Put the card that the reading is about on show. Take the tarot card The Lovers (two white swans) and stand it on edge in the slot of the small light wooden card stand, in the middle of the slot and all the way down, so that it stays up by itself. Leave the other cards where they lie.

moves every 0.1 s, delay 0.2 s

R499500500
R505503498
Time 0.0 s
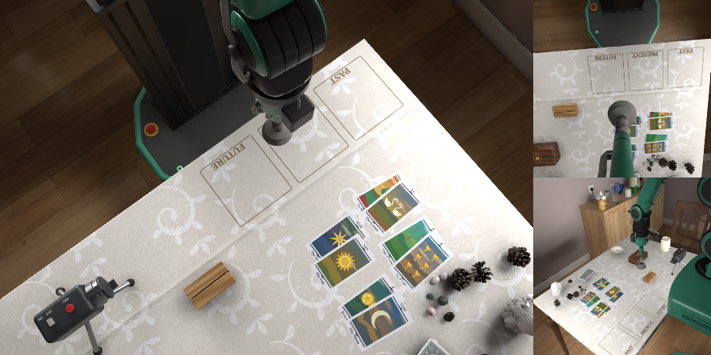C577 R498655305501600500579500561040e473522344

R514509496
R525517493
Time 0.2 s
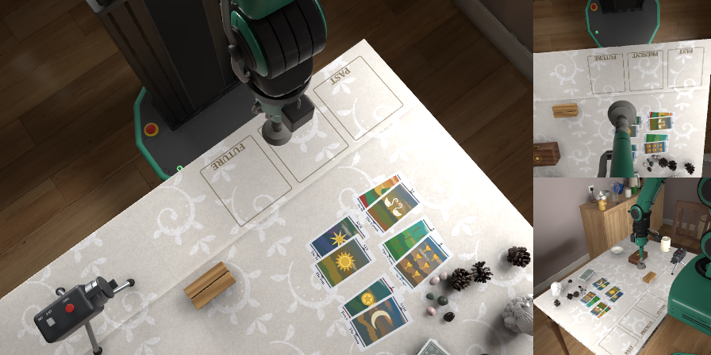C577 R499655305501600500579500561040e474522343

R534524490
R538528490
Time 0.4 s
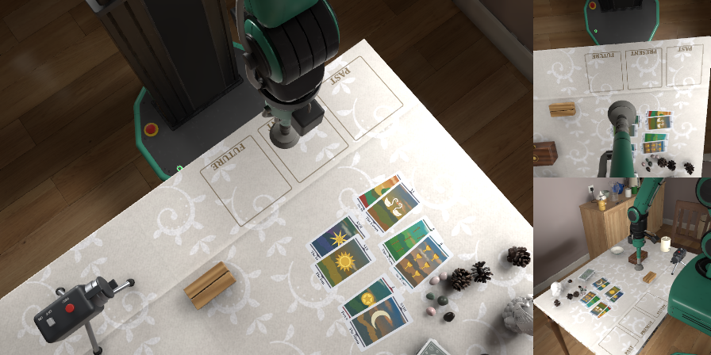C577 R502658304500600500579500561040e476523342

R539529490
R538529490500499499500
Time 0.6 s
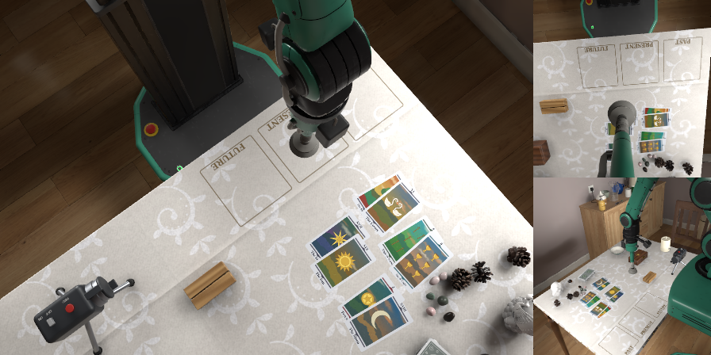C577 R513665302500600500579500561040e485530336

R538530490
R537530490
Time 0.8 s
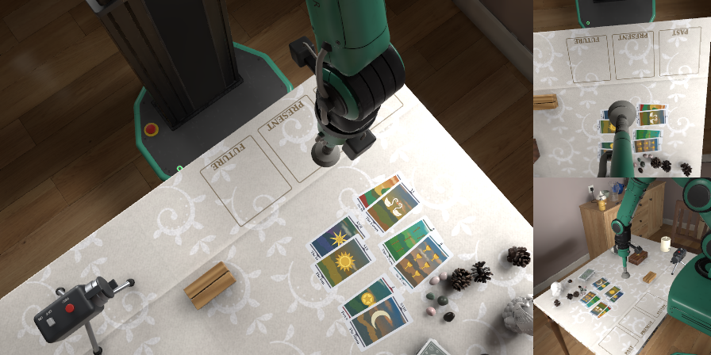C577 R519670300500600500579500561040e488534334

R535531490
R535532490
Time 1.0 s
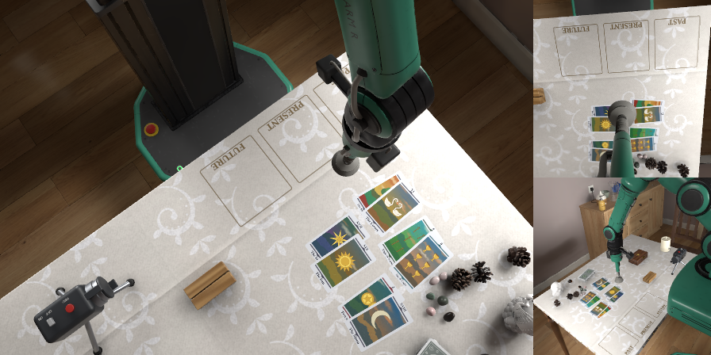C577 R528676298500600501579500562040e495541330

R534533491499499499500
R533534491
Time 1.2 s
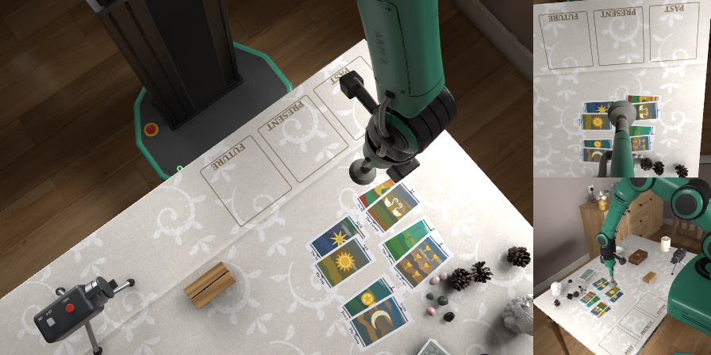C577 R535683296499600501579500562040e501548328

R531537492
R528538492
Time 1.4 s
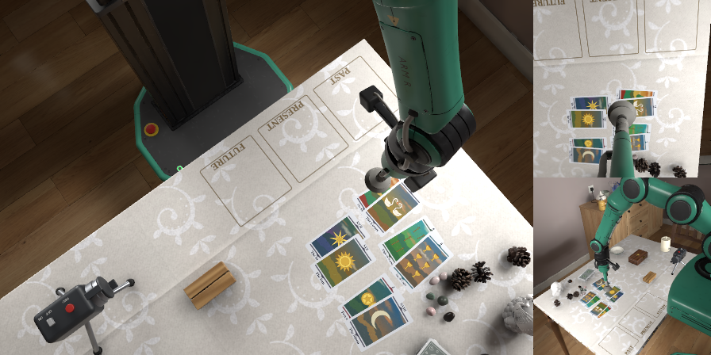C577 R543691294499600501578500562040e506557326

R526541493
R521539494499499498500
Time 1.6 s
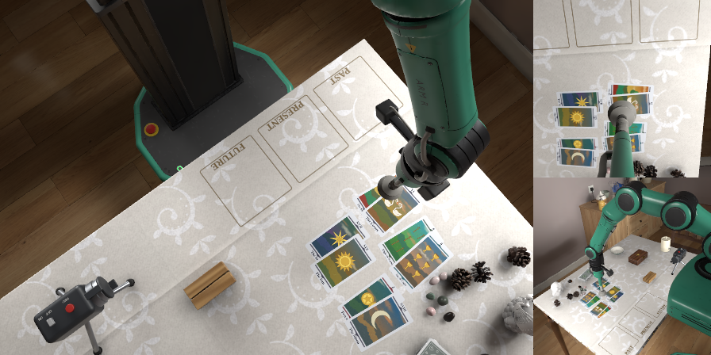C577 R550699293499600501578500562040e510566325

R514536496
R508528498
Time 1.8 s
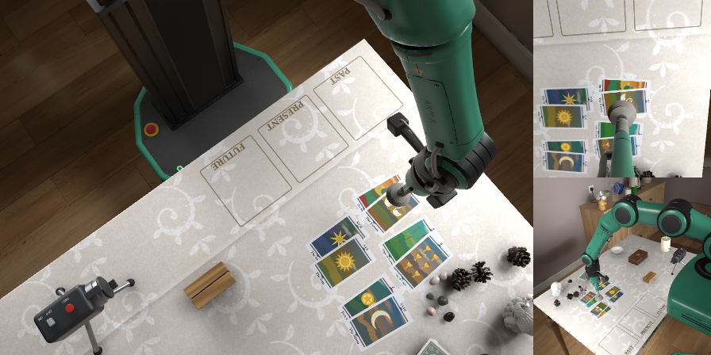C577 R556708291499600501578500563040e514577324

R503522500
R501513499
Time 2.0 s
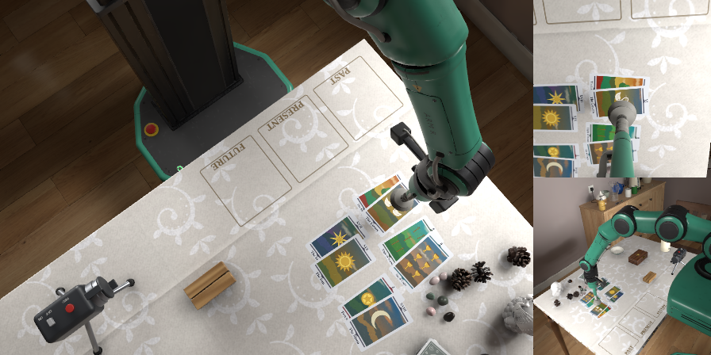C577 R558715291500600500578500563040e515586324

hold
hold
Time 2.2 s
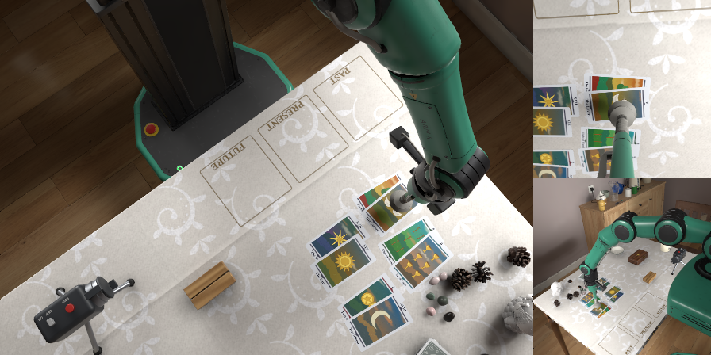C577 R559719291500600500578500563040e516592324

R498499500500500500500
hold
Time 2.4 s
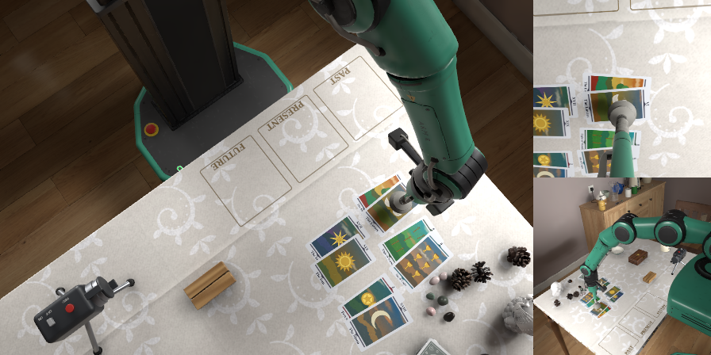C577 R559720291501600500578499563040e516593324

hold
R499505501
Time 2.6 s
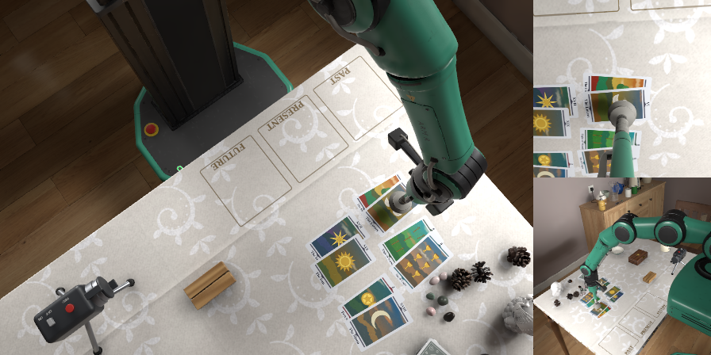C577 R559720291501600500578500563040e516593324

R500513501
R499517502
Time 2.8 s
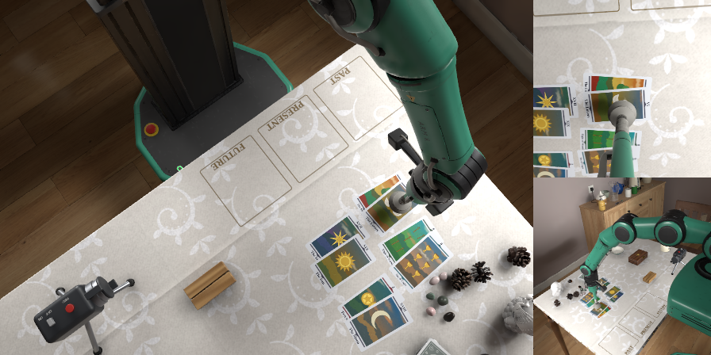C577 R559720290501600500578500563040e516593324

R499515501
R499511500
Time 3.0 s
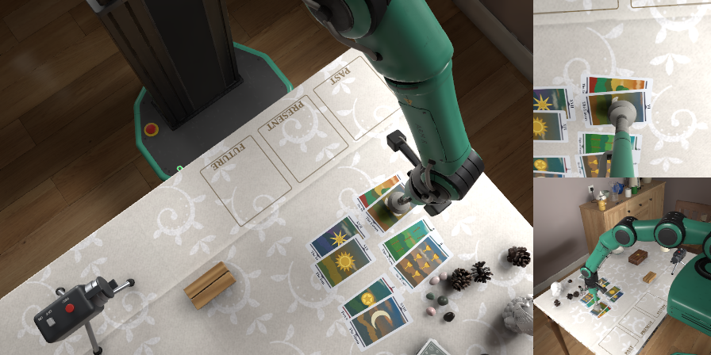C577 R559724291500600500578500563040e516596324

R499507500
R499504500
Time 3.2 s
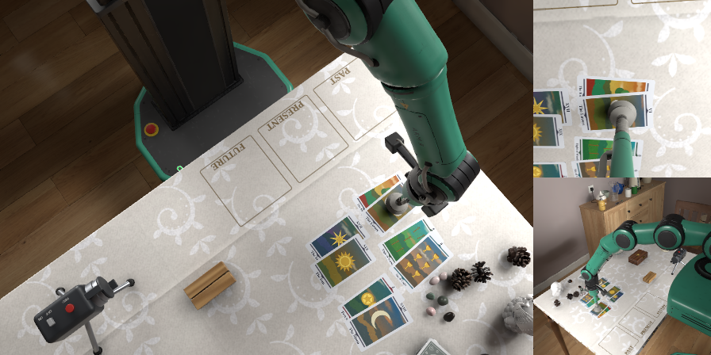C577 R559727291500600500578500563040e515600325

hold
hold
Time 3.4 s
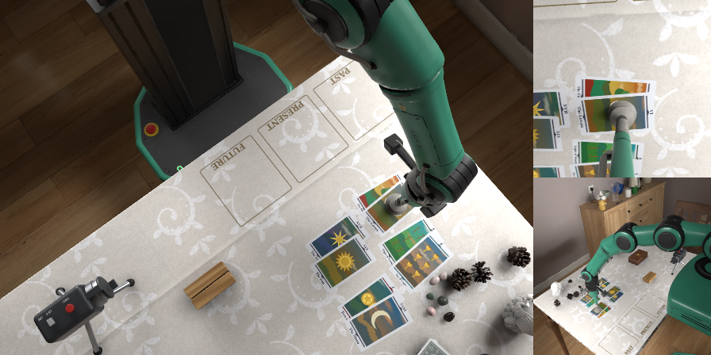C577 R559728291500600500578500563040e515602325

R499499501500500500460
hold
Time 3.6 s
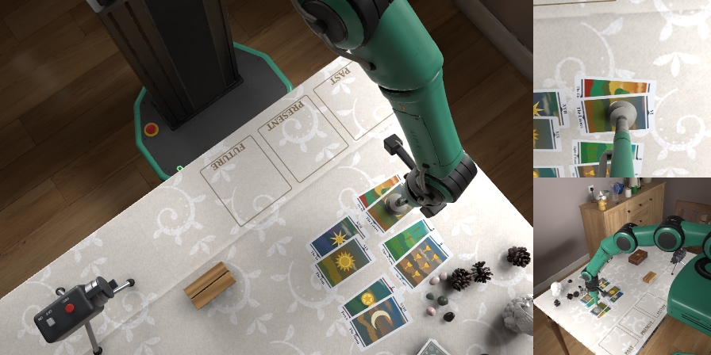C577 R559728291501600500578500563040e515603325

hold
hold
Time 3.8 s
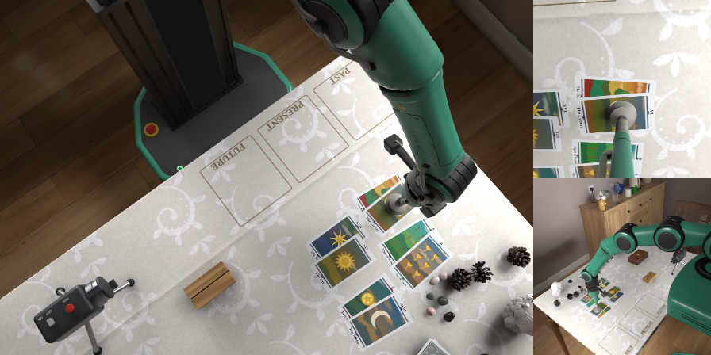C577 R559728291500600500578500563040e515603325

hold
hold
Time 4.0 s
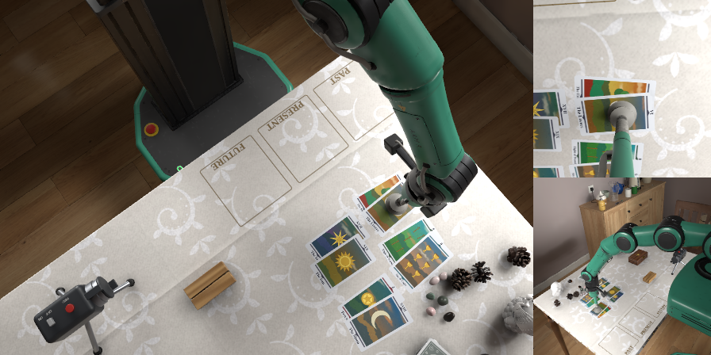C577 R559728291500600500578500563000e515603325

hold
hold
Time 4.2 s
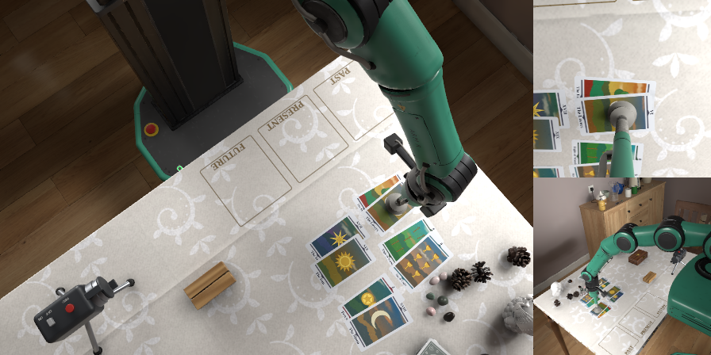C577 R559728291500600500578500563000e515603325

hold
R498499500
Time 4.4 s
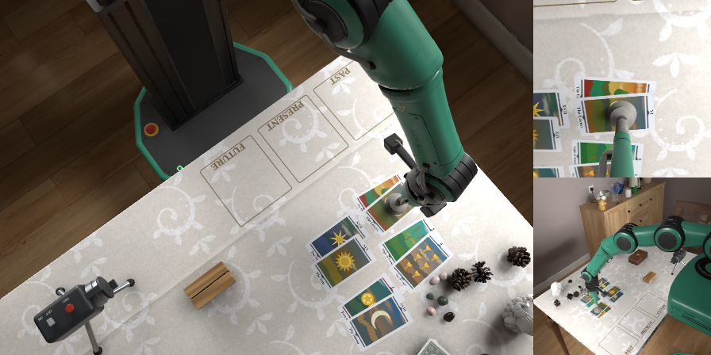C577 R559728291500600500578500563000e515603325

hold
R498499500
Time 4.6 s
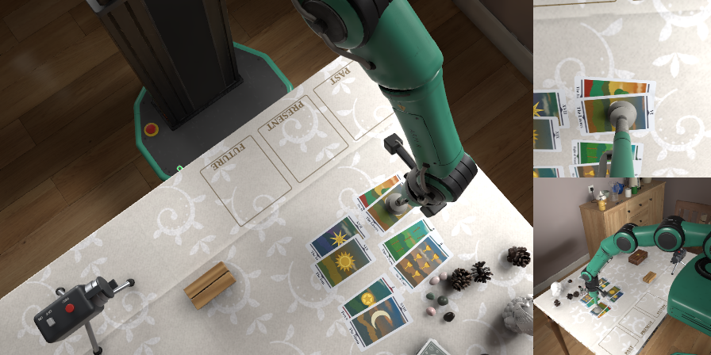C577 R559728291500600500578500563000e515603325

hold
hold
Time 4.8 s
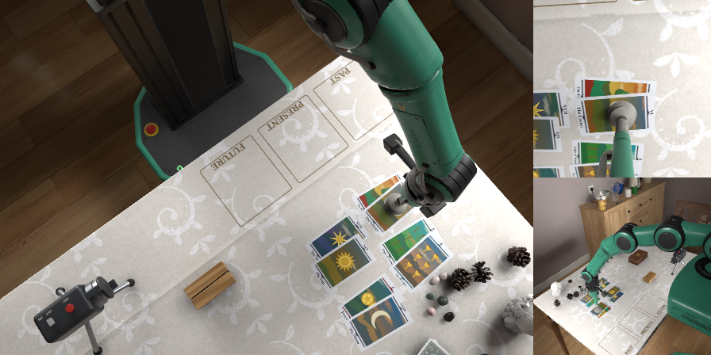C577 R559728291500600500578500563000e515603325

R497487499
R496475498498501499500
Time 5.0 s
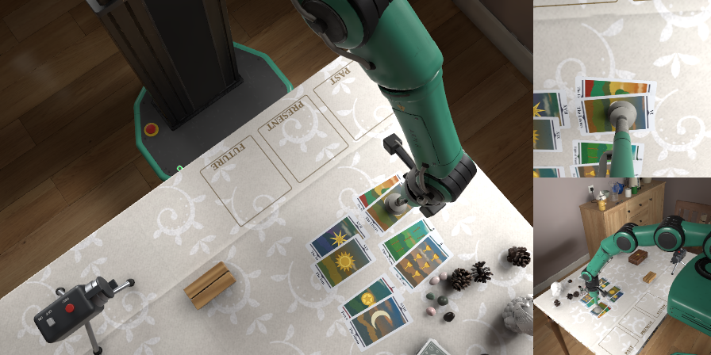C577 R559728291500600500578500563000e515602325

R495471497495505494500
R491477498493509490500
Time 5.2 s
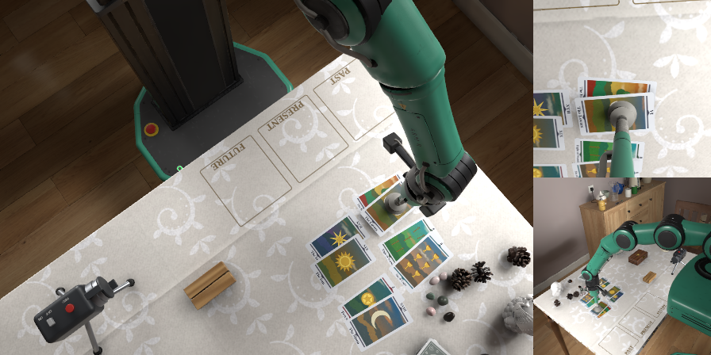C577 R559723290501600499578500563000e515596324

R488479496492511488500
R487481495492511488500
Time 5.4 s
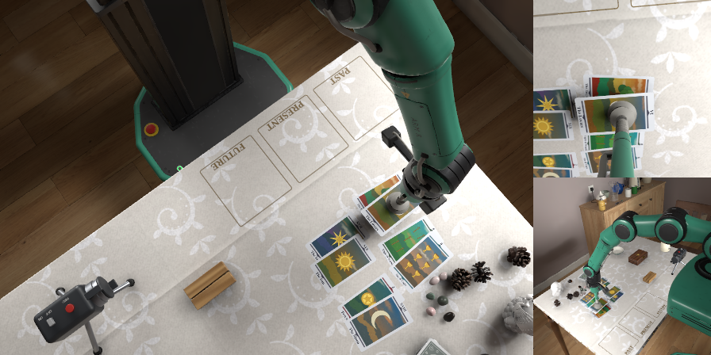C577 R557720290506600495581498559000e515591324

R485482494492511488500
R482483493491511488500
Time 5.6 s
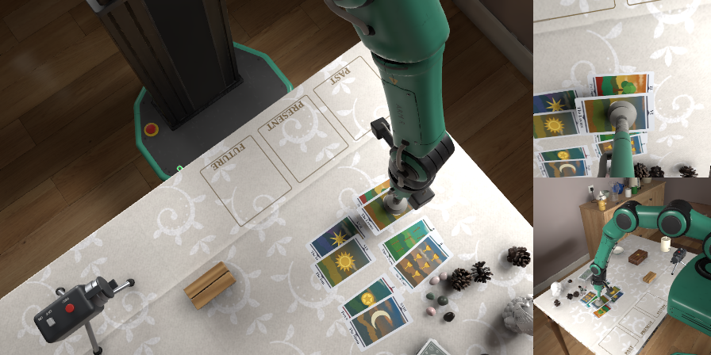C577 R555715289514598488585494553000e513582323

R480484492491511488500
R478486491492511487500
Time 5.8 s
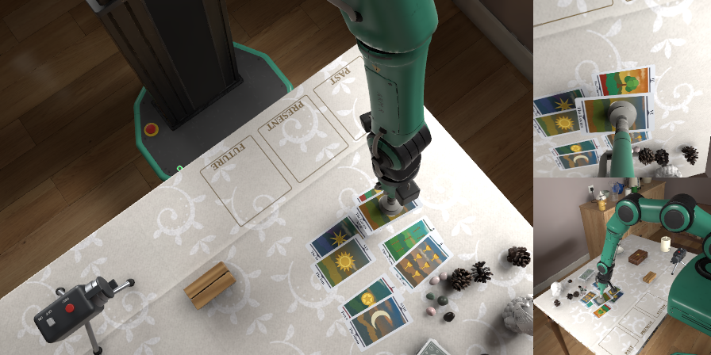C577 R552712287522596481588489546000e511576323

R476487490492512487500
R476488490492512487500
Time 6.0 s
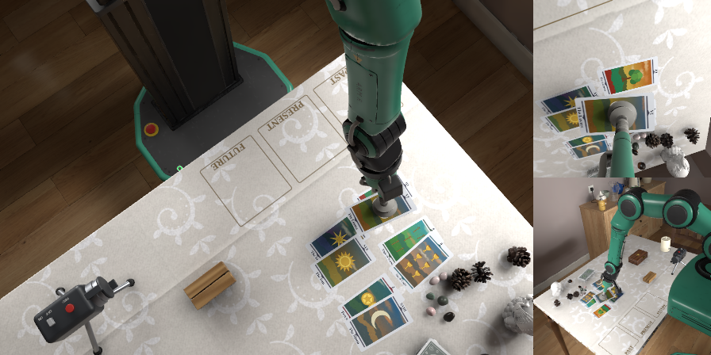C577 R547708286528592473591484539000e508572323

R474488489491512488500
R472490488492511488500
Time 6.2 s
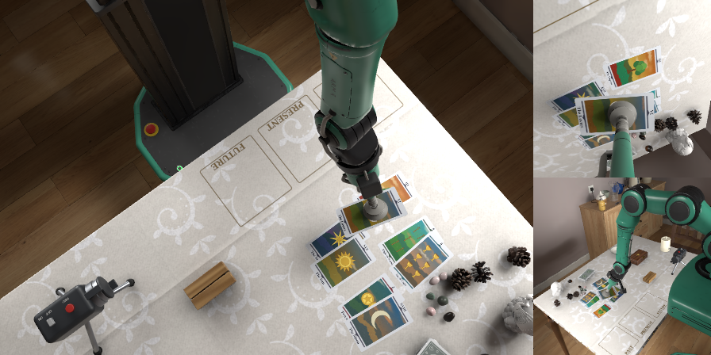C577 R542706283534587465592477532000e505570322

R470491486492511487500
R469491486492511486500
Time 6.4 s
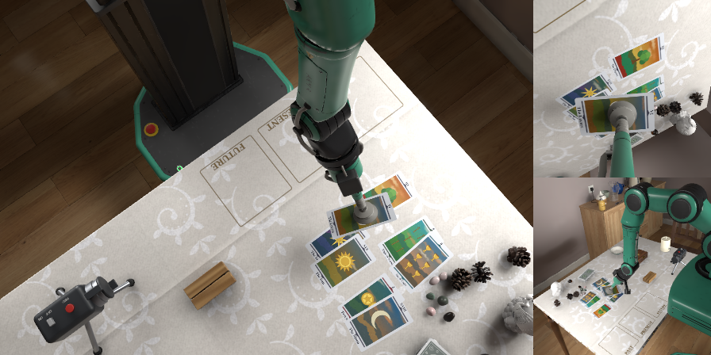C577 R537703281538582457592471526000e502569320

R468492486493511486500
R467493486493511485500
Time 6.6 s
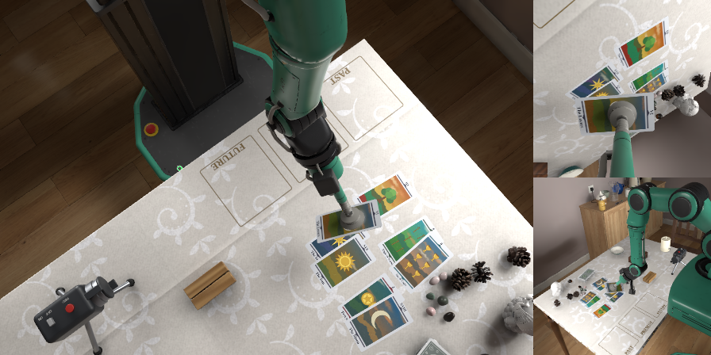C577 R530702278542575449591463520000e498571317

R466493485493510484500
R466494484494509484500
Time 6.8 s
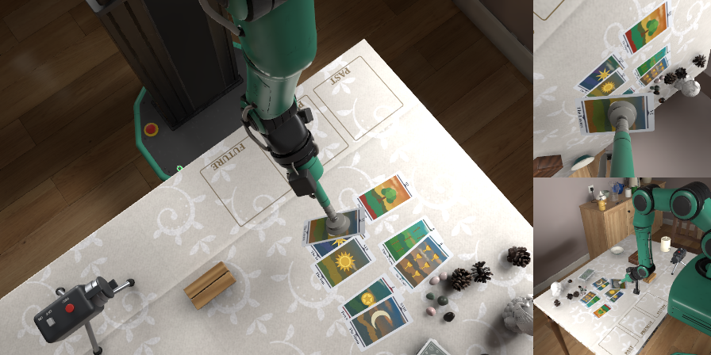C577 R523700275545568443588455515000e493573314

R465494484494509484500
R465495485495509484500
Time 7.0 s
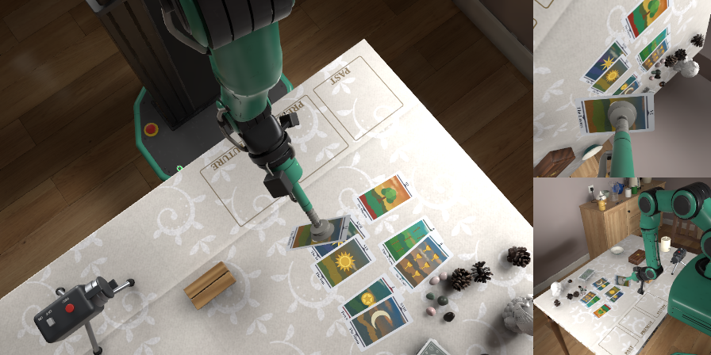C577 R516698271548560436583445511000e487577311

R464496484495508483500
R464497484496508483500
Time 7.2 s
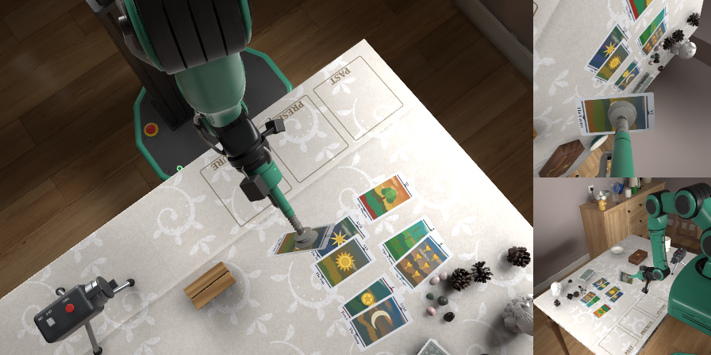C577 R507697267551550430575434507000e474585305

R463497484496508483500
R464497484496507483500
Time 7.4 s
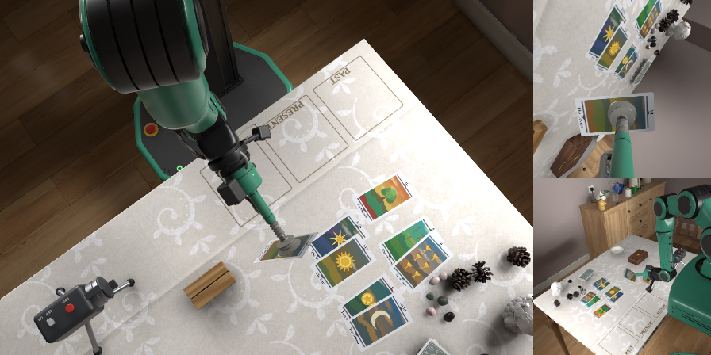C577 R501697264552543427569427506000e469587304

R466498484497506482500
R466500484498505482500
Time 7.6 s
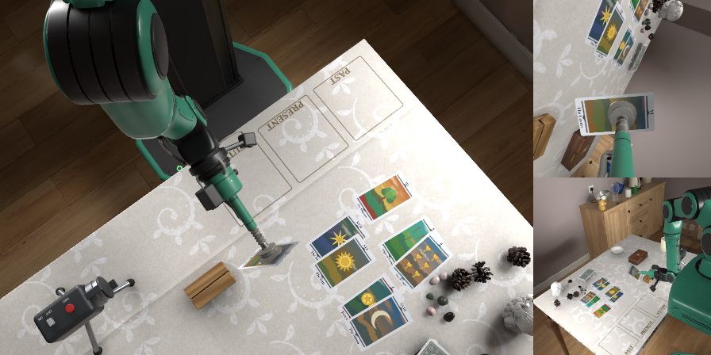C577 R493696261553535423559420504000e459592303

R468501486499504482500
R470502487500503482500
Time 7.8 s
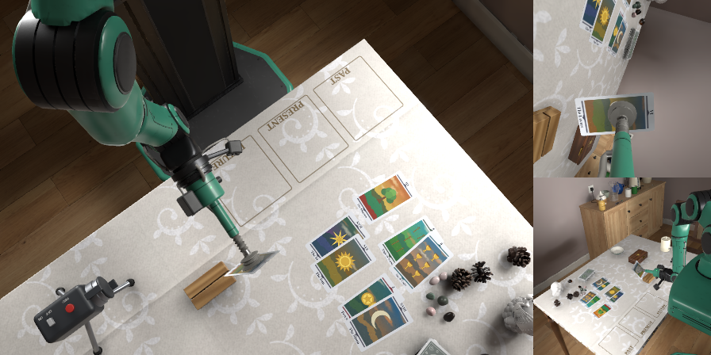C577 R486696257554526420548412504000e450598303

R473503487502501482500
R475505488503500482500
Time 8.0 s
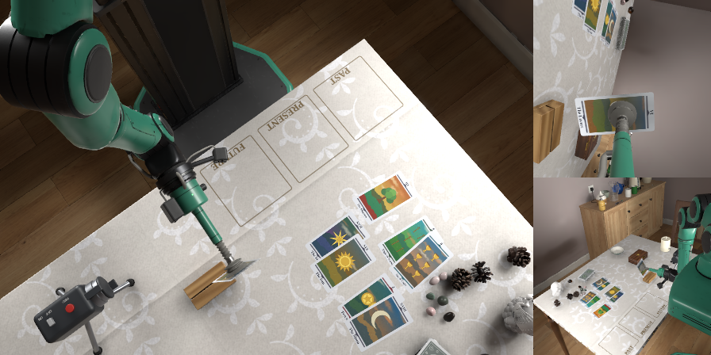C577 R478696254555517418532405503000e438606305

R480506492504499484500
R486508494504498486500
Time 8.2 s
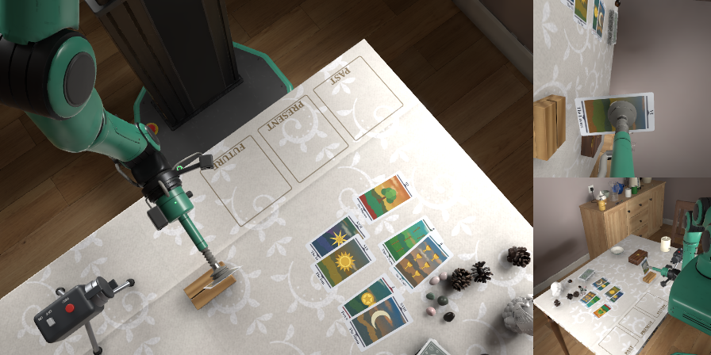C577 R473697252557512419523403501000e435608306

R491510495504498491500
R494511497503499495500
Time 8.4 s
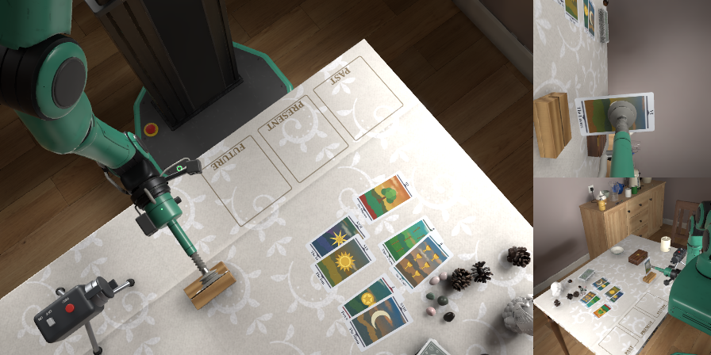C577 R469699250560507420508400498000e429615309

R497507498
hold
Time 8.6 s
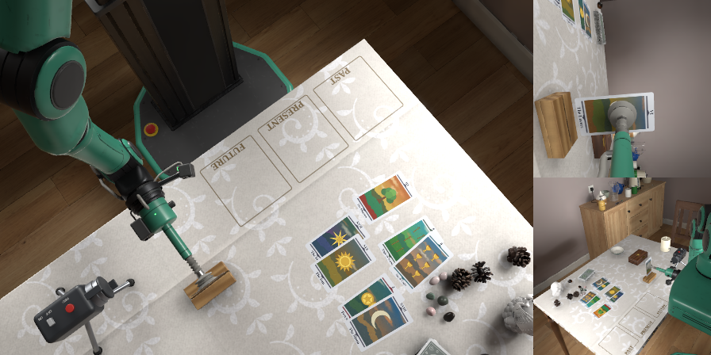C577 R467700249561506421505400496000e428617310

hold
R501500500500500500500
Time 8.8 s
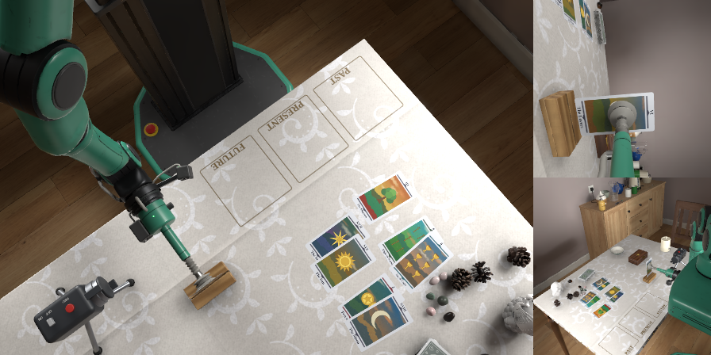C577 R467702249561506421504400495000e428619310

R501501500
R500502500
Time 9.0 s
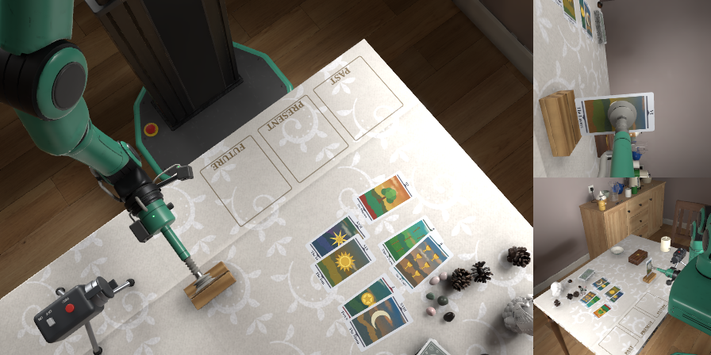C577 R467702249561506421504400495000e428618310

R498504499
R497504498
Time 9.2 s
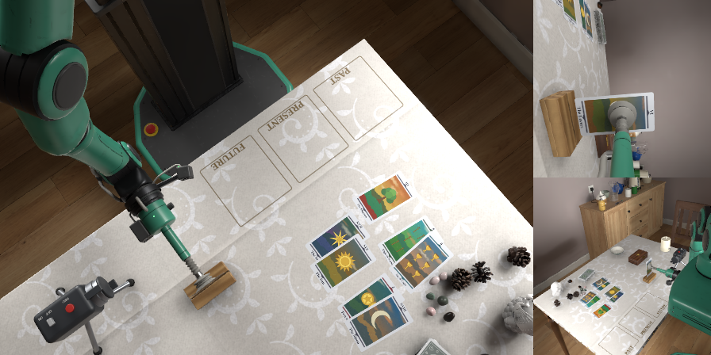C577 R467702249561506421504400495000e428619310

R499504499
R500504499
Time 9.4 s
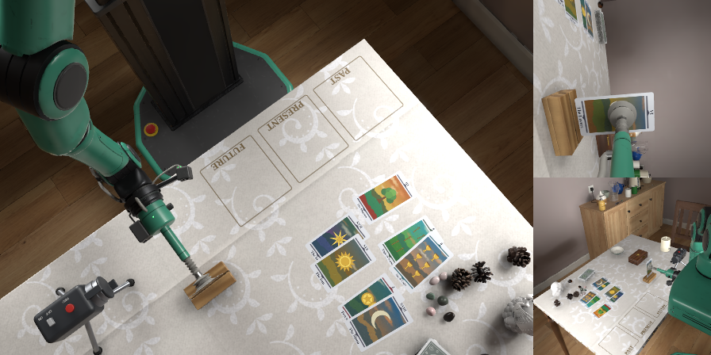C577 R466703248561506421504400495000e428620311

R500504500
R500504500499500500500
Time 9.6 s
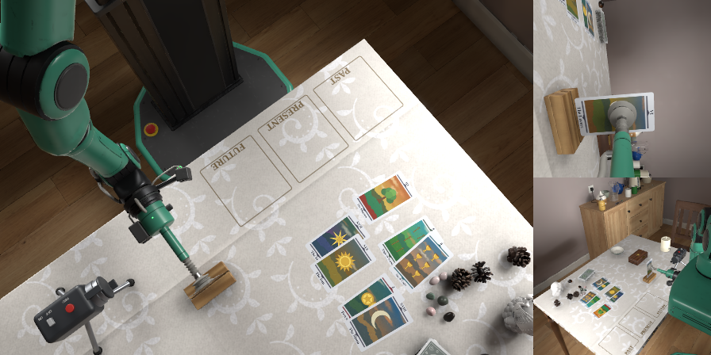C577 R466704248561506421504400495000e428621311

R501505500
R501500500
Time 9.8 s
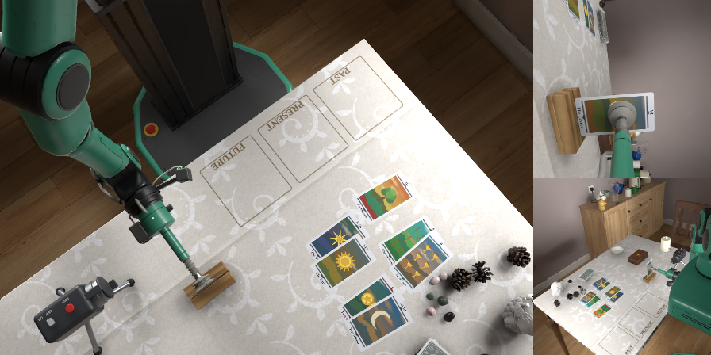C577 R466704248561505421503400496000e428622312

hold
hold
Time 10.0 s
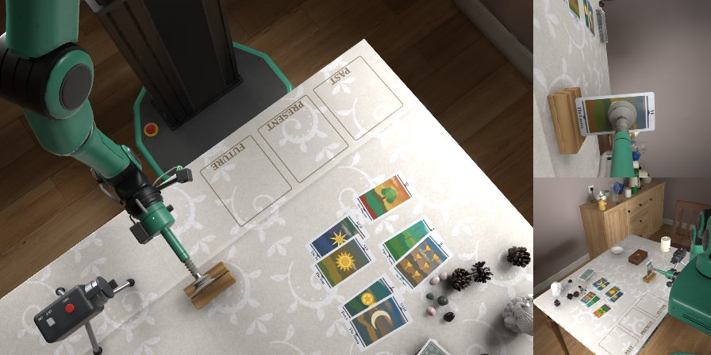C577 R466705248561505421503400497000e428623312

hold
hold
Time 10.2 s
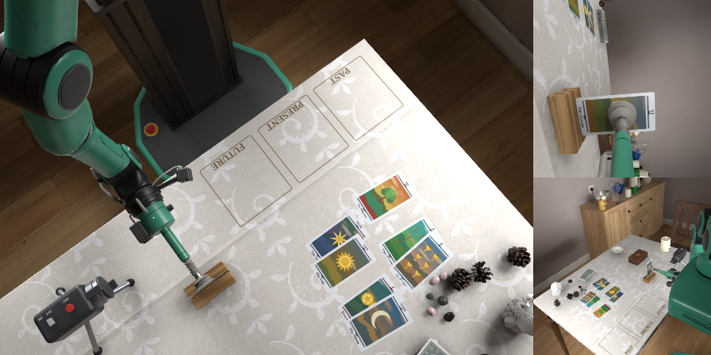C577 R466704248561505421504400496000e428622312

hold
hold
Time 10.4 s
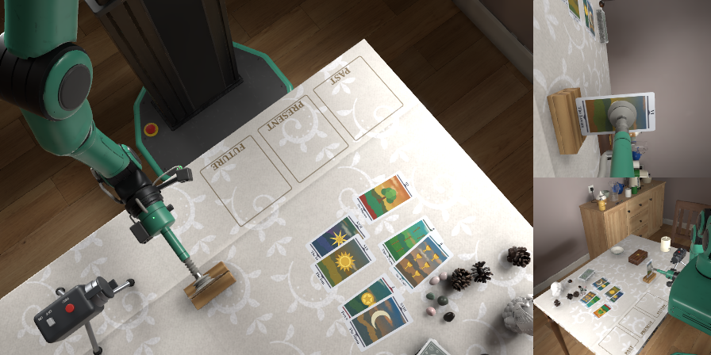C577 R466704248561505421503400496000e428622312

R501499499
R501498499
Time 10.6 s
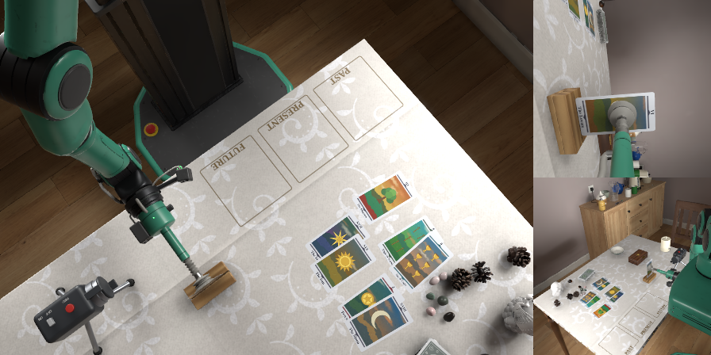C577 R466704248561505421503400496000e428622312

R500497500
R499499500501500500500
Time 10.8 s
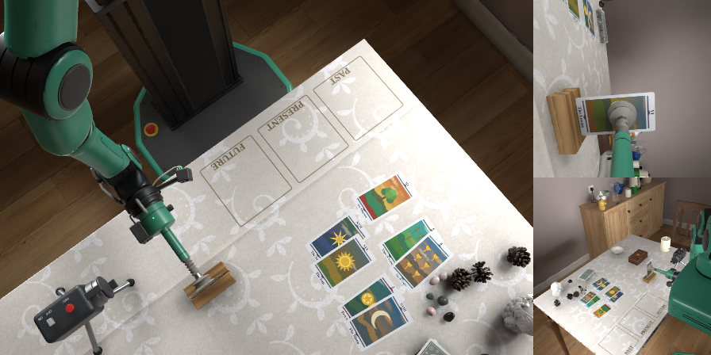C577 R466704248561505421503400496000e428622311

hold
R500501499
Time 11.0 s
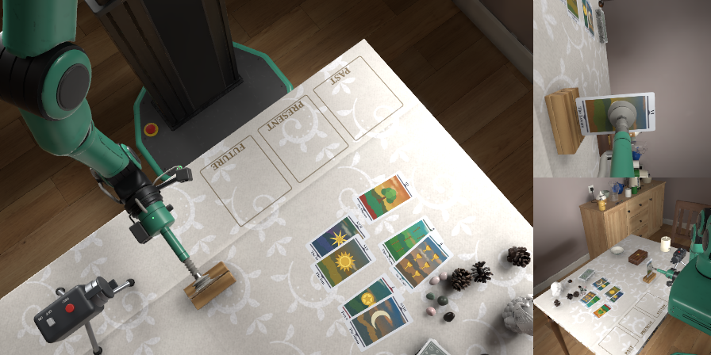C577 R466704248561505421504400496000e428621311

R501502500
R501504500
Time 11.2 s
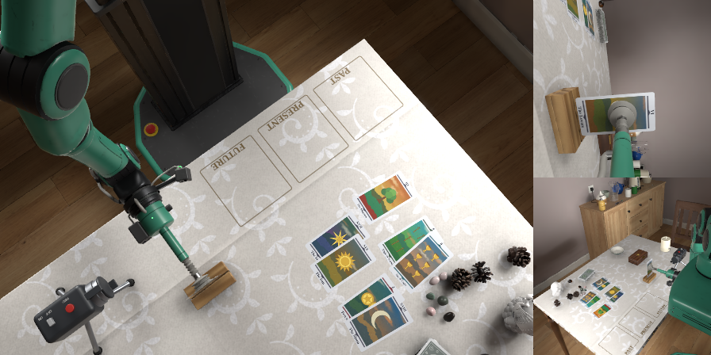C577 R466704248561506421503400495000e428621311

R501505500
R500505500
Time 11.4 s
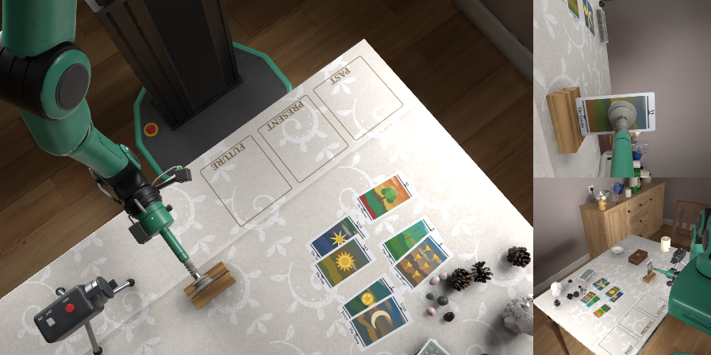C577 R466704248561506421503400495000e428621311

R500500500
hold
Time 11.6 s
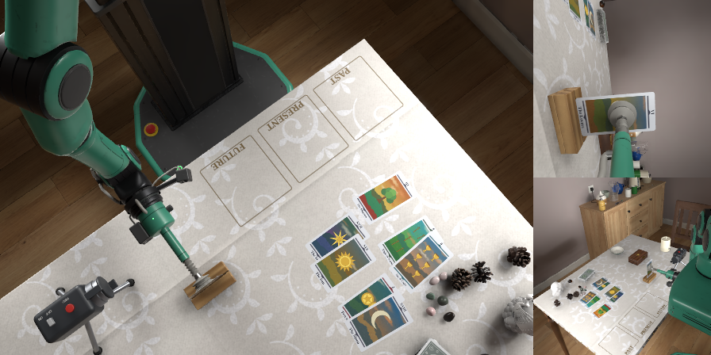C577 R466705248561505421503400496000e428622312

R501498499
hold
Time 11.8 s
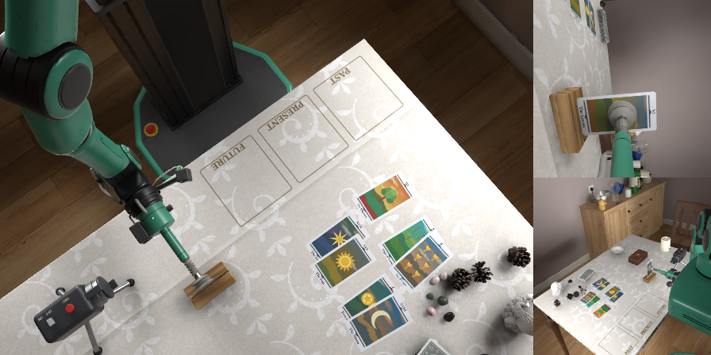C577 R466705248561506421503400495000e428623312

hold
hold
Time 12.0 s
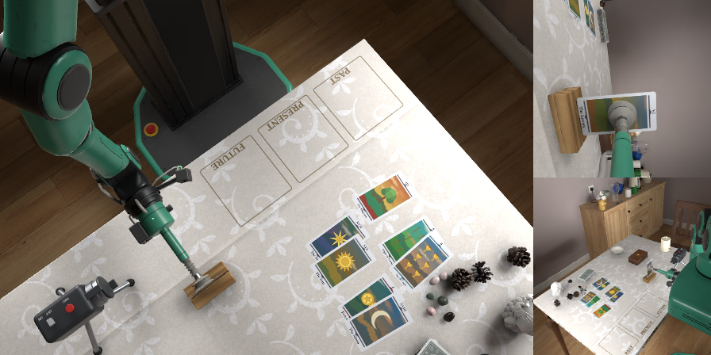C577 R466705248561506421503400495000e428622312

R501501499500501501500
hold
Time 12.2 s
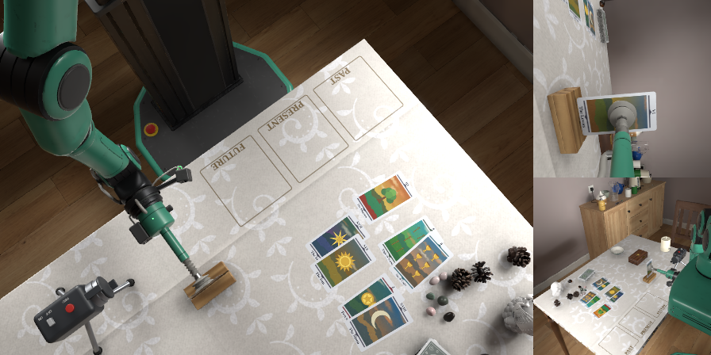C577 R466705248561506421503400495000e428622311

R501500499
hold
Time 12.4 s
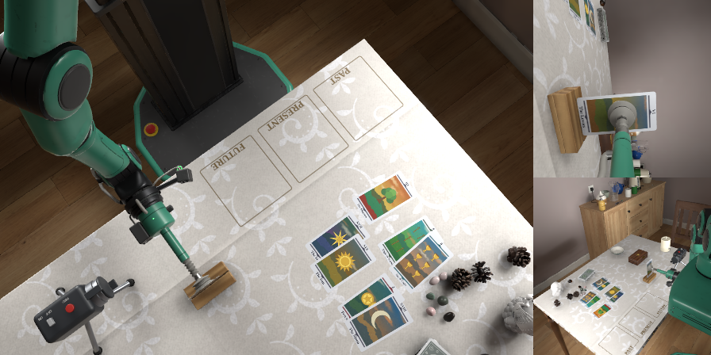C577 R466705248560506420504400495000e428622311

hold
hold
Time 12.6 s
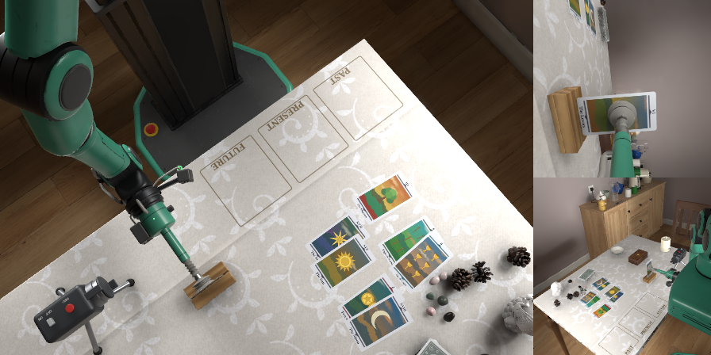C577 R466705248560506420504400495000e428622311

hold
hold
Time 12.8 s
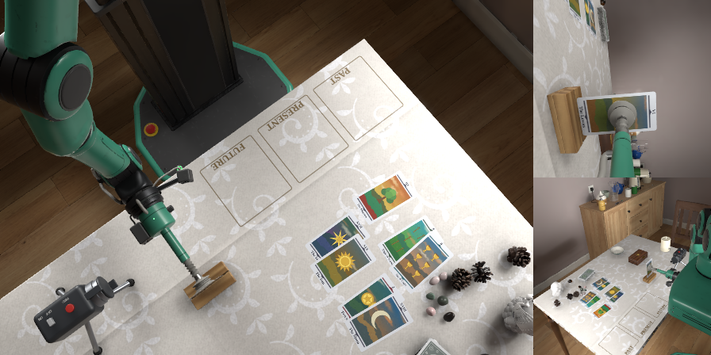C577 R466705248560506420504400495000e428622311

R502501500
hold
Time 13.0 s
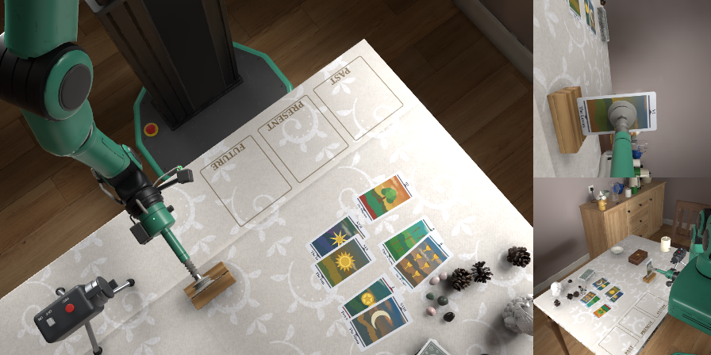C577 R466705248560506420504400495000e428622311

hold
hold
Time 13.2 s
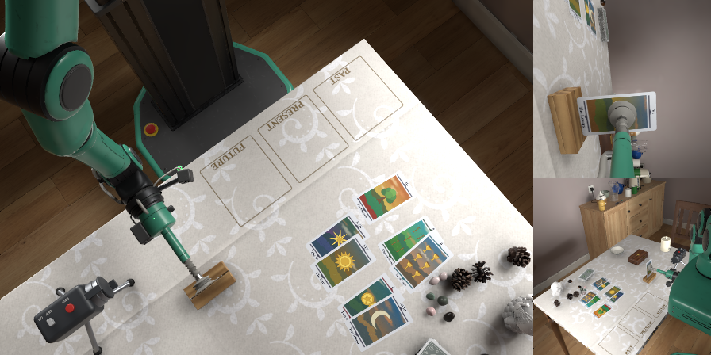C577 R466705248560506420504400495000e428622311

R500501499
R500503500
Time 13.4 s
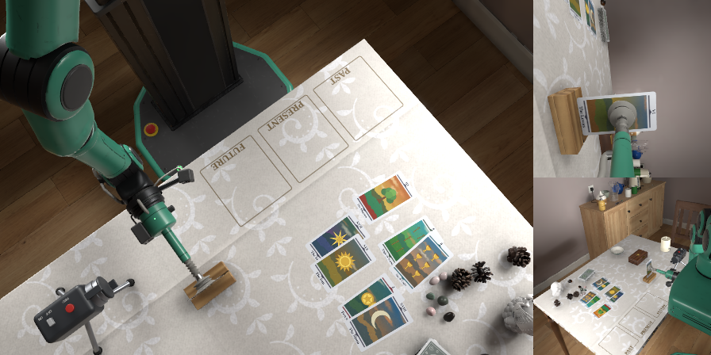C577 R466705248560506420504400495000e428622311

R500504500
R500505500
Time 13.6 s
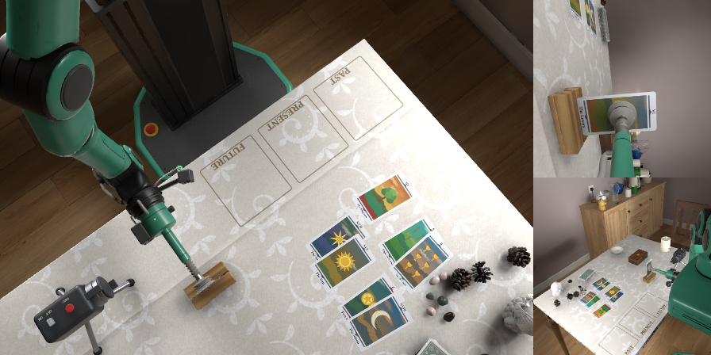C577 R466706248560506420504400495000e428623312

R500506500499500499500
R500506500
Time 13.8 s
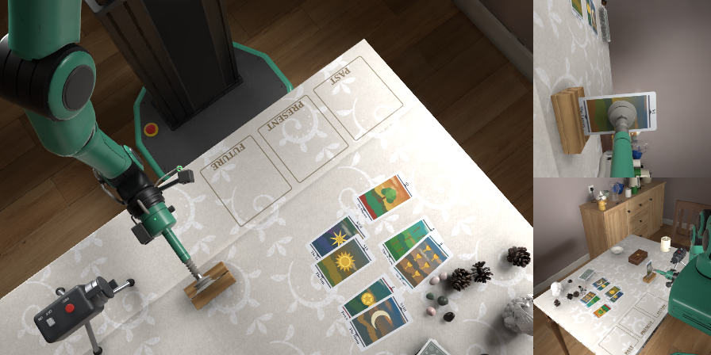C577 R466706248560506420504400496000e429623312

R499505500
R499505500
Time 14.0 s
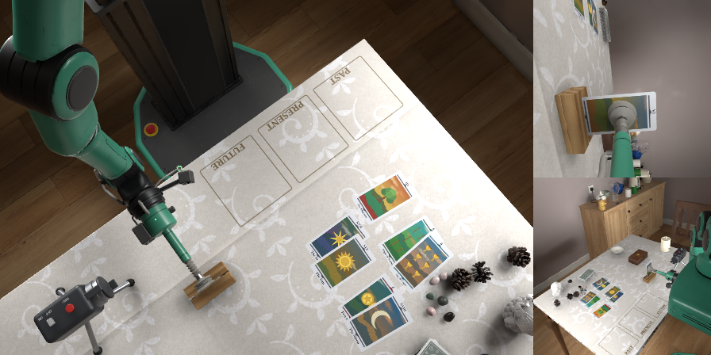C577 R466708248560505420503400496000e429625312

R500505500
R501505500
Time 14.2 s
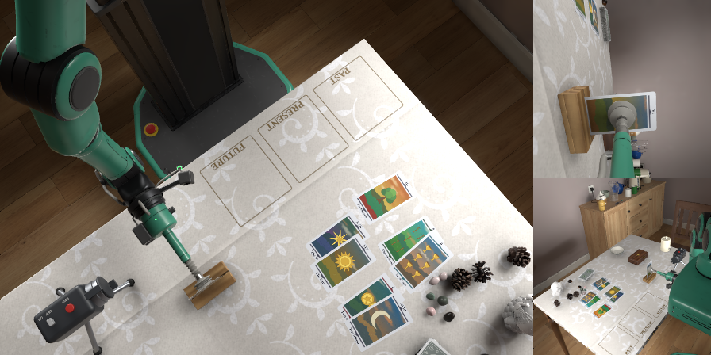C577 R466709248560505420503400496000e429627313

hold
R501500500
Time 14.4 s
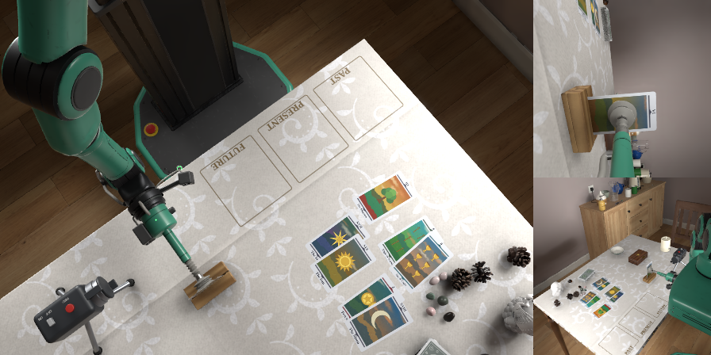C577 R466710248560505420503400496000e429628314

R500500500500500500500
hold
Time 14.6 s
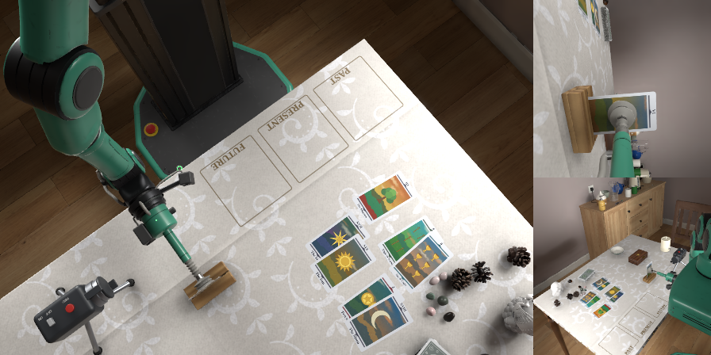C577 R466710248560505420503400497000e429628314

hold
hold
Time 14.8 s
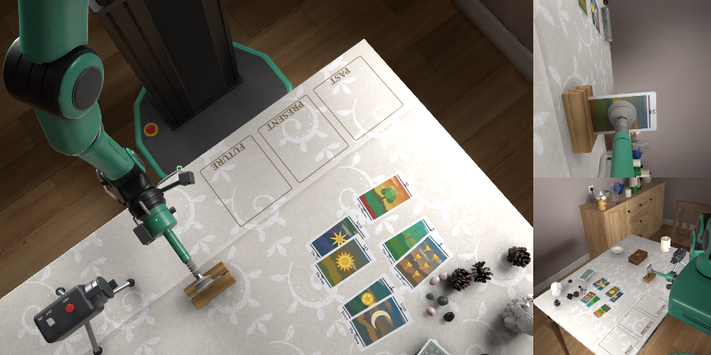C577 R466710248560504420503400497000e429628314

hold
R501500500500500500530
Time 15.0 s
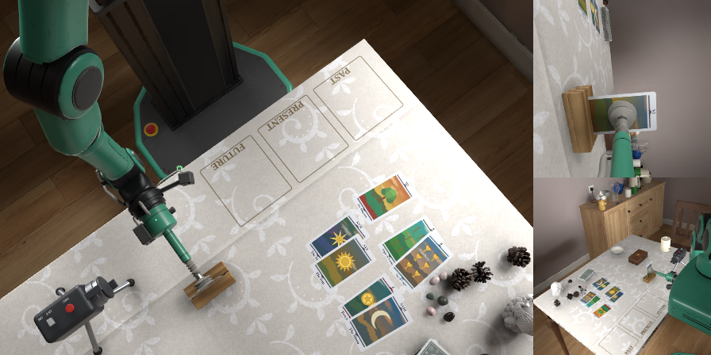C577 R465710248560504420503400497000e429628314

hold
hold
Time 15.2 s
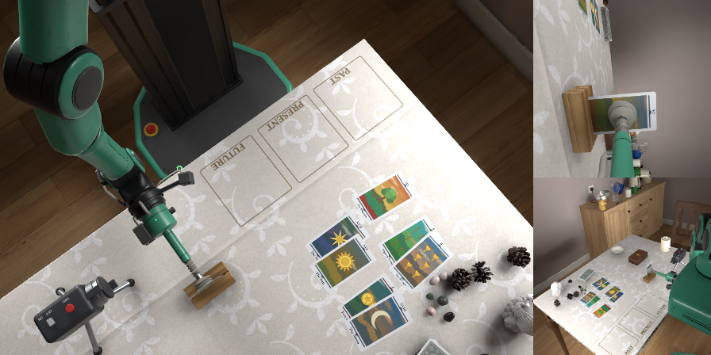C577 R465710248560504420503400497000e429628314

R501500499
hold
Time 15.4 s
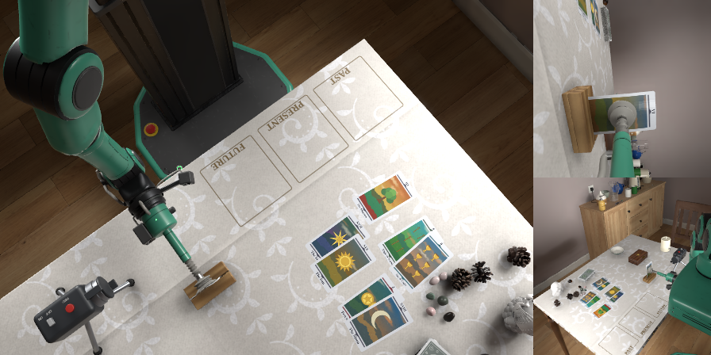C577 R466710248560504420503400497040e429628314

R499499502
R497499505
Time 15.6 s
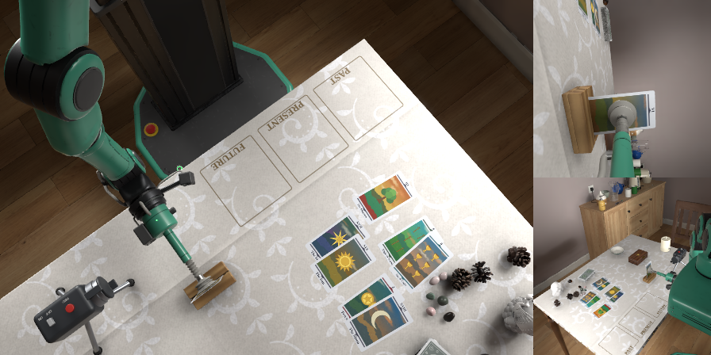C577 R466710248560504420503400497040e429628314

R493498510
R489496516
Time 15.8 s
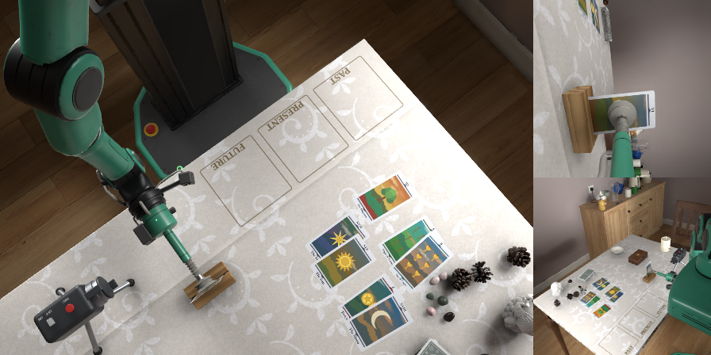C577 R465710249560504420503400497040e428628314

R484489523
R481480527
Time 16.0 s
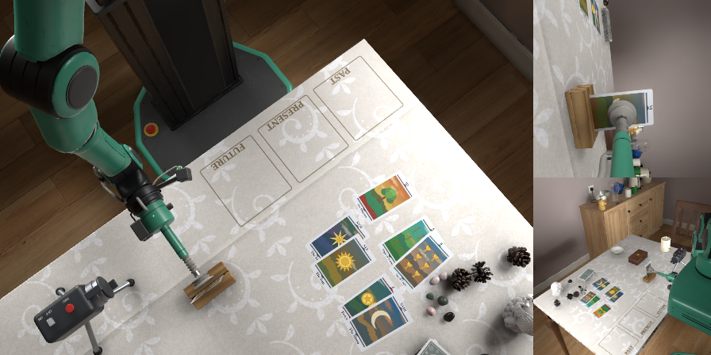C577 R464709251560505420503400497040e427628315

R481473527
R484471523
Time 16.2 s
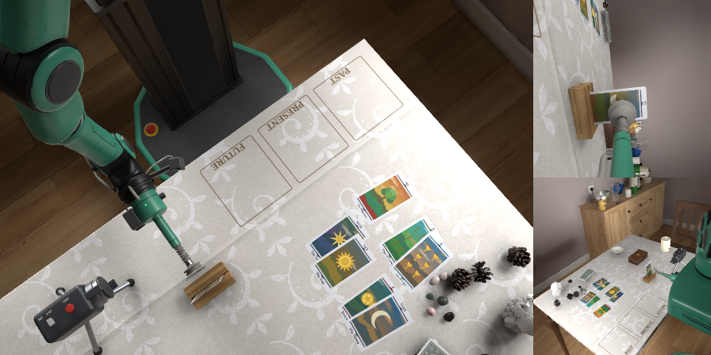C577 R460707256560505420503400496040e423626316

R490480514
R497491506
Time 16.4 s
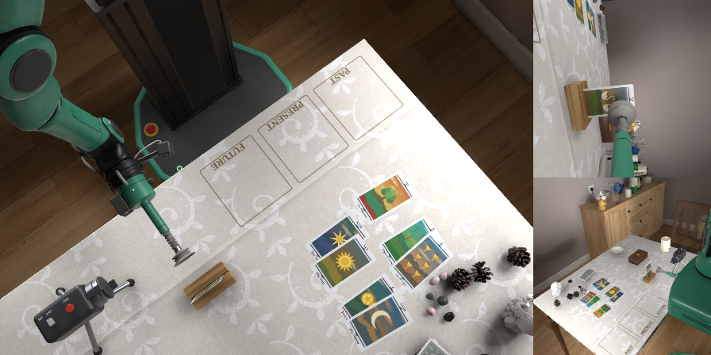C577 R455699262560505420503400496040e414617318

R501499501
hold
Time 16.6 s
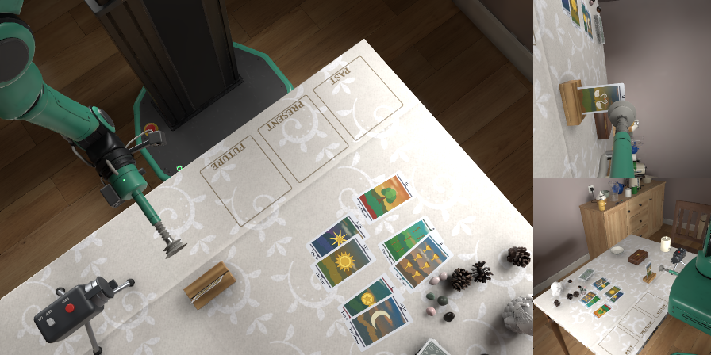C577 R454697264560505420503400496040e413615319

hold
hold
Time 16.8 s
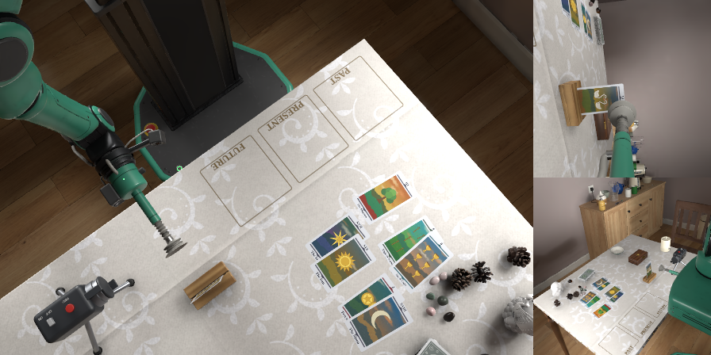C577 R454697264560505420503400496040e412615319

hold
hold
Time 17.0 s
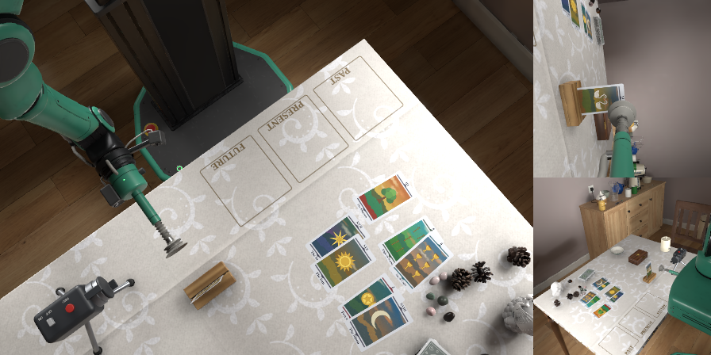C577 R454697264560505420503400496040e413615319

hold
hold
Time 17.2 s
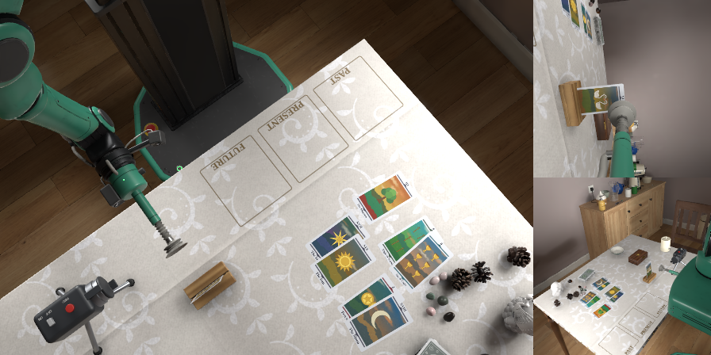C577 R454697264560505420503400497040e413615319

hold
hold
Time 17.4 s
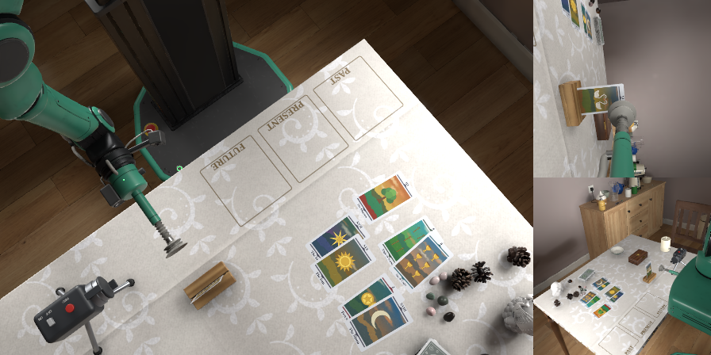C577 R454697264560505420503400497040e413615319

hold
hold
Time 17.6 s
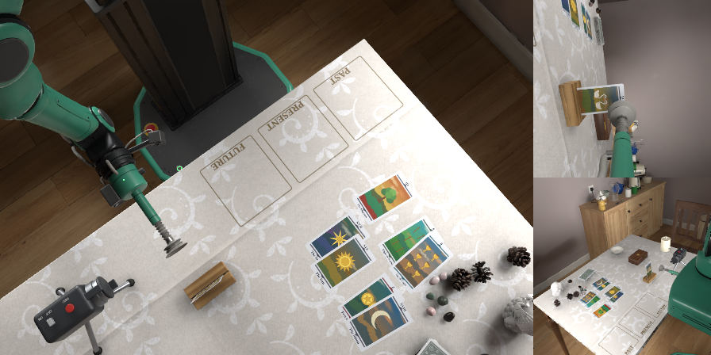C577 R454697264560505420503400497040e413615319

hold
hold
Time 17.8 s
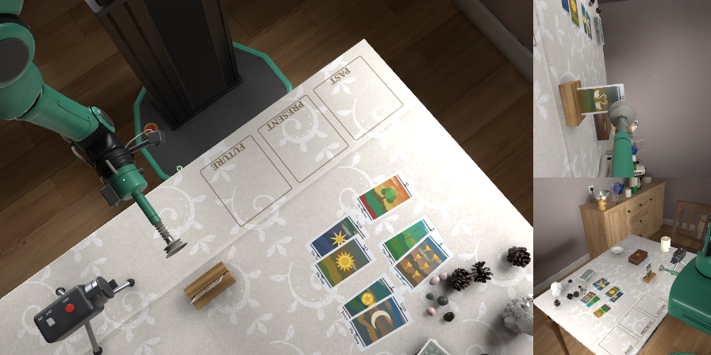C577 R454697264560505420503400497040e413615319

hold
hold
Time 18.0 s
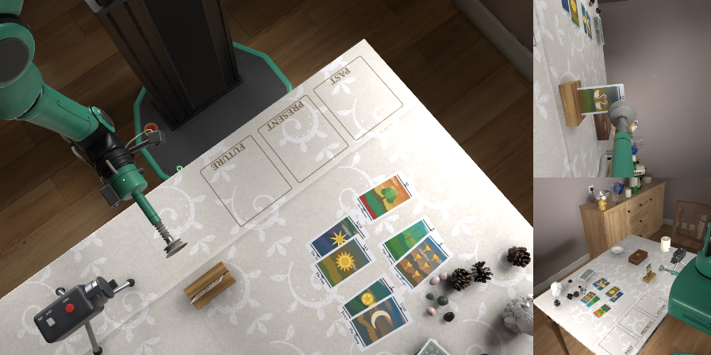C577 R454697264560505420503400497040e413615319

hold
hold
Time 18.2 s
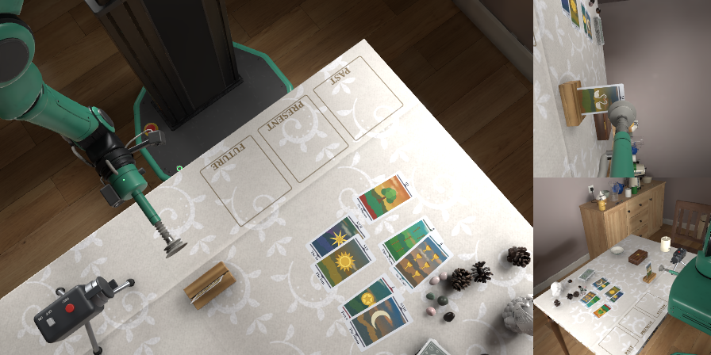C577 R454697264560505420503400497040e413615319

done
